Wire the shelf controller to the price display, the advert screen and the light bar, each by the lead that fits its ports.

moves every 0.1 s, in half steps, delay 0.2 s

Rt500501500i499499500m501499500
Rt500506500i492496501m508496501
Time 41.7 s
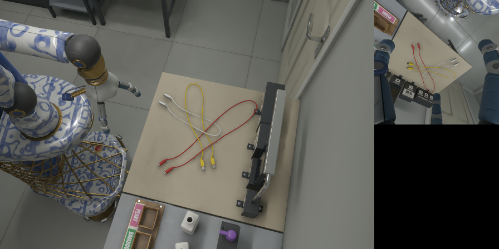C565 R439707364500600500508500600142t500418647i571541647m429541647e358642378

Rt500524506i476486506m524486506
Rt500525505i472484505m528484505
Rt500524504i472484503m528484503
Rt500515500i474485500m526485500
Rt500511498i477486498m523486498
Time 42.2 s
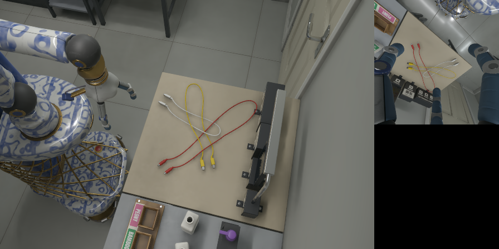C565 R439707364500600500508500600098t500441652i548528652m452528652e358642378

Rt500510497i479488497m521488497
Rt500513495i480488496m520488496
Ri483490496m517490496
hold
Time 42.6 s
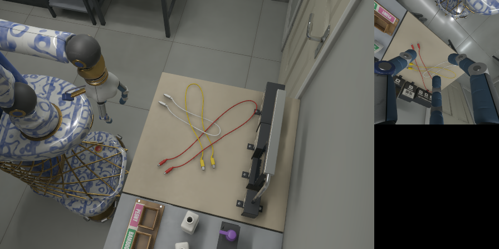C565 R439707364500600500508500600046t500456650i522512650m478512650e359642378

hold
hold
hold
B502503500
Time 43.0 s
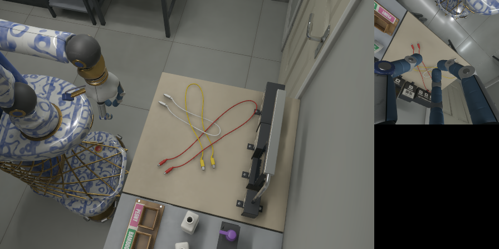C565 R439707364500600500508500600020t500464646i508504647m492504647e359642378

B506511500
B512521500
B518531500
B523540500
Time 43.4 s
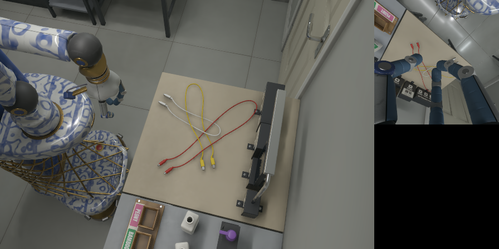C565 R441707368500600500508500600019t500464646i508504647m492504647e361642382

B527548500
B530553500
B532556500
B532557500
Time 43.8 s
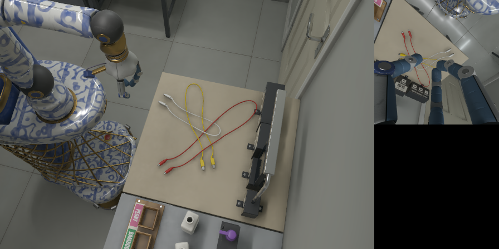C565 R454707387500600500508500600019t500464646i508504647m492504647e374642401

B532557500
B530554500
B527548500
B523541500
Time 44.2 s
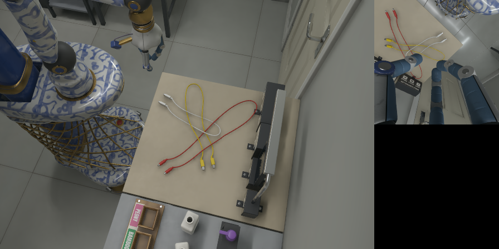C565 R469707410500600500508500600019t500464646i508504647m492504647e389642424

B519533500
B513523500
B507512500
hold
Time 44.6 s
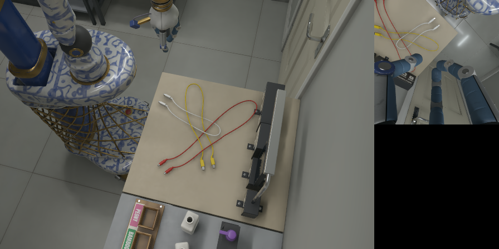C565 R479707424500600500508500600019t500464646i508504647m492504647e398642438

hold
hold
hold
R508514486500502500500
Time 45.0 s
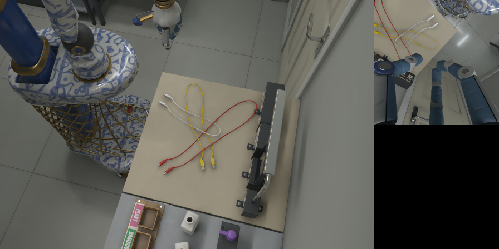C565 R479707424500600500508500600019t500464646i508504647m492504647e399642439

R517532468498506499500
R524548451494516495500
R524556441489528492500
R526564432484540488500
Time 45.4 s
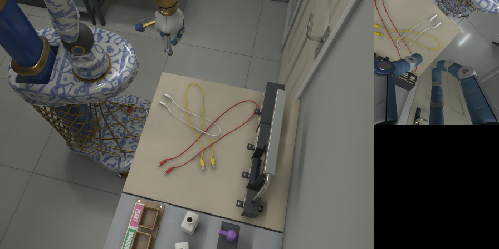C565 R482713418501600498513502599019t500464646i508504647m492504647e403642439

R529568424482546484500
R530570423482546481500
R529570424482544481500
R529572424484542481500
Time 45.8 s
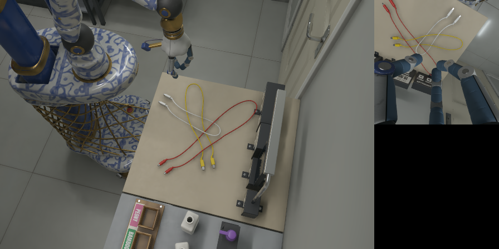C565 R488727403508599485543510590019t500464646i508504647m492504647e409643439

R529574424486540479500
R527572420487540478500
R527572423488538476500
R527574423489538474500
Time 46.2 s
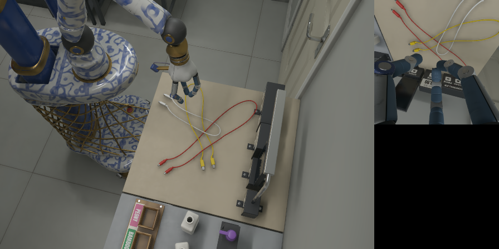C565 R495742386515595472569510572019t500464646i508504647m492504647e421646438

R526574425489538474500
R526574425490538473500
R528576426490540470500
R526578427489542467500
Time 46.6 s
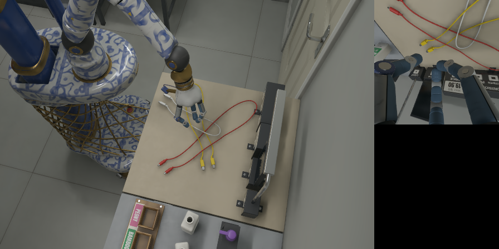C565 R501758370522589460587500549019t500464646i508504647m492504647e437653436

R525578429492540464500
R521574436492534467500
R518570446493528472500
R514558461496518482500
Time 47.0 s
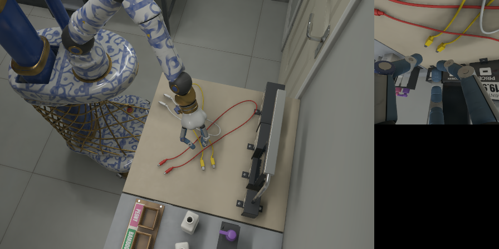C565 R506774354529581448595481524019t500464646i508504647m492504647e454665433

R510546477
R504526488
R502510497500500497500
hold
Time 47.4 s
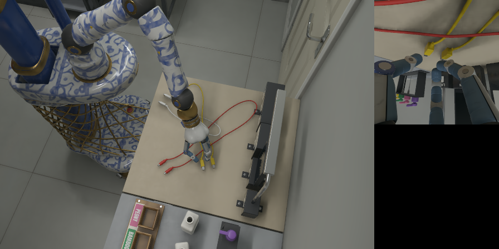C565 R508784348531577445595474516019t500464646i508504647m492504647e461674429

hold
R500514497
R499530494499502502500
R499532494
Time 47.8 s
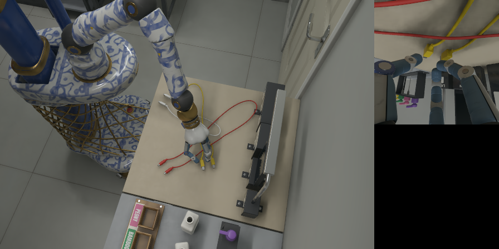C565 R508785348532577444595473516019t500464646i508504647m492504647e462675428

R500524497
R498512499
hold
Rt500497502
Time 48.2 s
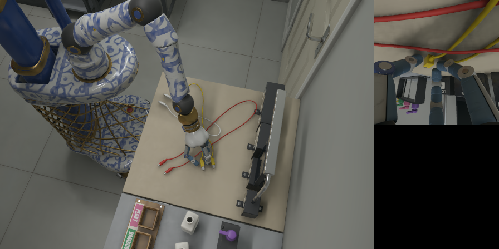C565 R508790347530577444595474516018t500466646i508504647m492504647e465679428

R502504501t500495502
Rt500501501i497499500m503499500
Rt500504500i496498500m504498500
Rt500505500
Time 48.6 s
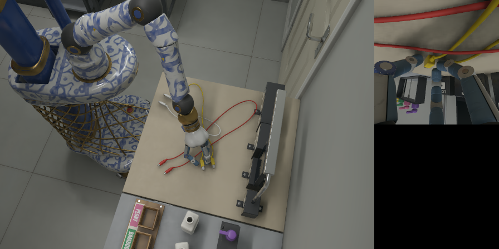C565 R508790347530577443595474516018t500466646i507504647m493504647e465679428

Rt500505500
Rt500504501
Rt500504501
Rt500504501
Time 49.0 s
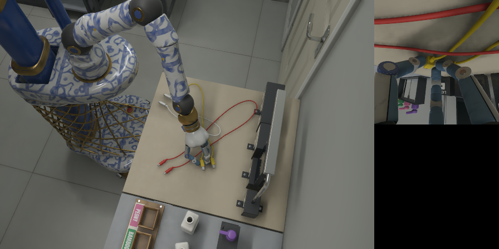C565 R508791347530577444595474516012t500472646i507503648m493503648e465679428

Rt500505500
Rt500508497i486493492m514493492
Rt500523488i468483473m532483473
Rt500536476i458477449m543476449
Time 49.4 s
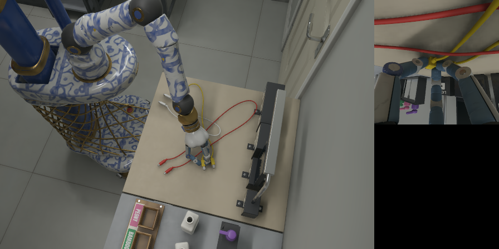C565 R508791347530577444595474516009t500476647i506502648m494503648e465679428

Rt500531480i461479457m540478456
Rt500528484i463481463m537480463
hold
R500498500
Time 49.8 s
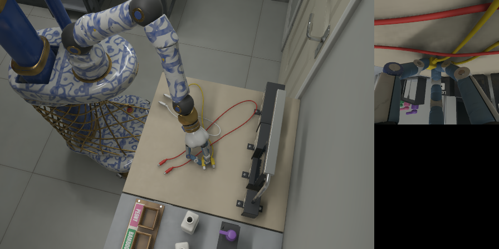C565 R508791347530577444595474516005t500479645i504501647m495502647e465679428

R500490500
R500482500
R504470498496496502500
R510462497491490506500
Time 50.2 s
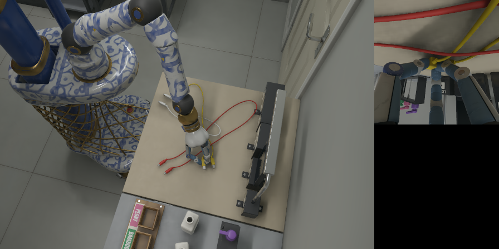C565 R508789347530577444595474516005t500479645i504501647m495502647e464677428

R512466497479478514500
R512478497469466525500
R514488495462460531500t500529483i462480460m539478459
R515490494457458535500t500527484i464480463m537479462
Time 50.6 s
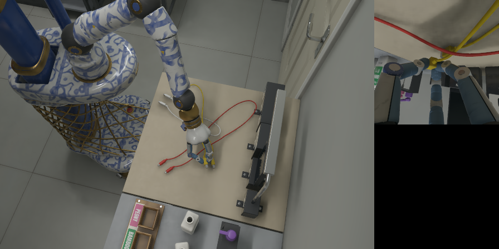C565 R511782346532572438593487533005t500479645i504501647m495502647e465678435

R519492494453458537500t500531481i461479457m540478456
R522494494452460541500t500534478i458477450m542476449e538586580
R523498492451462543500t500537474i456476443m544475442
R522502491452464544500
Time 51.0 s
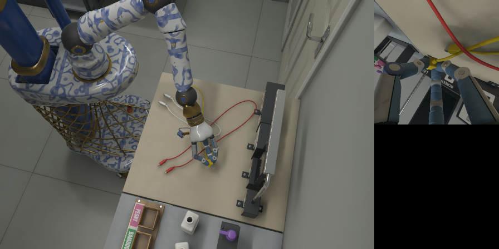C565 R515780345535559427576527558004t500479645i504501647m495502647e473691451

R523504492451466546500
R523506492451470546500
R525510493450474547500
R524512491451476549500
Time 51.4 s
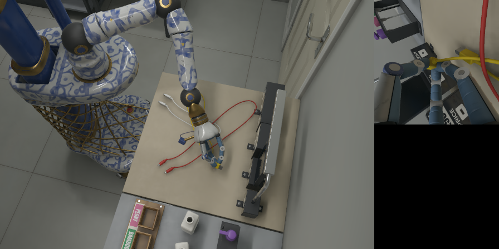C565 R520780343537544418544569557004t500479645i504501647m495502647e477716465

R524516491454480545500
R523520492460484540500
R526526492471490529500
R526528492482494517500t500535476i457477447m543476446
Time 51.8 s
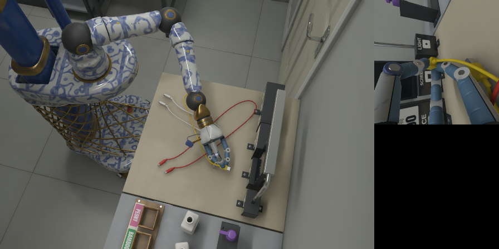C565 R526783341538528412509594533004t500479645i504501647m495502647e474744471

R515520494491498508500t500530481i461479457m540478456
Rt500527485i464481464m537480463
Rt500529483i462480460m538479459
Rt500532479i459478453m541477452
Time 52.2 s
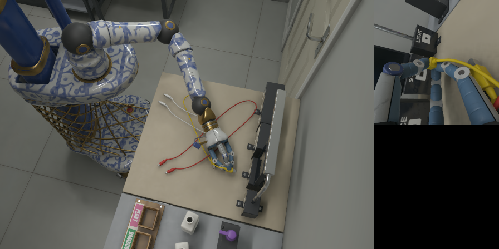C565 R529787340538524411499597525005t500479645i504501647m495502647e473752469

R501502498t500537474i456476442m544475442
R513504500502498497500
R527504500506496495500
R536502499506496495500t500535476i457477447m543476446
R535502496505496496500t500530482i461479457m540478456
R531502495t500526485i464481464m537480463
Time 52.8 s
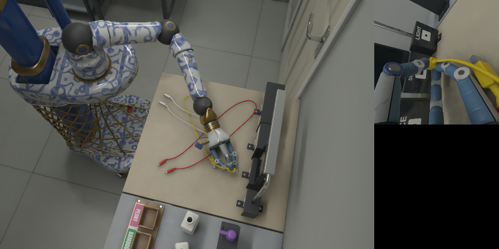C565 R533787340540525412501596528004t500479645i504501647m495502647e474750466

R524500495
R514500498t500527485
hold
hold
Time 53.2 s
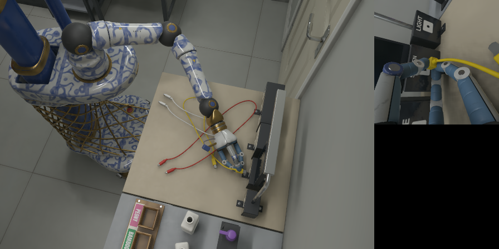C565 R539788339541526413501596530005t500479645i504501647m495502647e475749463

hold
R503498500
R506498499
R507498498
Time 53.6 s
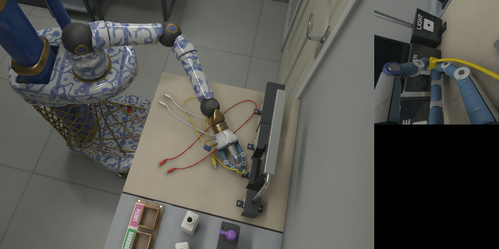C565 R540788339541526413501596530005t500479645i504501647m495502647e475749463

R507498498
R511498498503500500500
R515498496506500499500
R516500495t500529483i462480460m539479459
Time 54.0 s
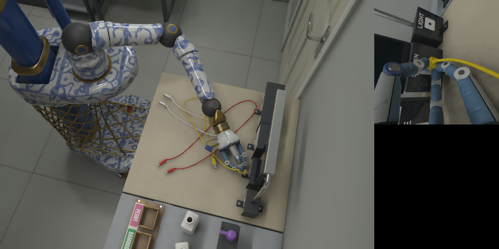C565 R541788339541527413501595530005t500479645i504501647m495502647e476748462

R522502494t500532480i459478453m541477453
R524502495t500535476i456477446m543475446
R518502496t500536474i456476442m543475442
R520502493
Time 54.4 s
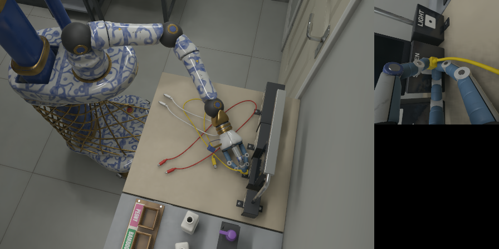C565 R543787338540528413502595532004t500480645i505501647m496503647e477746460

R520500490
R519502492
R514502495t500535476
R508502499
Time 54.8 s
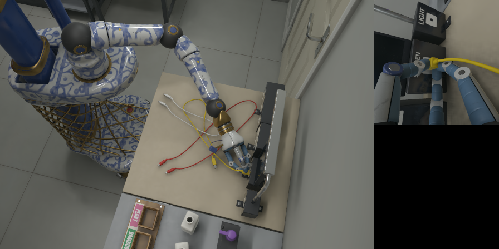C565 R544787338541528413502595532004t500481644i505502647m497503647e477746458

R503502500
R499500502
R499500502
R499500502
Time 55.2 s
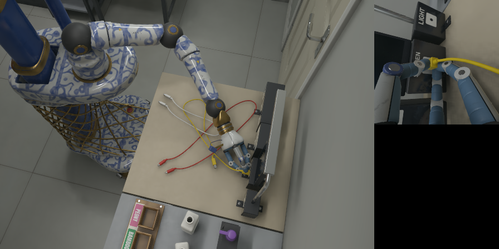C565 R544787338541528413502595532004t500480644i505502647m496503647e477746459

Rt500531480i458477451m541476451
R499500502t500527485i462479461m537478461
Rt500526486i463480463m536479463
Rt500509495i476488481m523487481
Rt500485499i502503499m497501499
Rt500480497
Rt500479497
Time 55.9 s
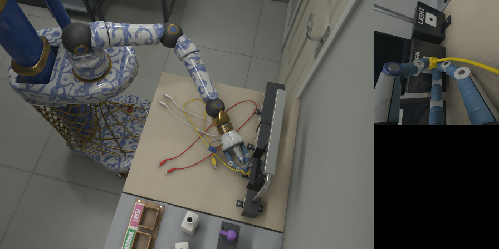C565 R544788338541528414501595532007t500477644i506501647m495502647e477746459

Rt500494501
Rt500505503
Rt500509504
Rt500507502
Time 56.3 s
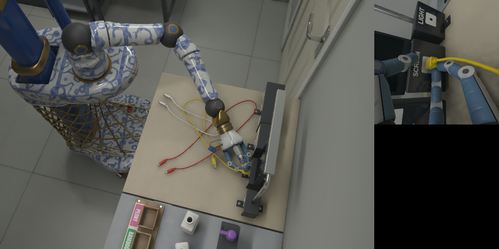C565 R544788338541528413501595532021t500462644i507504646m492504647e477745460

Rt500503501
hold
hold
R492500511
R484498525
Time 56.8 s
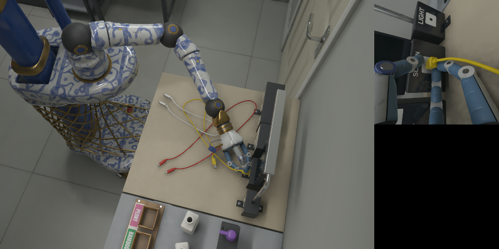C565 R544788338541528413502595532017t500468646i507504646m492504647e477745459

R475492541
R466486549
R463478547503502500500
R465472541506504495500
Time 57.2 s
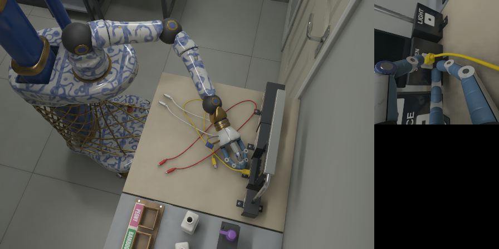C565 R540787345542528414501595532017t500468646i507504646m492504646e475745469

R461474539520514483500
R458478543536522472500
R461482543546530465500
R465484541549536461500
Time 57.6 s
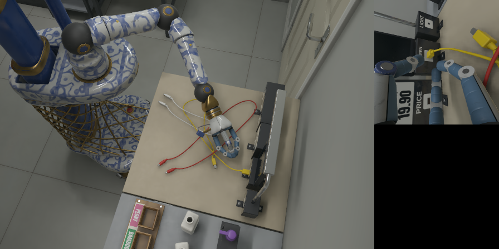C565 R531781354539534414512590541017t500468646i507504646m492504646e473729478

R468486536549542461500
R467488535546546462500
R467488535545548463500
R465490537543550465500
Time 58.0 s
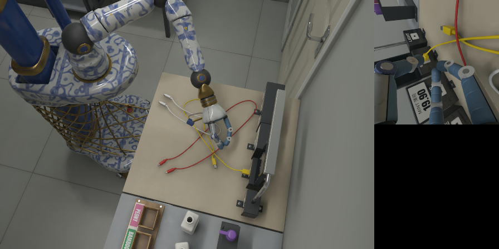C565 R523779362529553420548564560017t500468646i508504646m492504646e471703474

R465490537539554467500
R464490538538558469500
R465492541536560472500e480458493
R461492539532562474500
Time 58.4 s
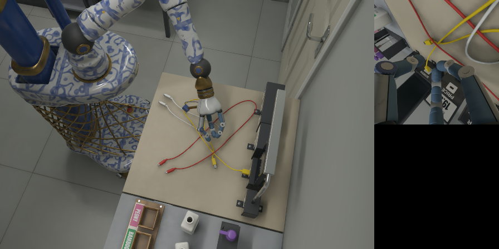C565 R515778370517569430582530549017t500468646i508504646m492504646e465687470

R463494540530566477500
R460494540527568480500
R462494541524568481500
R463496540520570483500
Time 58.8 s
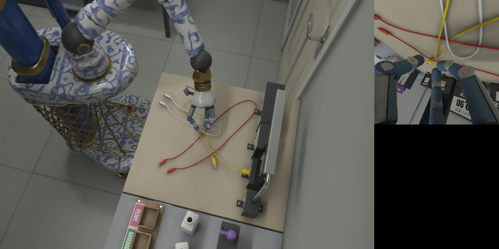C565 R507777379502582443599505510017t500468646i507504646m492504646e462682471

R463496537517572488500
R464496538514574491500e506518512
R463498540512574494500
R464500538508574496500
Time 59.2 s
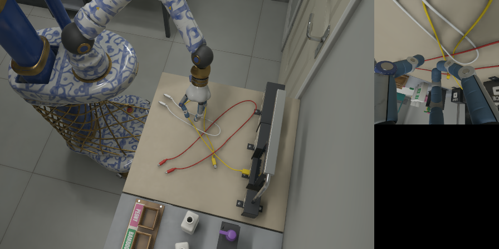C565 R498776388486589457592495461017t500468646i507504646m492504646e462683473

R464500535504576501500
R467500535502576504500
R468502533498574506500e519534502
R469504532497574508500e520538500
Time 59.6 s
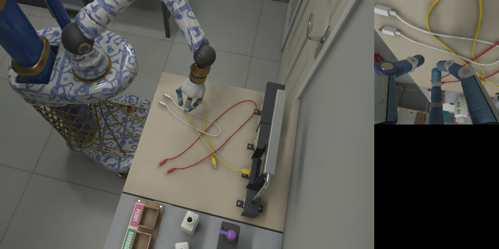C565 R490776397470592474558496419017t500468646i507504646m492504646e464688474

R470504530493572512500
R471504529491572516500
R471506529487570518500
R471508529484568521500
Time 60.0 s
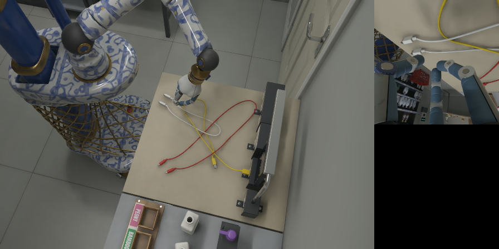C565 R483777405454588491508494401017t500468646i507504646m492504646e468695474

R474510528483562522500e519546494
R475514527484554521500e517546498
R475520524488538516500
R477524520494522511500
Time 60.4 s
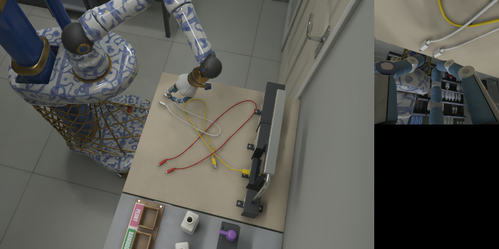C565 R476779411441581506463480409017t500468646i507504646m492504646e472704474

R488518513498510506500
R496508505499504502500
R500500500
hold
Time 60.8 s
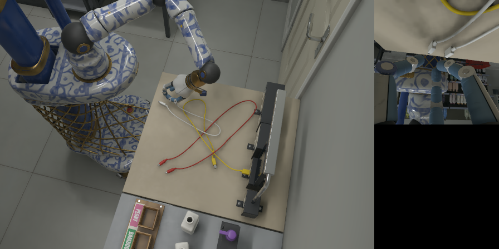C565 R473783415437577512452473417017t500468646i507504646m492504646e472708474

hold
hold
R497512498
R495524496499500502500
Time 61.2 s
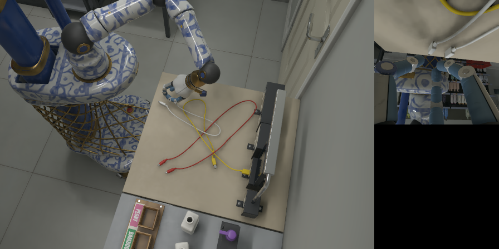C565 R473783415437577512451473417017t500468646i507504646m492504646e472708474

R495530496
R497528500
R497524500
R500518500
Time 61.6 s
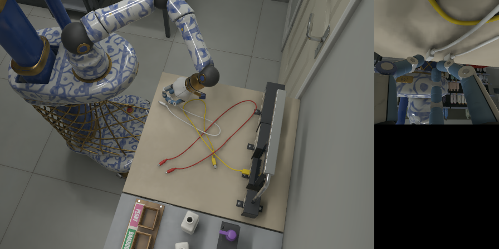C565 R472788415436576512452472417017t500468646i507504646m492504646e473711474

R500510500
R500504500t500499501
hold
Rt500499502
Rt500501501i498499500m502499500
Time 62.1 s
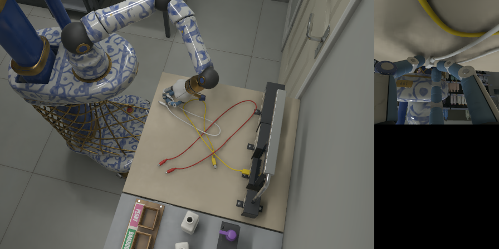C565 R472790415437577512452473417016t500469646i507504646m492504646e474712473

Rt500504500i496498500m504498500
Rt500505500
Rt500505501
Rt500504500
Rt500504500i497499499
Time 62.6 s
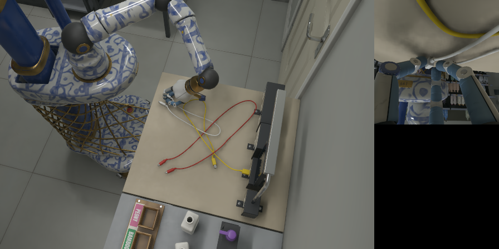C565 R472791415437577512452473417010t500475646i507503648m493503648e474712473

Rt500505500
hold
Rt500500501
Rt500512494i480489486m520489486
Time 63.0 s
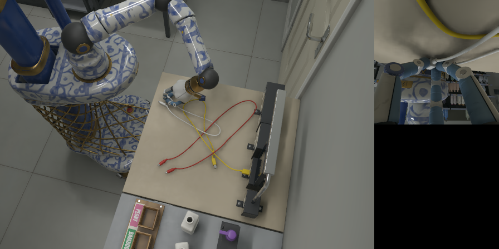C565 R472791415437577511452472417007t500479647i506503648m493503648e474712473

Rt500526484i466481468m534481468
Rt500535475i458477450m542477450
R500498500t500529481i463481461m538480460
R500492500t500526484i465482465m536481464
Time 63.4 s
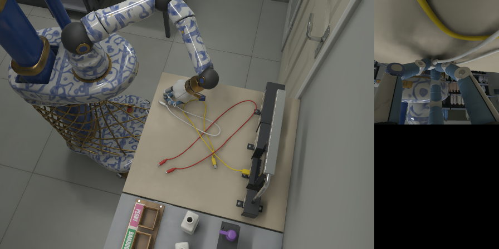C565 R472791415437577511452472417002t500482645i504500646m495501646e474712474

R501482498
R510472490501496498500e498490499
R520466483504488495500
R528472479510472487500
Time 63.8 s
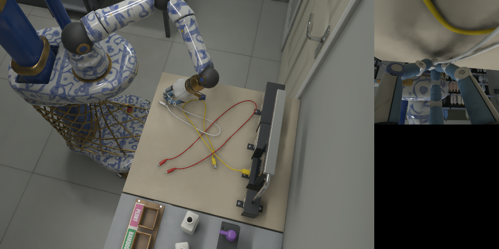C565 R473787414437577511452473416002t500482645i504501646m495501646e473711473

R531480478514456481500
R531484478516442479500t500526484
R531488478516434479500e482462514
R531490478514430481500e480464517
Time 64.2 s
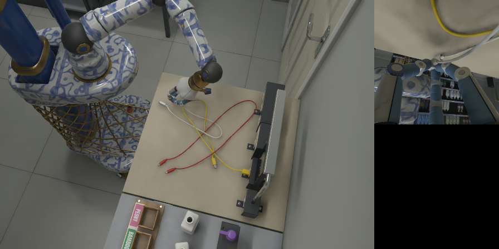C565 R479783409445583501477485404002t500482645i504501646m495501646e471703473

R531492478512430484500e478464516
R530492477508428489500t500528483i463481462m538480461e479466514
R531492475506426492500t500531479i461479455m541479454e479466512
R533494475504426495500t500528483i463481462m538480461e480468510
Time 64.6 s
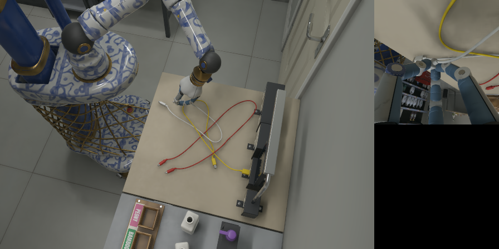C565 R486781404459590483527495404002t500482645i504501646m495501646e467696476

R535496476501426496500t500531479i461479455m541479454e483474510
R535496476497428500500t500534475i458478448m543477447
R536496475495428504500t500536473i458477445m544477444
R537498473491428508500
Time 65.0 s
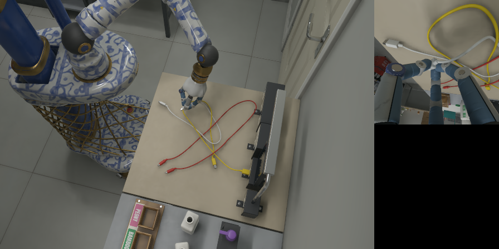C565 R494780398475591466573495432002t500482645i504501646m495501646e464690478

R537498473487428510500t500535474
R537498473485428514500
R539498471484430515500
R537502473480432517500e500510510
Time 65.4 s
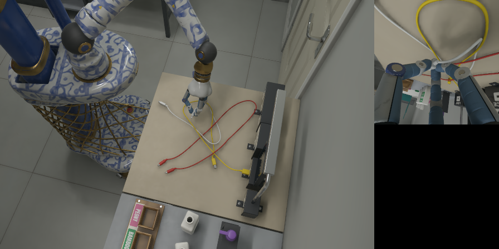C565 R503780391490586449598499479002t500483644i504501646m495501646e462687478

R537502473476434522500
R537502473474436525500
R537504473470440527500
R536506472467442531500
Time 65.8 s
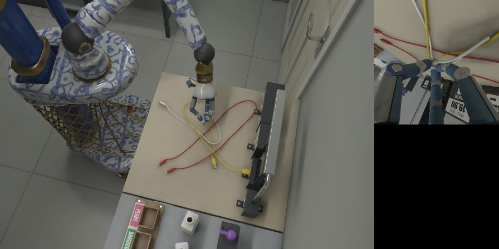C565 R512780385506576435595516527002t500483644i504501646m495501646e463690479

R536506475466444532500
R535506473463446533500
R533506475461450536500
R533506475457454538500
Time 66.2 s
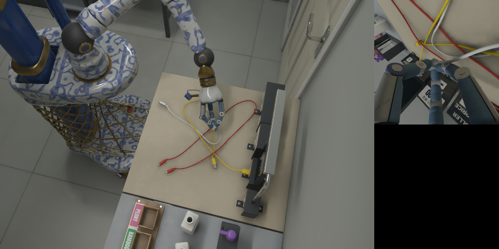C565 R520780379519561423570547554002t500483644i504501646m495501646e465700483

R532508474456456539500
R531508475455460541500
R531510475452464541500
R533512475454470538500
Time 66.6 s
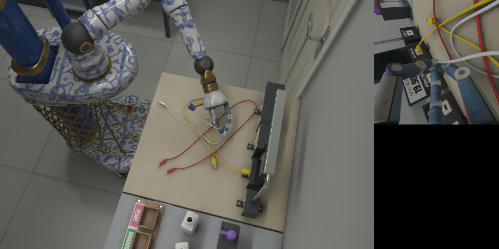C565 R528782374531543415532579551002t500483644i504501646m495501646e466720489

R535514476458476533500
R537520477470484523500
R533524482482492514500
R520516487491496506500t500533476i459478449m542477448
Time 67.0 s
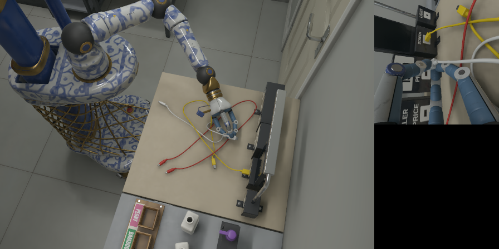C565 R536784369538526411503596529002t500483644i504501646m495501646e466742488

Rt500530480i461479456m540479455
Rt500525484i465482465m536481464
hold
R501500498
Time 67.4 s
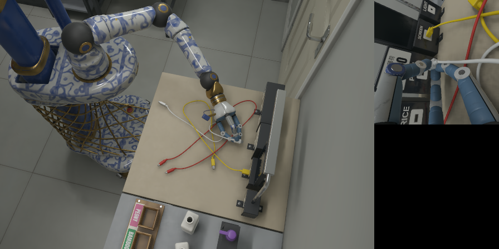C565 R538786368539523411500597525002t500482645i504501646m495501646e466746485

R511502498494498501500
R521504498490496503500
R527504497488496503500
R530506497488496503500
R529504494
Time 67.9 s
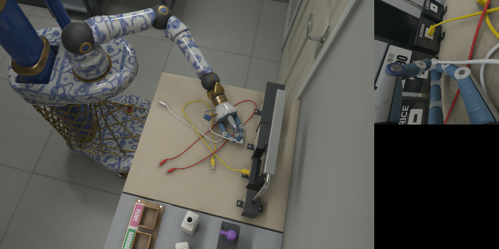C565 R541787368540520410498598521002t500482645i504501646m495501646e466751483

R525500493
R514498495
hold
hold
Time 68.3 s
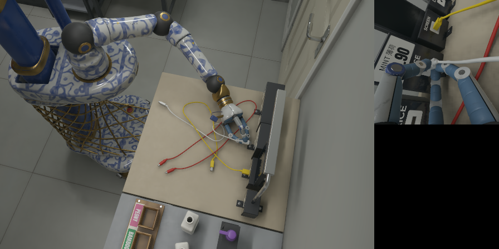C565 R547788366541516410497599516002t500482645i504501646m495501646e467753480

hold
R503502500
R508502499
R510500497
R510500497
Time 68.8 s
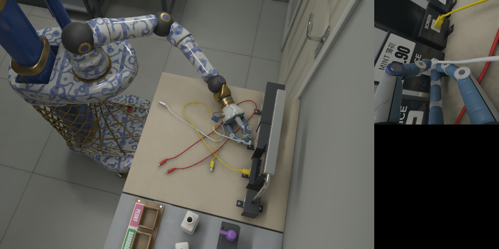C565 R548788366541516410497599516002t500482645i504501646m495501646e468753479

R508498499503500500500
R511498498
R514498498503500500500t500528483i463481462m538480461
R515500496503500500500t500531479i460479455m540478454
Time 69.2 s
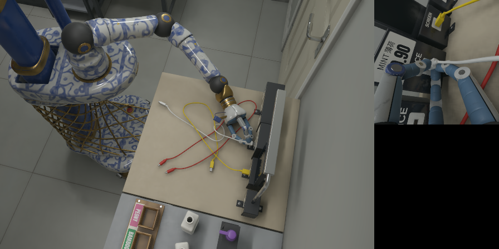C565 R549788366541517410497598517002t500482644i504501646m495501646e469752478

R516502495t500534476i458478448m542477448
R516502495502498501500t500535474i457477445m543476444
R519500492
R514500491
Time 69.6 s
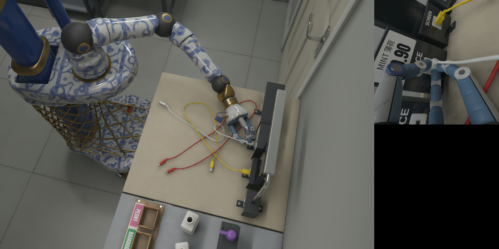C565 R551788366540518410497598519001t500483644i504501646m495501646e470750476

R515500494
Rm543476445
R510502497
R503500500
R500500500
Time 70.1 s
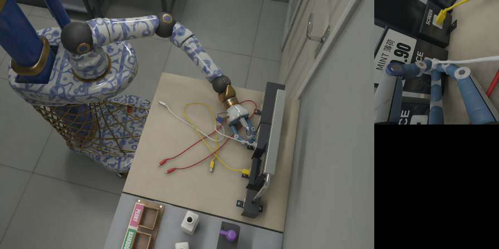C565 R551788365540518410497598519001t500483644i504501646m496501646e470750476

R499500502
hold
Rt500533477i459478449m542477448
Rt500528482i462480459m539479458
Rt500525485i465481465m536481465
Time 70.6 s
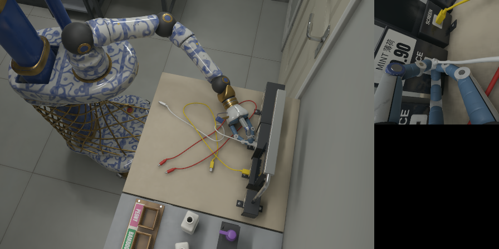C565 R551788366541519411497598519002t500483644i504501646m495501646e470750476

Rt500508495i479489484m522489484
Rt500479499i503503500m498503500
Rt500481497
Rt500482496
Rt500494501i500502500
Rt500502504
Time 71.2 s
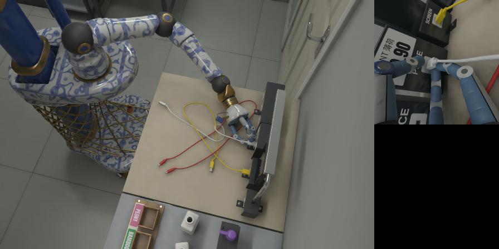C565 R551788366541519411497598519019t500465642i507503646m493504647e470750476

Rt500505505
Rt500505503
hold
hold
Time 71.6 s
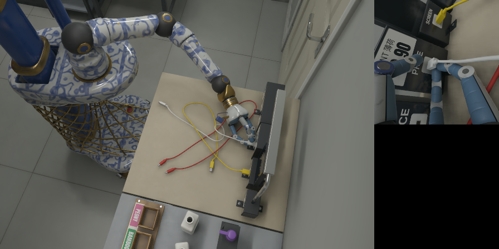C565 R551788366541519411497598519018t500467646i508504647m493504647e470750476

hold
R492500511
R484498525
R475492541
R466486549
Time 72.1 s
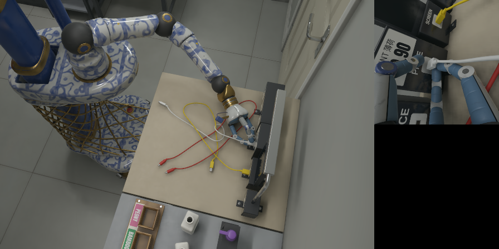C565 R550788367541519411497598519017t500468646i508504647m493504647e469750479

R461478543502502497500
R457472531508504493500
R455472524523512482500
R450476523538518469500
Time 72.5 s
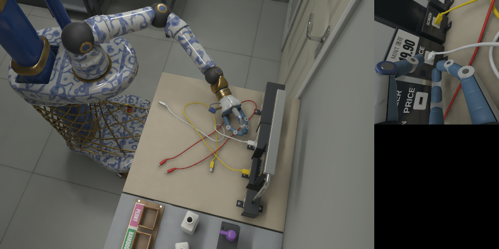C565 R543784376541519411498598520017t500468646i508504647m493504647e463746490

R453482520547526460500
R457486518549532457500
R460488517549536457500e504388488
R462488517548540459500
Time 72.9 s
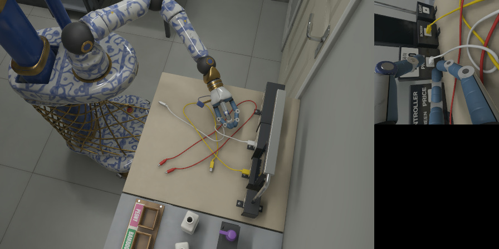C565 R532780381535535413525586545017t500468646i508504647m493504647e463724494

R460488517547544460500
R458488516544548461500
R458490516542550464500
R458490516539554467500
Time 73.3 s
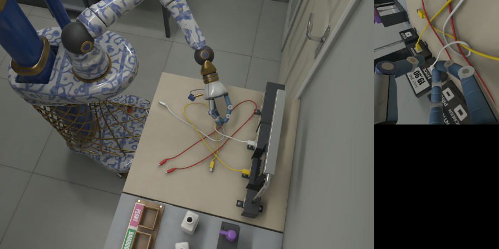C565 R523778385524555420563554556017t500468646i508504647m493504647e462703490

R455492517537558467500
R454492515534560471500
R454492515530562473500e492468481
R454494515528564476500e495480486
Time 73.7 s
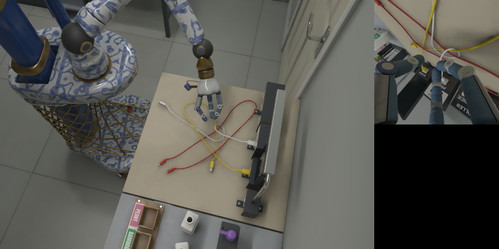C565 R513777389511572431592520535017t500468646i508504647m493504647e459689485

R454496518524568478500
R454494515523570480500
R454496515519570484500
R455496514517572488500
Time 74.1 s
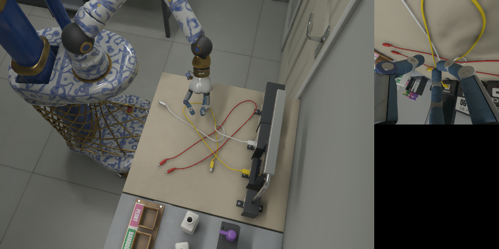C565 R503776393495583445599499490017t500468646i507504647m493504647e458686482

R456498515512574491500
R456500512509574494500e516518492
R456500512507574498500e522526491
R458500513503574500500
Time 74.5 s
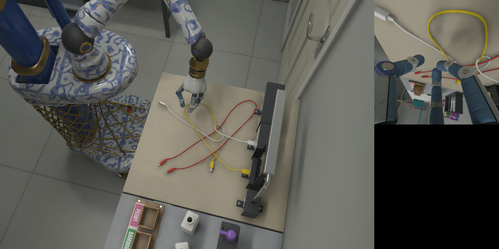C565 R493776397479590462580494441017t500468646i507504647m493504647e461687480

R460502513500574503500
R460504513498574506500
R463504510494574511500
R464504511492574514500e530546480
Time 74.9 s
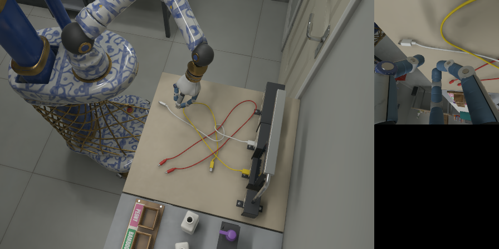C565 R483777401463591480537494407017t500468646i507504647m493504647e465692478

R467506511488572516500
R467508511484568521500
R467510511484562521500
R467514511484554521500
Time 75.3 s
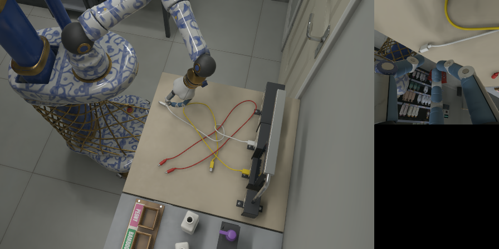C565 R475778404448585497485488402017t500468646i507504647m493504647e471702474

R468520509490540517500
R474526508494524511500e508534499
R484518505496512505500e504522501
R496506502
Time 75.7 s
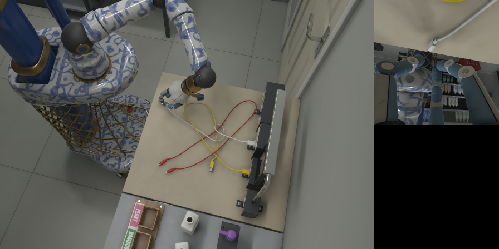C565 R468781406438578510455475414017t500468646i507504647m493504647e474710471

hold
hold
R500512497500500500500
R500524497500502503500
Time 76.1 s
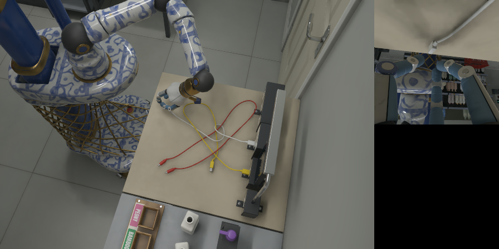C565 R467783407437577511452473416017t500468646i507504647m493504647e474711471

R500530497
R500528497
R498524499
R500518500
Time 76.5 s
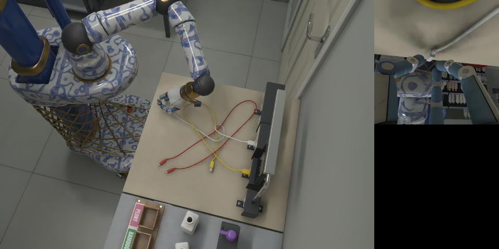C565 R467788406436576512452473417017t500468646i507504647m493504647e475714470

hold
hold
R500502497t500499501
hold
Rt500502500i498499500m503498500
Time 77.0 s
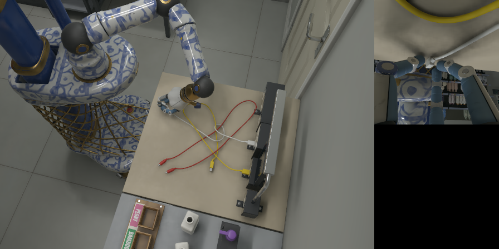C565 R467790406436576512452473416016t500469646i507504647m493504647e476715469

Rt500505500i496498500m504498500
hold
Rt500504500
Rt500504500
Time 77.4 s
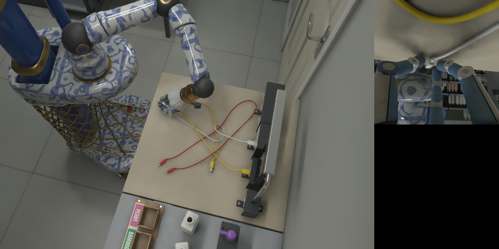C565 R467791406436576512452473416013t500472646i507503647m493503648e476715469

Rt500504501
R500500500t500504501
Rt500505500
Rt500506500
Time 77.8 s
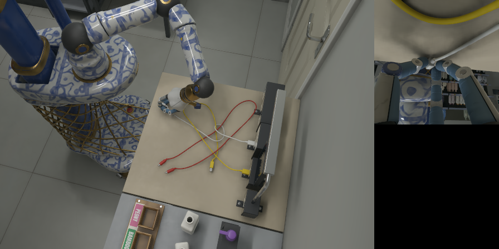C565 R467791406436576512452473417009t500477647i507503648m493503648e476715469

Rt500502499m504498498
Rt500516492i478488484m523487483
Rt500530480i463479462m538478461
R500498500t500539470i456476442m544475441
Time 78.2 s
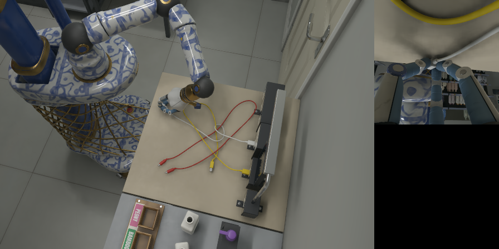C565 R467791406436576512452473417007t500480647i506503648m494503648e476715469

R500490500t500537471i457477444m544476443
R503482500
R512472497501496498500t500536473m543476444
R524466495504490495500t500535474e496482502
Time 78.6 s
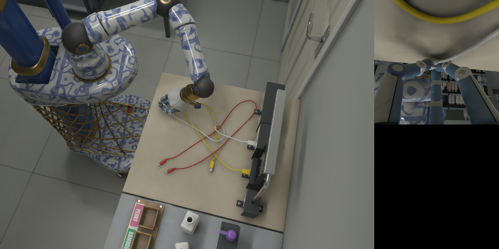C565 R467790406436576512452473417001t500484645i504501646m496502647e475714469

R534472495510472487500e492474507
R536480495514456481500e486464515
R535484496516442479500e480456523
R535488496517434480500e478456526
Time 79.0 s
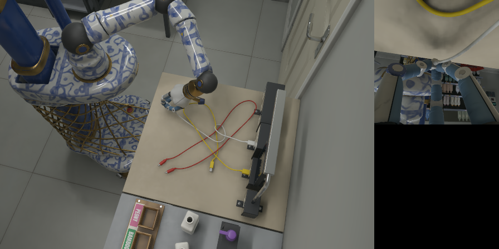C565 R473784405440580507463480409001t500484644i504501646m496502647e474708471

R537490497516432482500e475458527
R536492495512430484500e474458525
R536492495510428487500e473462527
R538494496507428490500e474468525
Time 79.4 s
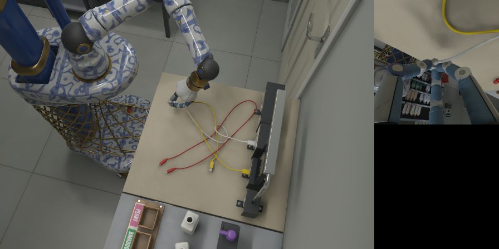C565 R481782403453588491508494401001t500484644i504501646m496502647e469699476

R538494496503428492500e475472524
R541494495501426496500
R542496494497426500500
R542498494494426505500
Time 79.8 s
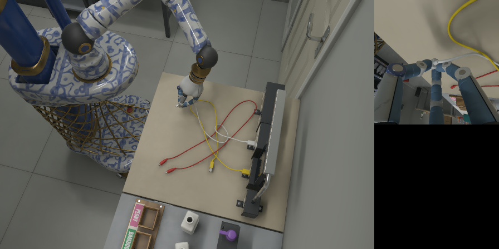C565 R490780402468591473558496419001t500484644i504501646m496502647e463692480

R544496495492428507500
R544498495488428509500e486496519
R545500493485430514500e488504523
R545500493482432517500e491508518
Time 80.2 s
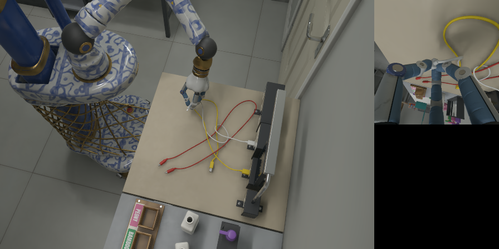C565 R500779400484588456592497460001t500484644i504501646m496502647e460689484

R545500493481432518500e493512520
R543502492477434520500e494516521
R545504493472436524500
R545504493471438526500
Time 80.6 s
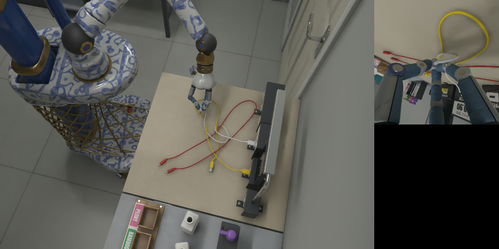C565 R510779398500580440599508510001t500484644i504501646m496502647e458692488

R543504492469442529500
R542504494466444532500
R542506494462446534500
R539506491461450536500
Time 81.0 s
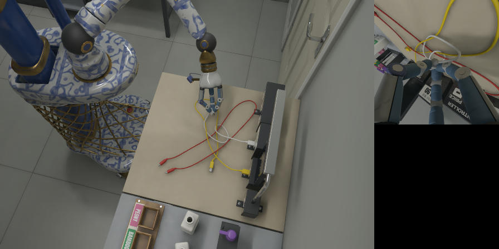C565 R520780396514567427581534547001t500484644i504501646m496502647e459700492

R538508493460454537500
R538508493457456538500
R536508492455460541500
R538510493452464541500
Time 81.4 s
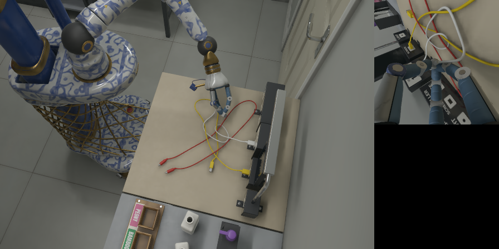C565 R529781395526550417547568556001t500484644i504501646m496502647e459715498

R539514491454470538500
R540516490459476535500
R540520490472484524500
R536524492483490512500
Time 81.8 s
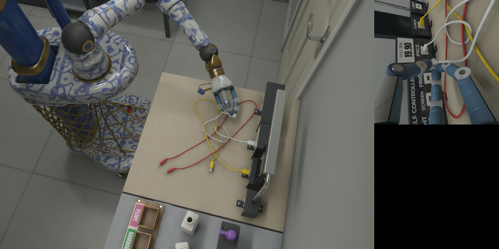C565 R537783393536530412511593536001t500484644i504501646m496502647e458735499

R522516494
R507504498497498500500
R500498500
hold
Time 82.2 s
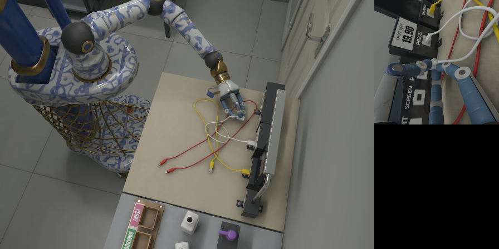C565 R544786391539524411500597526001t500484644i504501646m496502647e460741495

hold
hold
R514502498502498501500
R527504497502494501500
R534504495502494501500
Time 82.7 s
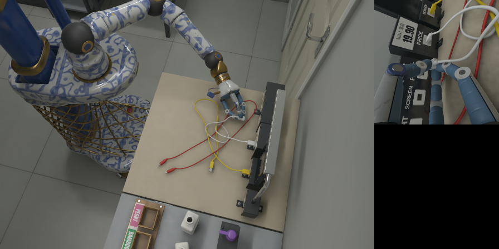C565 R544786392539523411500597525001t500484644i504501646m496502647e461741495

R534502495502496501500e512506481
R529500494e510506483
R522500494500498500500e508504486
Re506500492
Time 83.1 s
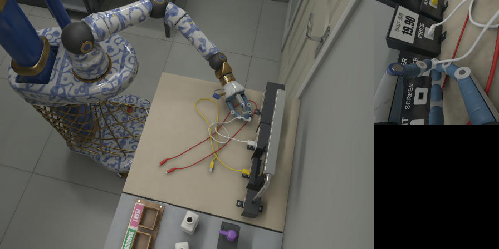C565 R551787391542525413498596526001t500484644i504501646m496502647e464742491

R504500498
hold
hold
R504498501
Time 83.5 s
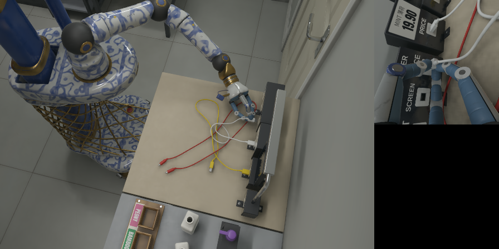C565 R553787390542525413498596526001t500484644i504501646m496502647e465742489

R507498500
R508500499
R508500499
R510498497503500500500
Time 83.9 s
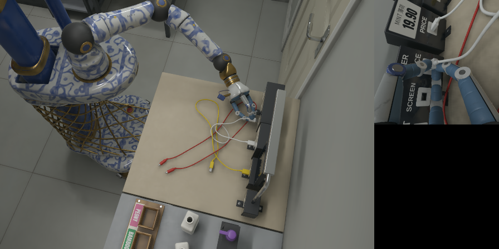C565 R555787390542525413498596526001t500484644i504501646m496502647e465742489

R512498497
R514500495503500500500
R515500494503498500500i457477445
R518502496
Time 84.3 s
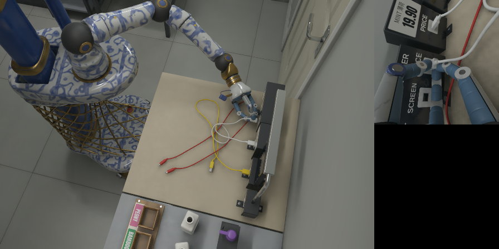C565 R556787390542526413499596528001t500484644i505501646m496502646e466741487

R519502494t500535474
R519500492
R518500489
R515500494
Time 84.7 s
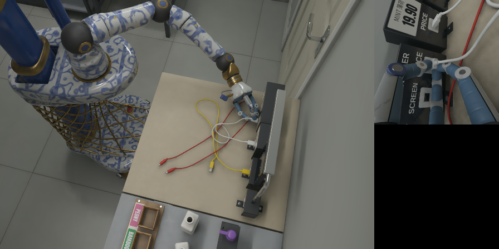C565 R557787389542526413499596528001t500484644i505502646m496503646e467741486

hold
R510502497
R503500500
R500500500
R499500502
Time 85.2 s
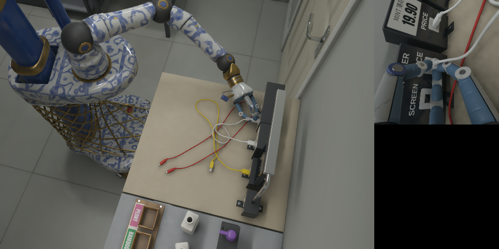C565 R557787389542526413499596528001t500484644i505502646m496503646e467741486

hold
hold
Rt500504495i481490486m518489485
Rt500481498i502502500m497501500
Rt500484495
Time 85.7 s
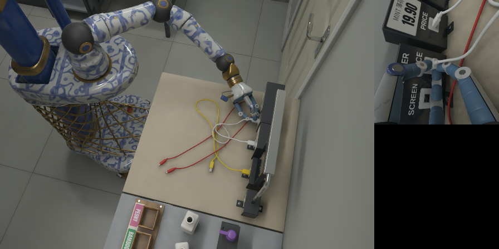C565 R557787389543526413498596529001t500484644i505502646m496503647e467741486

Rt500483495
Rt500488502
Rt500495506
Rt500500507
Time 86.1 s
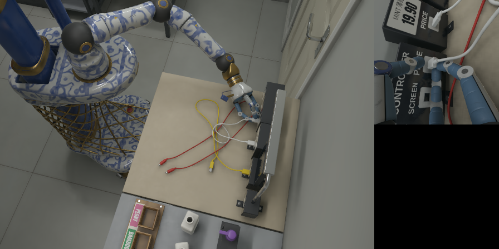C565 R557787390543527414498596529018t500466639i507504647m493504647e467740486

hold
hold
hold
hold
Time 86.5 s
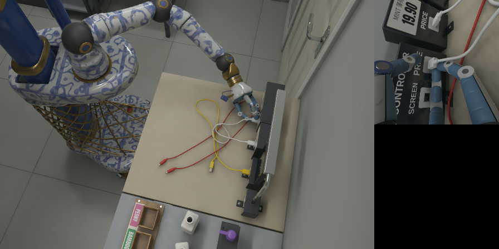C565 R557787390543527414498596529019t500464646i507504647m493504647e467740486

R492498511
R484498525
R473492540
R467486545500502500500
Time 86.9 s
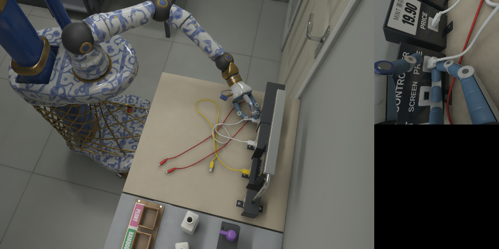C565 R555787392543527414498596529019t500464647i507504647m492504647e465740489

R464474525504504498500
R465466494510506490500
R465468469522512477500
R468474459533520465500
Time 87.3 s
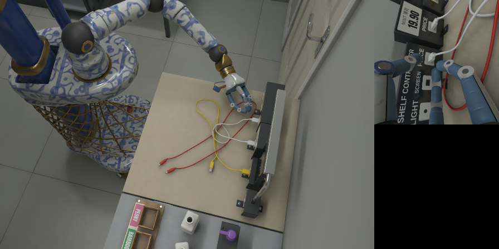C565 R548782397542528414502595532019t500464647i507504647m492504647e460734496

R469480452539528457500
R468484449542532454500
R467486443543536452500
R465488439542538454500
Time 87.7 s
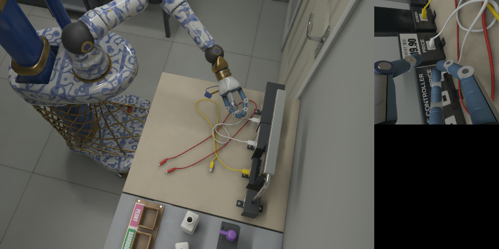C565 R541778387537540416536577553019t500464647i507504647m492504647e464721493

R465490437541540455500
R466490435539542457500
R467494433537546457500
R467496433535548459500
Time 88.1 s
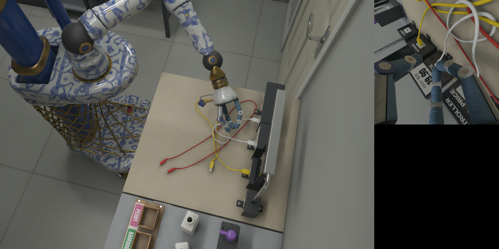C565 R533776374529554421573541554019t500464647i507504647m492504647e469706480

R468498436533550459500
R469500437533552459500
R471504441530554463500e512482434
R475506444527554463500
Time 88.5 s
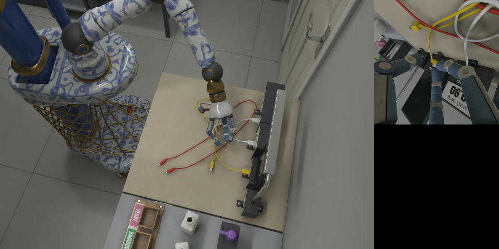C565 R526776360519566427596504528019t500464647i507504647m492504647e472697464

R477510450524552468500
R479514454520546473500
R483522462514534481500
R486528472508522489500
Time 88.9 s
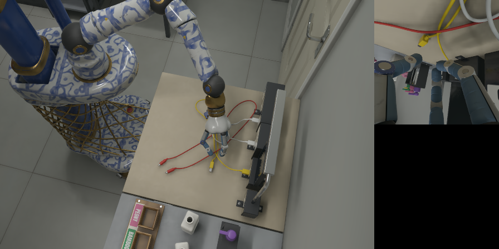C565 R521779349509575435597478488019t500464647i507504647m492504647e475697452

R492518484
R496506495501502498500
hold
hold
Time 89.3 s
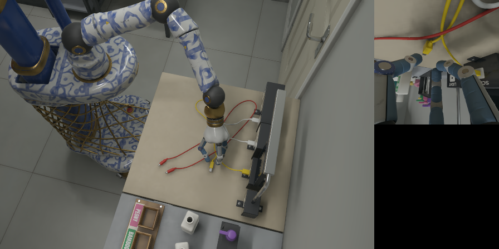C565 R519783345507577437594474478019t500464647i507504647m492504647e476699448

R498512496498500499500
R493524492497502500500
R495528494
R497528498
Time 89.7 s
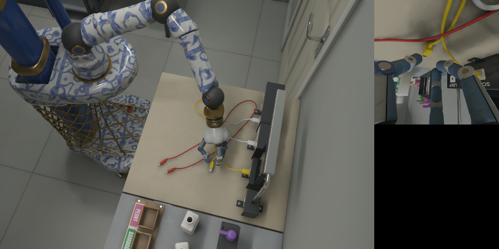C565 R518785344507577436594473477019t500464647i507504647m492504647e477701447

R498524499
R498518499
R500508500
hold
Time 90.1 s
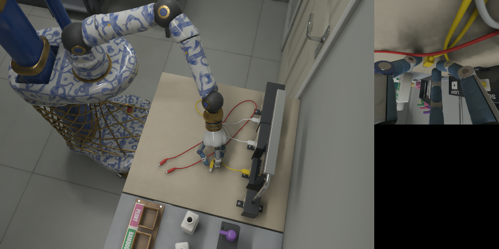C565 R518790344506576436594473477019t500465646i507504647m492504647e478704447

hold
Rt500504501i496498500m505497500
hold
Ri495498500m505497500
Rt500505500i494497499m507497498
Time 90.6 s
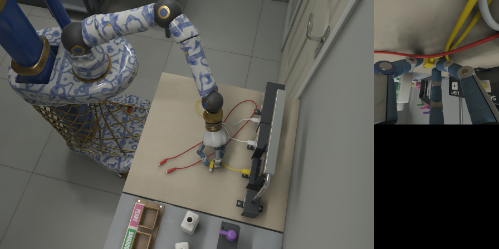C565 R518790344506576436594474477015t500469646i507503647m493503648e478704447

Rt500505500i493498499m506498498
Rt500505500m506498498
Rt500501500i494499497m506498497
R500502500t500516493i475487481m526486481
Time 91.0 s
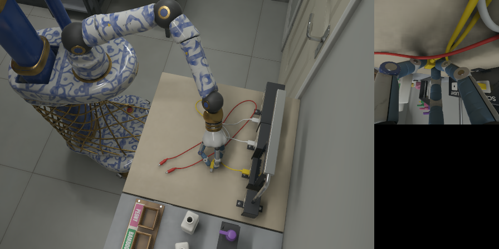C565 R518790344506576436594474477010t500474646i506502649m494502649e478704447

Rt500531483i459478458m542478458
Rt500536478i456477448m545476447
Rt500529483i460480459m541479458
Rt500528484i462481461m540480459
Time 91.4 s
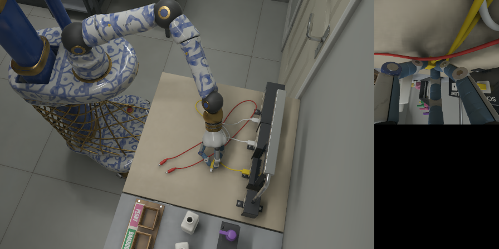C565 R518791344506576436594474477006t500477645i504499647m495500648e478704447

R500492500m540480460
R502482501
R505470514499498502500
R510464527496492505500
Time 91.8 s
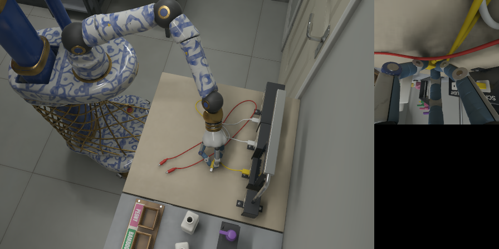C565 R518789344506577436594473477005t500477645i504499647m495500648e478703447

R513468542490476513500
R517476555485460524500
R519484562478450533500
R521488566473446537500
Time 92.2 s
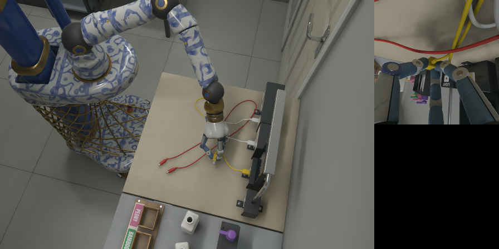C565 R521782352510573432598482495005t500477645i504499647m495500648e475699456

R521492568470446540500t500529483i460480457m541479456
R524494572469446542500t500533480i457478451m544477449
R527496575468450543500t500536476i455477443m546476441
R527498575465454544500t500537475i455477440m547476438
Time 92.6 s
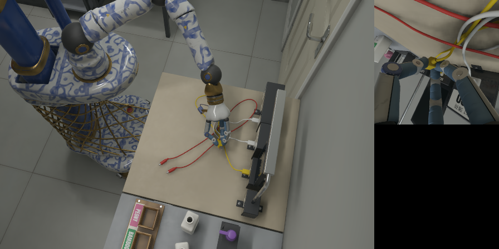C565 R526780367520562424593514535005t500477645i504499647m495500648e471702473

R527502575464456545500
R528504576463458547500e467578578
R531504573460460547500e462578571
R530508570459462549500
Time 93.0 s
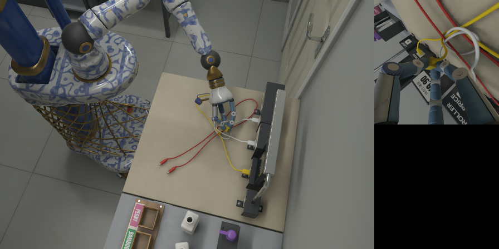C565 R532780383528549417566553553005t500478645i504500647m495500648e465715490

R528510563457466551500
R529512559456468549500
R528516553459472545500
R528518546465478541500
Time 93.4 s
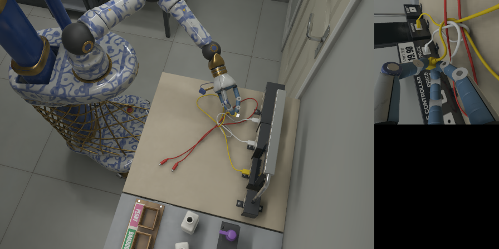C565 R539781397535533412526587543005t500478645i504500647m495500648e458730500

R529524534474486528500
R529528524485492516500
R519518512492496507500t500535477i456477444m546476442
R506506505t500530482i459479454m543478453
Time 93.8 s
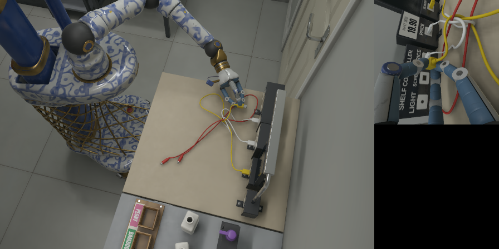C565 R545786405539524411501596526005t500478645i504500647m495500648e456739500

R500500500t500527485i462481461m540480459
hold
hold
hold
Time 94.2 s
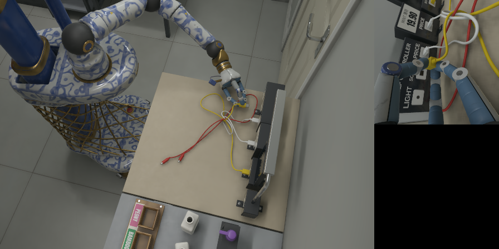C565 R546787406539523411500597525005t500477645i504500647m495500648e456740500

R514502501503502500500
R530504500504502501500
R537506497504500501500
R537504497504500501500
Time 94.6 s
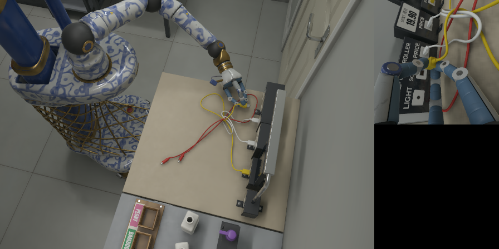C565 R549787405538524411500596526005t500477645i504500647m495500648e459739498

R532502497
R524500495
R512500497
hold
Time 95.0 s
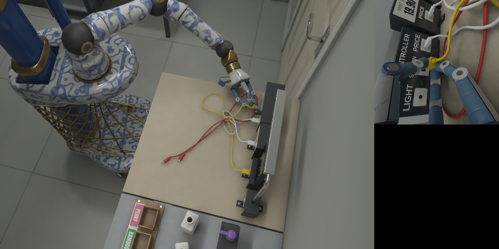C565 R556788405538526411500596528005t500477645i504500647m495500648e463739492

hold
hold
R504498501
R507498500
R508500499
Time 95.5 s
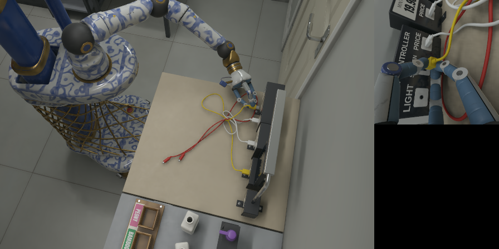C565 R556788405538526411500596528005t500477645i504500647m495500648e464739491

R510500497
R512498497503500500500
R515498496506500499500
R517498498t500529484i460480458m541478456
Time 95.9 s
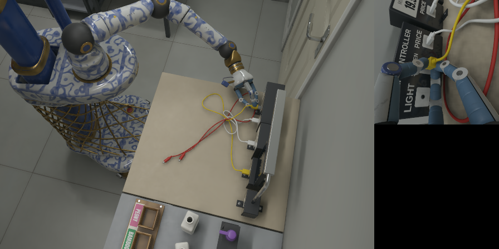C565 R558788404538527411500596529005t500478645i504500647m495501648e465739489

R519500494t500532480i457478450m544477449
R519500494t500535477i455477443m546475442
R518500496t500536475i454476439m546475438
R519500492
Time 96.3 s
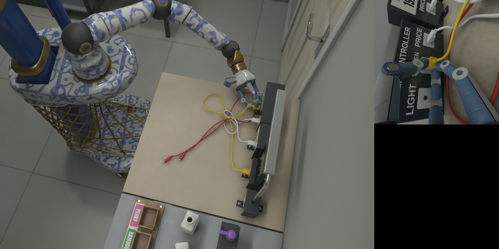C565 R560788404537528412501595531004t500478644i505500648m496501648e467738487

R518498489
R514500491
R515500496
R508500499
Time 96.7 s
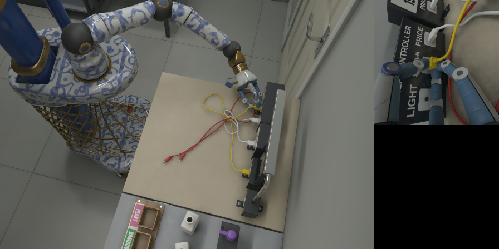C565 R561788403537528412501595531004t500479644i505500648m496501648e468738486

R502500501
R499500502
R499498502
R499498502
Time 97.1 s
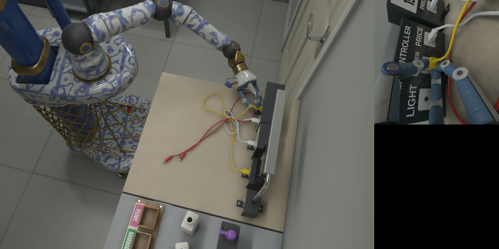C565 R561788403538528412500595531004t500479644i505500648m496501648e467738487

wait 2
Rt500502497i475488479m525487478
Rt500482500i502504499m497503499
Rt500477499i502504499
R499496502t500477498
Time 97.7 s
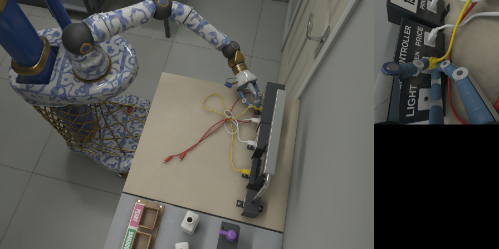C565 R561788403538529412500595531006t500476644i505499648m495500648e467738487

Rt500498501m499502499e495508504
Rt500511501m499502498
Rt500515502m499501498
Rt500510501
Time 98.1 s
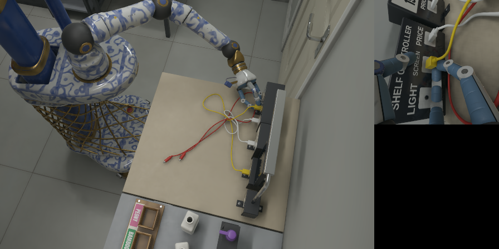C565 R561788404538528412500595531023t500458643i507503647m493504647e467739488

Rt500505500m499500500
Rm498499503
Rm498499504
Rm500497503
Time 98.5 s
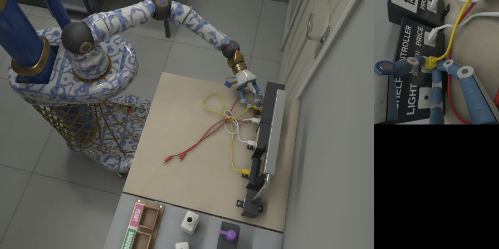C565 R561788404538528412500595531015t500471644i507504647m493505646e467739488

R500500500m500497503
R494500511m501497501
R485498524m502498498
R475492541t500498501m502500497
R467484548t500497502m501502498
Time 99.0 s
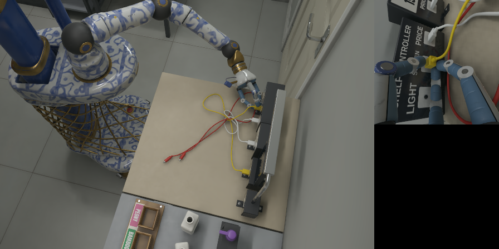C565 R560788405538528412500595531014t500471644i507504647m492502650e465738490

R464472528t500496502m500502499
R462462501504504501500m500502499
R450460473517512498500
R433464453532520494500
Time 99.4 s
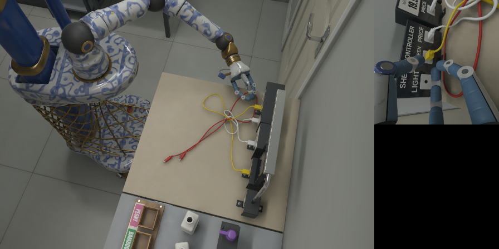C565 R553783412538529412500595531016t500468646i507504647m493503647e459732498

R421468439544530491500t500499500
R417474431550540493500
R423480430546542495500
R430486433538538496500
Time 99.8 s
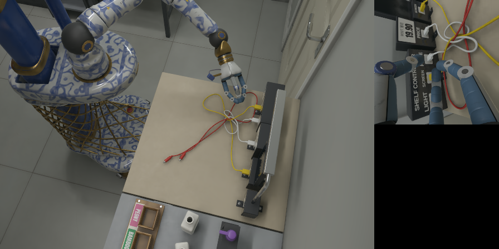C565 R538777402526549417512584553017t500467646i507504647m493504647e461707493

R445490447527532497500
R460494460520524500500
R478498479510514500500e505482474
R490498493504506501500e502498494
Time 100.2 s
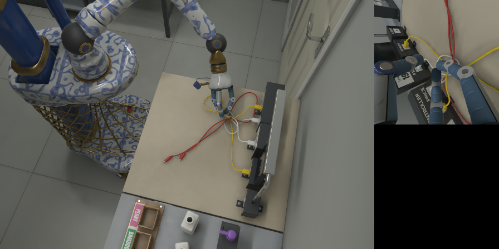C565 R524775389508568427530568567018t500466646i507504647m493504647e464691478

hold
R500498500500500500500
R501500498
Rt500493503i509505504m491506504
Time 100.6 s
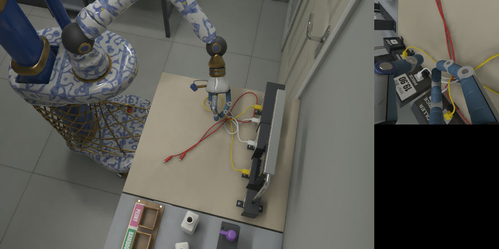C565 R522775388505571429532566568018t500466646i507504647m493504647e464690478

Rt500479505i528516507m475515507
Rt500464503i543525505m457525506
Rt500460498i552531497m447531498
Ri541524494
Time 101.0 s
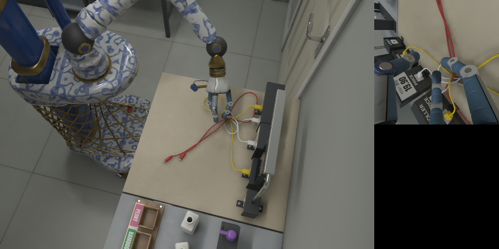C565 R522775388505570429532566568063t500447651i529516654m472516653e464691478

Ri526516493m473515492
Rt500495498m488507495
Rt500497499
Rt500498499i502501499
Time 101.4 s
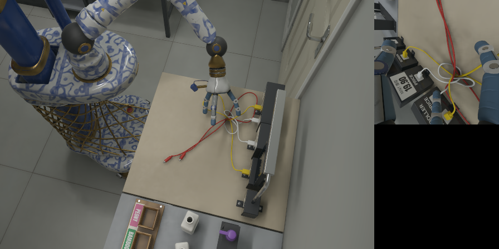C565 R522775388505570429532566568142t500419647i569540648m431540647e464691478

Rm500500499
R492500494t500512500i495497500m505497500
R484500485t500513500i490494500m510494500
R475500477503504500500t500512500m511494500
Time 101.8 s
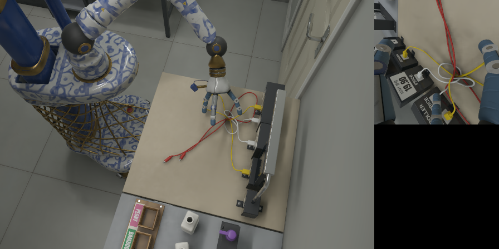C565 R521775387505570429532566568142t500420647i570541647m431540646e464690478

R468500469507512500500t500508500i491494500m510494500
R465500464513520500500t500506500i491494500m510494500
R461500459517528500500t500505500i491494500m510494500
R459502457518530503500t500505500i491495500m510494500
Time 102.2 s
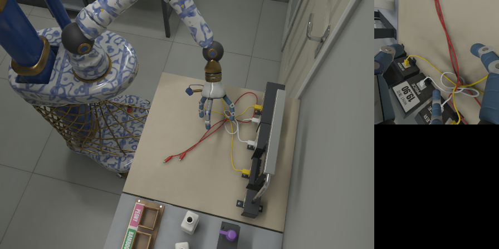C565 R515775381499574433538563568115t500434647i557533647m444532647e465687472

R458502456515530504500t500506500i491495500m510494500
R458504459515530504500t500507500i491495500m510494500
R457504458515532504500t500508500i491495500m510494499
R459506457512532504500t500508499i490494498m510494494
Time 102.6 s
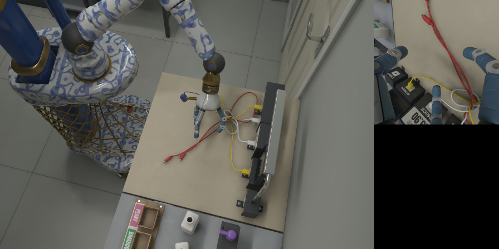C565 R506776372484581444552556565093t500441647i547527647m456526647e467684460

R459508457510530507500t500508499i490494494m510494490
R459510457510530507500t500508500i490494490m511494487
R458512456508532509500t500510498i489494488m510494491e519528447
R458514459507534510500t500512493i490494491m510494495e519536447
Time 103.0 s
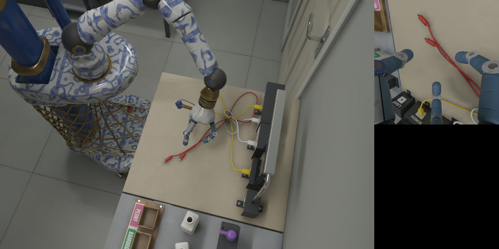C565 R496778363469584456564553556067t500451646i534520642m469518638e471686447

R461516461506534512500t500512490i490495495m509495499e519542444
R465520464504532511500t500512488i491495498m505497499
R467522468503526510500t500511492i495497499m504498499
R472524477502516507500t500508496i496497500m503499500
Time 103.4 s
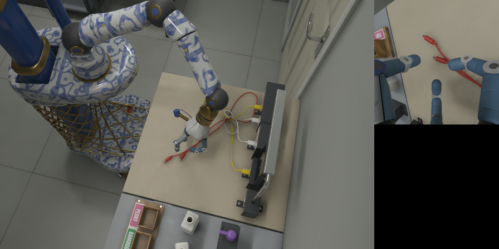C565 R488781355453583469572556541040t500466637i523513633m479512633e475695436

R482522484t500506499m502499500
R490516493500502500500t500505500i498499500
R497508498t500505500
Ri498499499m501499499
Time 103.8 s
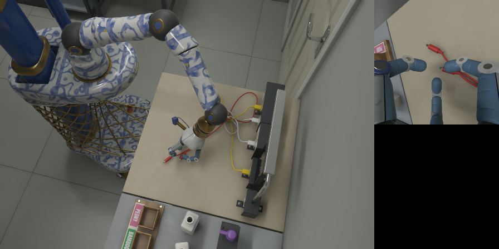C565 R483786352448581474573558537030t500475633i519511633m482511633e476699430

Rt500505498i494497497m505497497
Rt500501500i500500499m501500500
R490500500i501501501m499501501
R476504499t500499501
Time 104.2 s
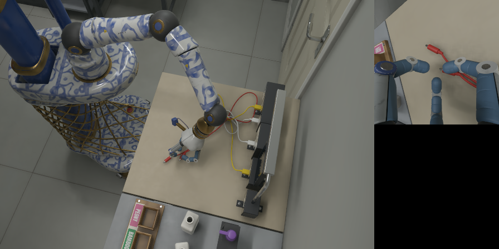C565 R483786352448582474573558536021t500480632i515509631m484509631e476699430

R465510497
R462514497500498500500i501500500
R468520499
R478526499
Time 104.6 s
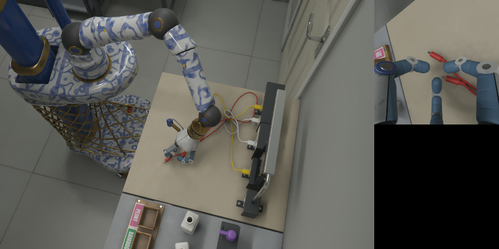C565 R477788351448582474573558537026t500479633i518510633m482511633e475697431

R488528499
R496524499
R497516500
hold
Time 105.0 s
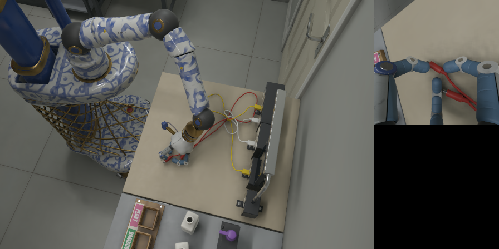C565 R474794351448581474573558537026t500479633i518510633m482511633e476699430

hold
Rt500501500i500501501
Rt500505500i496499501m504499501
hold
Rt500505500i495499500m504499500
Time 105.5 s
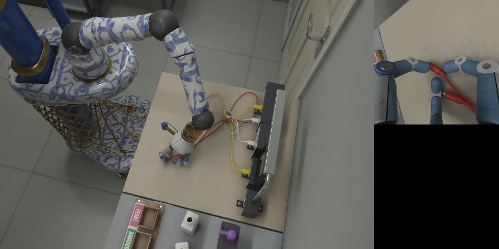C565 R474794351449582474573557537024t500480633i518509632m482509632e476699430

Rt500504500i495499500m505498500
Rt500504500i495499500m505498500
Rt500504500i495499500
Rt500504500i495498500m505499500
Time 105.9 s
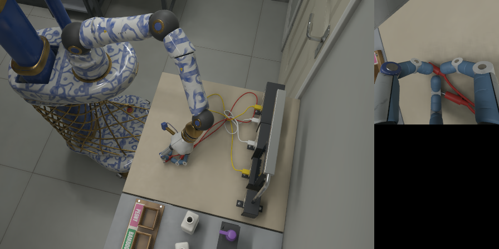C565 R474794351449582474573558537013t500486633i513506632m487506633e476699430

Rt500500499i499500500m501501500
Rt500502498i496498497m504499497
Rt500502498i495498496m505498496
Rt500503499i494498496m506497496
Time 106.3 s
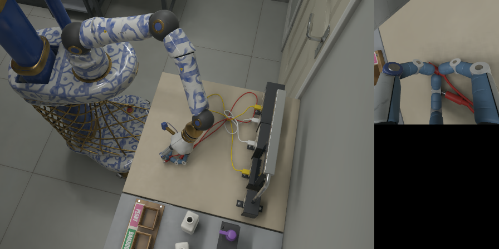C565 R474794351449582474573558537009t500487632i511505633m488506633e476699430

Rt500503499i493498496m507497496
R500498500
R500494500i492498495m507497495e501502506
R498488499t500502500i492497495
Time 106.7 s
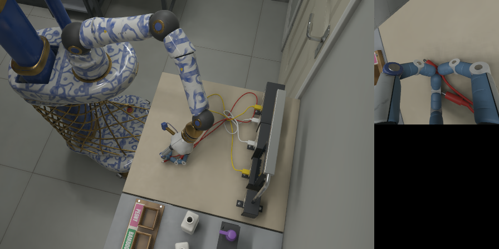C565 R474794351449582474573558537006t500490630i510505632m490504632e476699430

R500482500i491496494m507497495
R505476506498502499500t500504498m508497495
R516470515497504498500
R528468526493514490500
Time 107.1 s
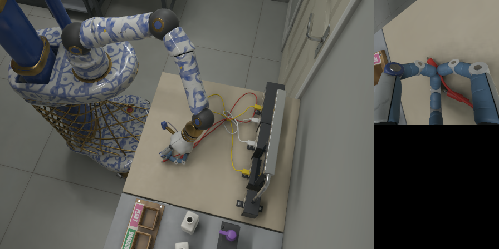C565 R474791351449582474573558536004t500491631i510504632m490504632e476698432

R537472535484528481500m509498495
R539478539477542470500
R537484537475550467500
R535488533476554462500e495486541
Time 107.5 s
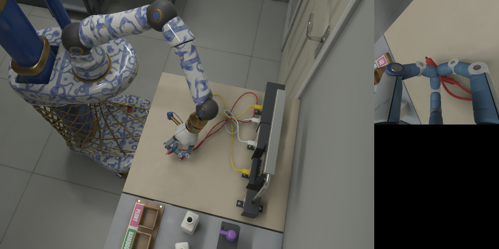C565 R481785358455585474585550516002t500493629i509504632m490503632e474693438

R533490532479556462500e495490541
R532490534480556463500e493488537
R535490533483558465500e492488534
R538490536486558465500e492490534
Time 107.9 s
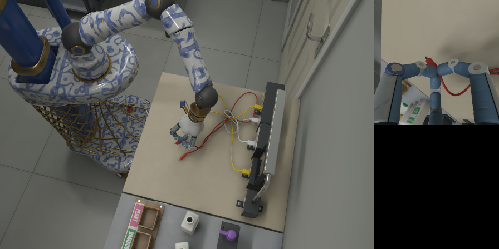C565 R489783366469592474593523472002t500493629i509504632m490503632e473691447

R538492536487558463500
R539492539489560464500
R539494539492560464500
R541494538495560464500
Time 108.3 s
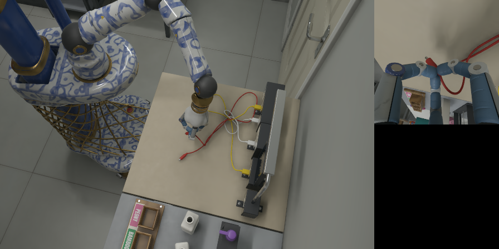C565 R497781374484596476574496433002t500493629i509504632m490503632e471689454

R541494538497560463500e493500537
R542494541499560464500e493502537
R542496541501562466500e492502534
R545496541503562465500e490500530
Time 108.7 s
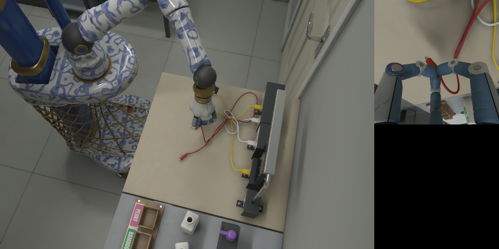C565 R507780382499597477534479408002t500493629i509504632m490503632e469688462

R543496539506560465500e491500528
R543498539511560466500e490500527
R543498539511560466500e490500527
R543498539513560465500e490500527
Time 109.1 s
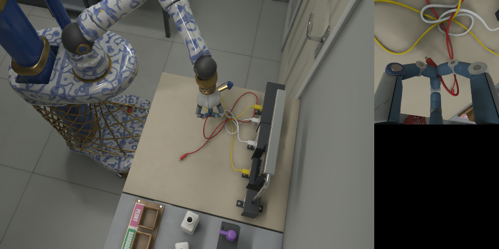C565 R517779391514597478484481403002t500493629i509504632m490503632e467689469

R541498538516560465500e489500524
R541500535519558467500e490500520
R541500535522558467500e491500518
R540502537522558467500
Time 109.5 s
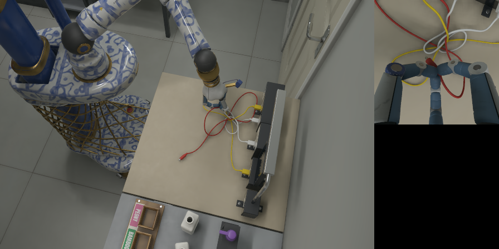C565 R526779399529594480441501419002t500493629i510504632m490503632e465689474

R539504534525558466500
R538502533528556466500
R536502529529554467500
R536504529531552468500e496498505
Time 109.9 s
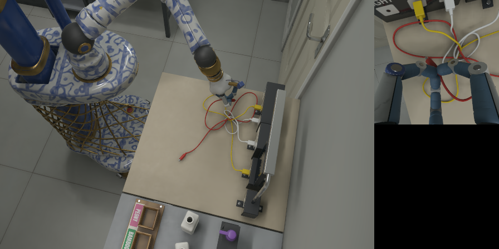C565 R535779406543588482417531453002t500493629i510504632m491503632e463688477

R536506529534552468500e499502504
R537508530535548469500e500502503
R539510529533544472500e503506500
R539514524526532479500e508514499
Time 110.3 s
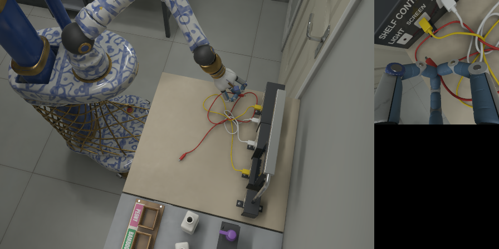C565 R543781413557581483418557497002t500493629i510504632m491503632e463688478

R540520520517518488500e512520497
R529516511508508493500
R514508505
hold
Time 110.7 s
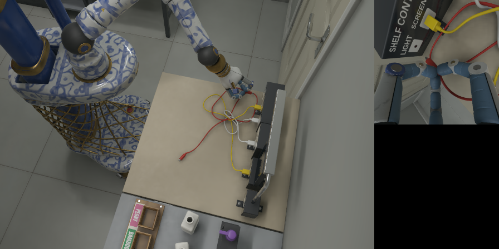C565 R552784417562577484426564519002t500493629i510504632m491503632e465692477

R498500499500500500500
hold
R503500500500502497500
R506504499498502493500
R508506499494504488500
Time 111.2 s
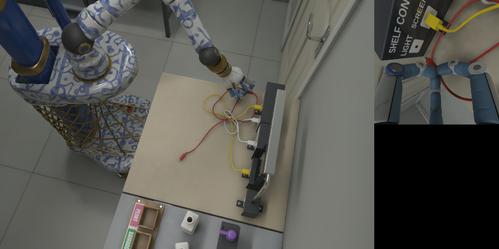C565 R552784417563576484426565519002t500493629i510504632m491503632e465692477

R508506499495506484500
R510506497495506484500
R512504497496504485500
R516502495496504489500
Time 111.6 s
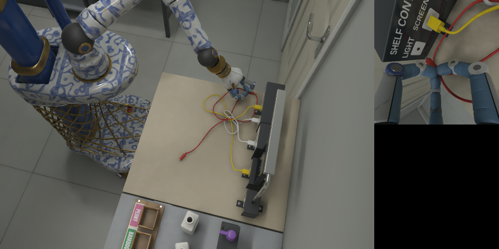C565 R554785417569570480433572519002t500493629i510504632m491503632e465699483

R519502494
R516500495
R507500498
hold
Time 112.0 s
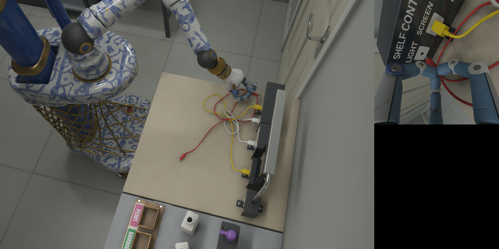C565 R558786416572565477438576519002t500493629i510504632m491503632e466703483

hold
hold
R504500501t500505498i488495492m512495492
R509500502t500505497i487495491m513495491
R511500498t500505497
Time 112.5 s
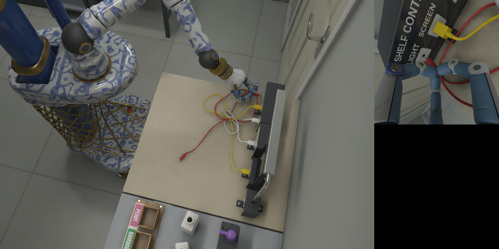C565 R558786416572565477438576519002t500493629i510504632m491503632e466703483

R510498497t500506497i487494490
R510496497
R511494498
R512494497
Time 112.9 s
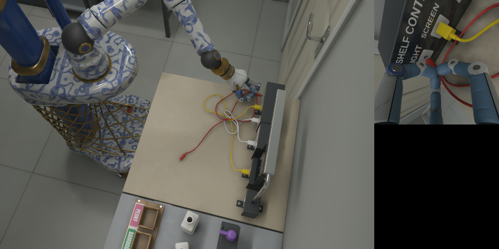C565 R560786415572565477438576519002t500494630i509504633m491503632e467703482

R514496495i486493490m514494490
R515496496
R516498499
R515500496
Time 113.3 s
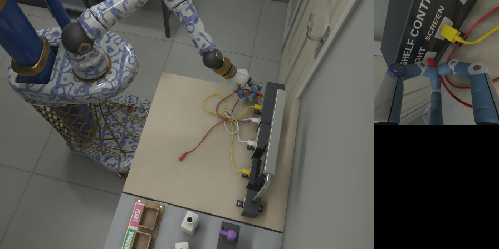C565 R562785415572565477438576519001t500495629i510504633m491505633e468702480

R513500492
R514500495
R514498501
R509498502
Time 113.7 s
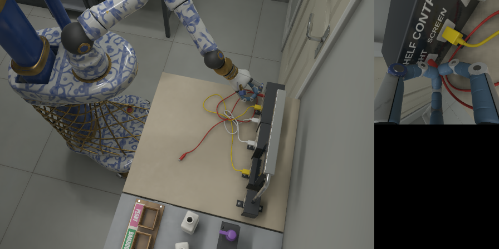C565 R562785414572565477437576519001t500496629i510505633m491506632e468702479

R502500501t500504497i485492489m514491490
R499502502
R497502500
R497502500
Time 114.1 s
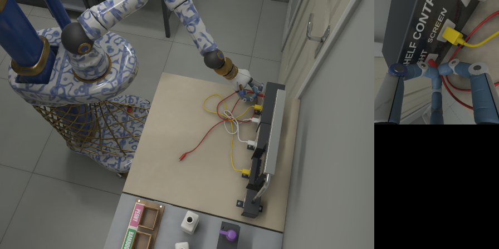C565 R562785415572565476438576519001t500495630i510505633m491505633e468702480

Ri485493488
hold
hold
hold
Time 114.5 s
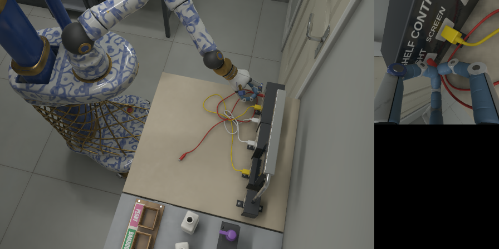C565 R562785415572565477438576519001t500494630i510504634m491504633e468703480

hold
Rt500501498i490496491m509496492
Rt500492501i501502496m499502497
Rt500485503i508506499m492506499
Ri509508500m490508500
Rt500491502i509507502m490508502
Ri504503501m494504501
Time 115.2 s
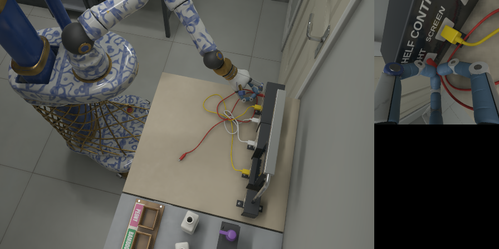C565 R562785415572565477438576519013t500484632i513506631m488506631e468703480

Rm499501500
R500498500
R496494502m501499500
R489490504e493494510
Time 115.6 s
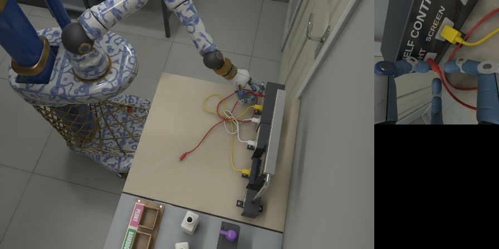C565 R562785415572565477438576519027t500479633i519511633m481511633e468703480

R478480506e485486516
R468474506e481478518
R460472500e480470513
R457474488499500504500e483464502
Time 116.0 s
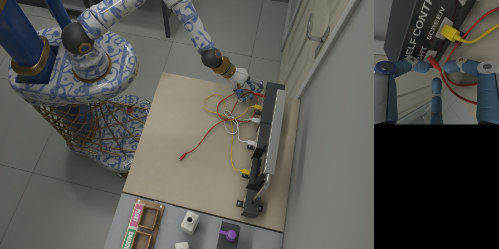C565 R559782416572565477438576519027t500479633i519511633m482511633e465699483

R445478469498502519500e486444479
R433484455496504532500
R425488444493506542500e486418435
R425490437491504548500e492444447
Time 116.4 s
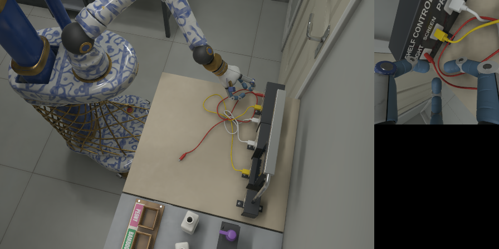C565 R548777412566571475432571519027t500479633i519511633m482511633e461688480

R424492431490504550500e505488476
R420498426490506550500e518526499
R417502424491508548500e526544502
R419504425491508548500
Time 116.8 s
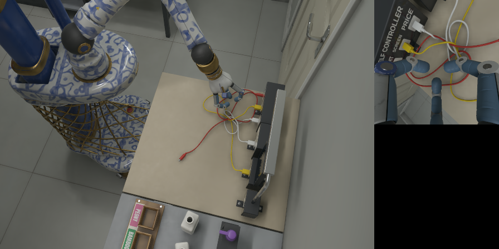C565 R531776398539587469413546518027t500479633i519511633m482511633e462683474

R420506426491508548500
R423510426490506550500
R423514423491506553500
R424518424491506553500
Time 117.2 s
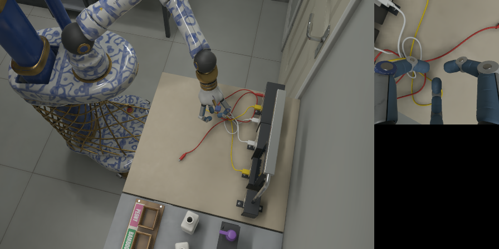C565 R513777383506592462403515521027t500479633i519511633m482511633e469693471

R431522431493508550500
R440526440492506544500
R453528455495504531500
R468528469496502515500
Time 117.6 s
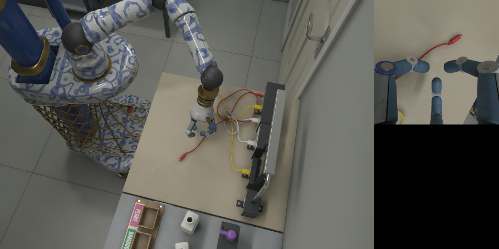C565 R497781367471586458405480525027t500479633i519511633m482511633e477708462

R482520484499500504500
hold
hold
hold
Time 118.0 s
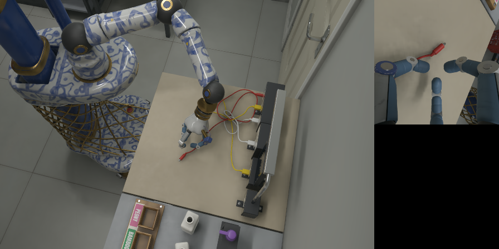C565 R490786362461581457408471527027t500479633i519511633m482511633e478712459

R495502486
R490506473
R489512467
R490518470499500502500
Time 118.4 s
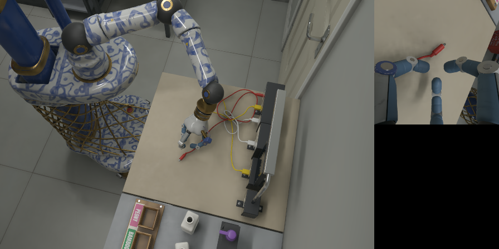C565 R490787360462581457408471527027t500479633i519511633m482511633e479712457

R491522478497500500500
R494526485
R498524493
R500520497
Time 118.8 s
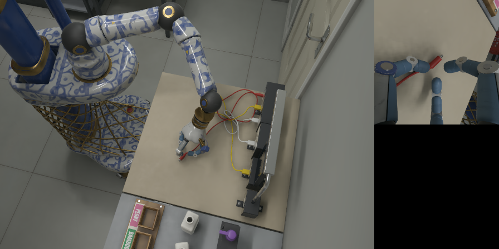C565 R488791354461581456408471527027t500479633i519511633m482511633e480716453

R500510500
hold
hold
Rt500505500i495497500m504497500
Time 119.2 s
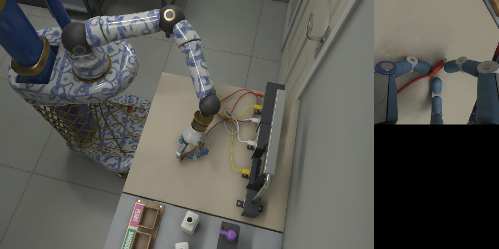C565 R488794353462581456408472527026t500479632i519511633m482511632e480717452

hold
hold
Rt500504500i495497499m504497500
Ri495497500
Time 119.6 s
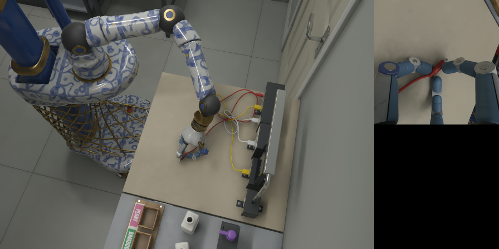C565 R488794354462581456408472527017t500484632i514508633m486509632e480717452

Rt500503500m504497500
Rt500504500i496498500m504497500
Rt500499500i500500499m504497500
Rt500501499i497498498m502499498
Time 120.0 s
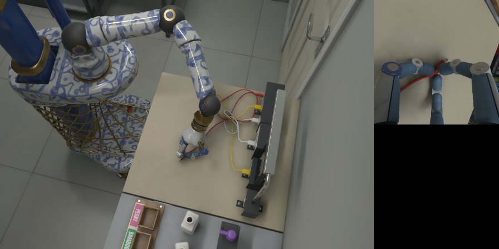C565 R488794354462581456408471527010t500487633i511506633m489507633e480717452

Rt500502498i495497497m504497496
hold
Rm502498498
R498500499t500503499m503498498
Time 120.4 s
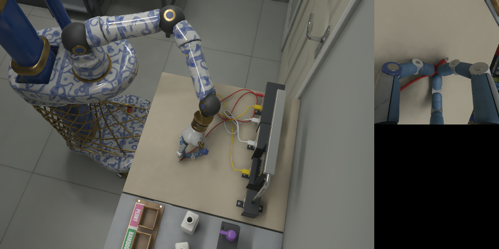C565 R488794354461581456408471527006t500487632i508505631m491506632e480717452

R500494500
R500488500t500503498i498499499m503497498
R500482500t500504498i497498499m504496498
R504474495503498500500t500504497m504496497
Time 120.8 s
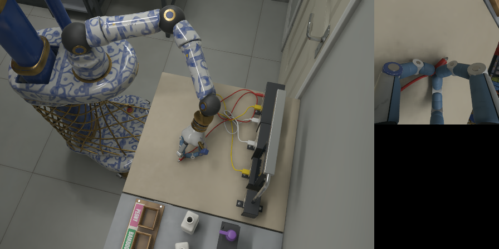C565 R488793353461581456408471527004t500488632i506504630m491506631e480716452

R510464487503496500500
R515462476508484499500t500503498i500500501m503497498
R521468468518466496500e492450467
R525474463524450495500
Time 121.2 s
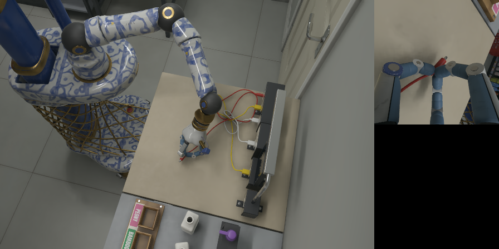C565 R490786351464582456407471521003t500488632i505502630m492506632e479711450

R527478460523440492500t500504498i499500500
R531480458522434491500t500505498i498499499m504496497
R533482455518430489500t500505497i497499498m505495496
R533486452514428488500t500506496i496498497m506495495
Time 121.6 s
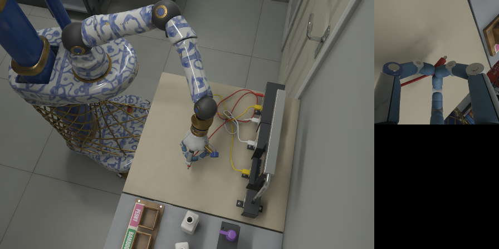C565 R496782343485591461406474477003t500488633i505502630m492507632e476696438

R534488451510428487500t500507496i495498497m507494495
R537488450504430485500
R540492450499430484500
R540494450495430484500t500507495m508493494
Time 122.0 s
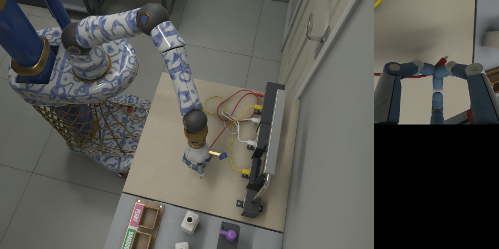C565 R504780332512594467429484431001t500489633i504502630m492507632e467684420

R539498451490430483500
R536500455486432479500
R535504456481432478500e441510409
R535506456478436479500
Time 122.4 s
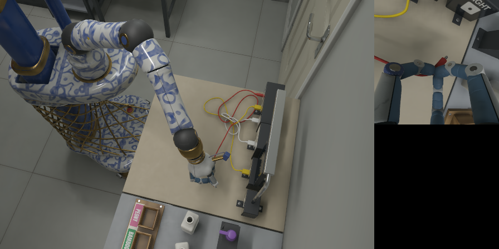C565 R513779323537589473470484406001t500489633i504502630m493507632e456682401

R536512462477444480500
R535518466480458483500
R533524472487474488500
R526524482495486494500
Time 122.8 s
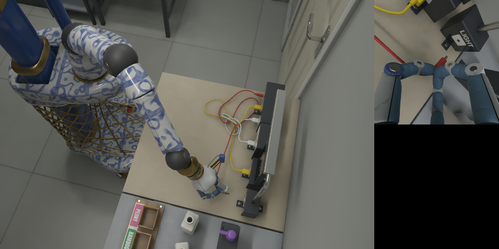C565 R521781314558579479506470405001t500489633i504502630m493507632e447688385

hold
Rt500506496m506494495
R500500503500500497500i497499498m505494496
hold
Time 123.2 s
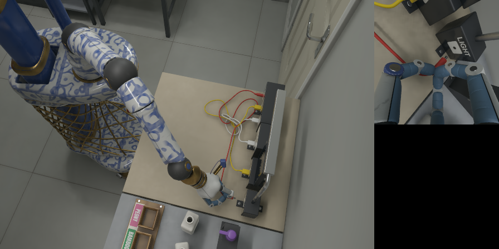C565 R525784312561577481511468406001t500489633i504502630m493507632e447694382

hold
R498500499t500504497i498500499m504495497
Ri499500500m503495498
hold
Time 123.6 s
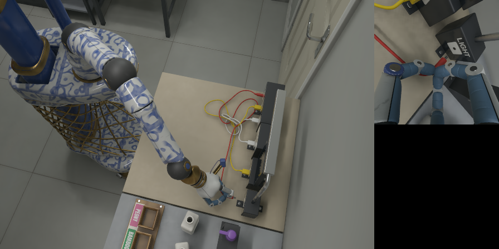C565 R525784312562576481511467406001t500489633i504502630m493507632e446694381

R498500499
hold
Rt500505497i498499499m504495497
Ri497499498m505495496
Rt500506496m506494495
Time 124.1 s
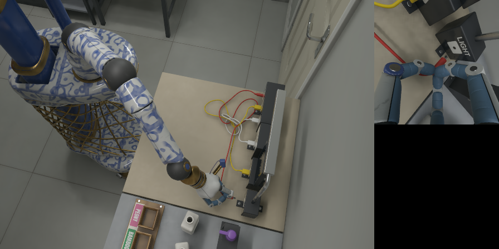C565 R525784312562576481511468406002t500489633i505502631m492507633e446694381

R501500498t500504497i498500499m504496497
R512506491497498498500
R524512485496498495500
R526510485
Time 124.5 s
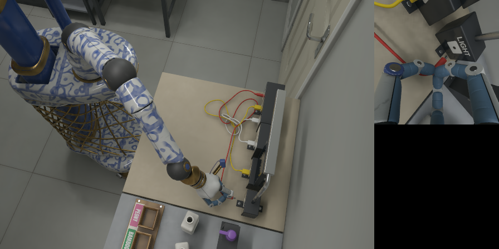C565 R525784312562576481511467406002t500489633i505502631m492507633e447695381

R522504491500500497500
R512502497
R506500499
hold
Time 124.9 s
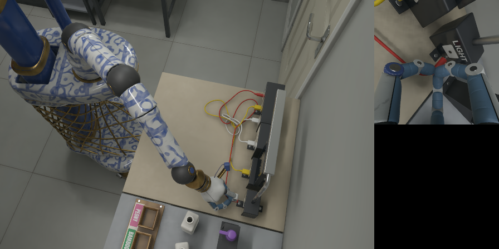C565 R530786309564574480511466407002t500489633i505502631m492507633e448701380

hold
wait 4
R502498501
hold
hold
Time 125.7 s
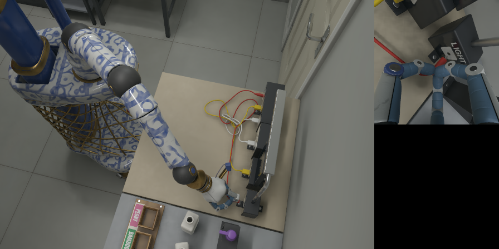C565 R530786309564574480511466407002t500489633i505502631m492507633e449701380

hold
R501500498t500506496i497499498m505495496
R505502496
R510502497m506494495
R510500497
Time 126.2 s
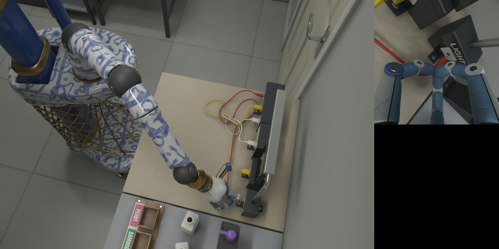C565 R531786309564574480511466407002t500489633i504502631m492507633e449701380

R510496497
R510494497
R512496497i496498497
R514496498t500507495i495498496m508493494
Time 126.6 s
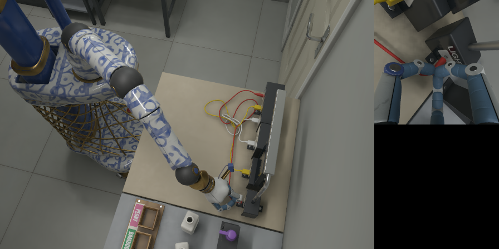C565 R533786308564574480511466407002t500489633i504502631m492507633e450703380

R516498499t500509495i494497496m509492493
R517498500t500510494i493497494m510492491
R516500495i492496494m511491491
R514500491t500511493i491496493m512490490
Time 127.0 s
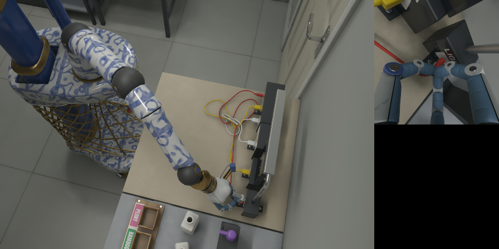C565 R534785308564575480511466407001t500488633i504501630m492507633e451705381

R515500494
R516500499t500510495i494498495m510492492
R510500500t500508497i497500498m507494495
R504500501t500507497i498500499m506495496
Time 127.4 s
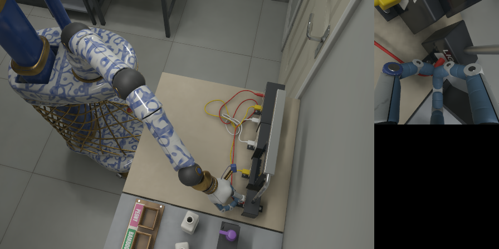C565 R535785308564575480511466407001t500488633i503501630m492507633e451706381

R500500500
R497502500t500508496i496499497m507493494
hold
Rt500508495i495498496m508492493
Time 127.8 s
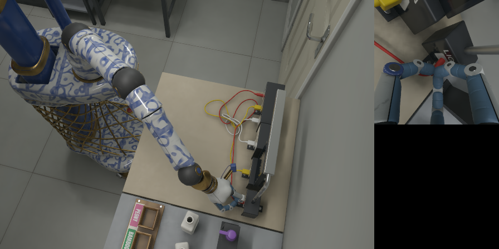C565 R534785308564574480511466407001t500489633i504501631m493507633e451704380

R500500500i494497495m509492492
Rt500506496i497499498m506493495
Ri496498497
Rt500507495i495498496m508492493
Rt500506496i497499497m506493494
Rt500498498i505504500m498498497
Rt500490500i514509502m489503499
Rt500486501i517510502m486505500
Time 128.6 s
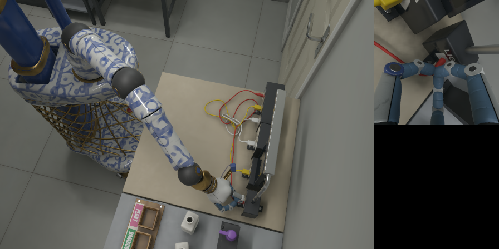C565 R534786308564574480511466407002t500489633i504502630m493508633e451704380

Rt500486500i514508502
Rt500492499
Rt500498499
Rt500501500
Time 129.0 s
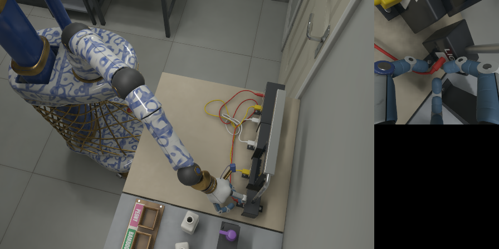C565 R534785308564574480511466407032t500474633i520511632m480512633e451704380

Ri502501501
hold
R499498502i502501501
R495492504
R486482505
R475474507i499500500
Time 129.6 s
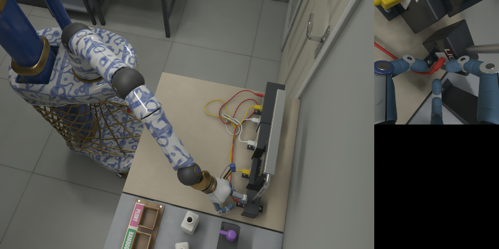C565 R534785308564574480511466407034t500475633i522512633m479513633e450703381

R470466510i499500500
R468462513
R464460521
R453456530
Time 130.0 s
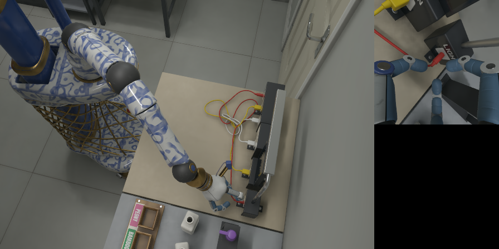C565 R529779310564574480510466407034t500475633i522513633m479513633e446693382

R442452541
R434450548
R435454551
R437460548502498501500
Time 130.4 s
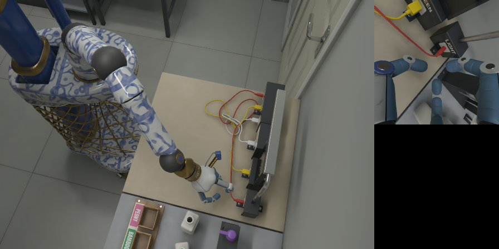C565 R518770317564574480510465407034t500475633i521513633m479513633e436677386

R446468539
R457474531
R473482520
hold
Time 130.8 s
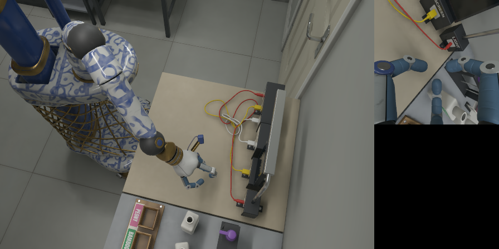C565 R506761326564574480511465407034t500475633i521513633m479513633e427665392

hold
hold
hold
hold
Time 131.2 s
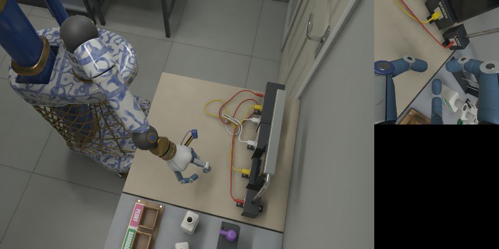C565 R503760328564574480511466407034t500475633i521513633m479513633e426664393

hold
hold
hold
hold
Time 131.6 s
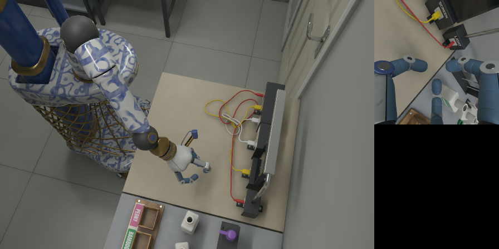C565 R503760328564574480511466407034t500475633i521513633m479513633e426664393

hold
hold
hold
hold
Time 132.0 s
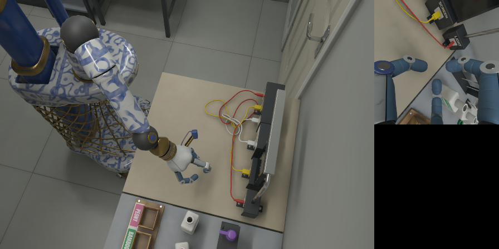C565 R503760328564574480511466407034t500475633i521513633m479513633e426664393

done
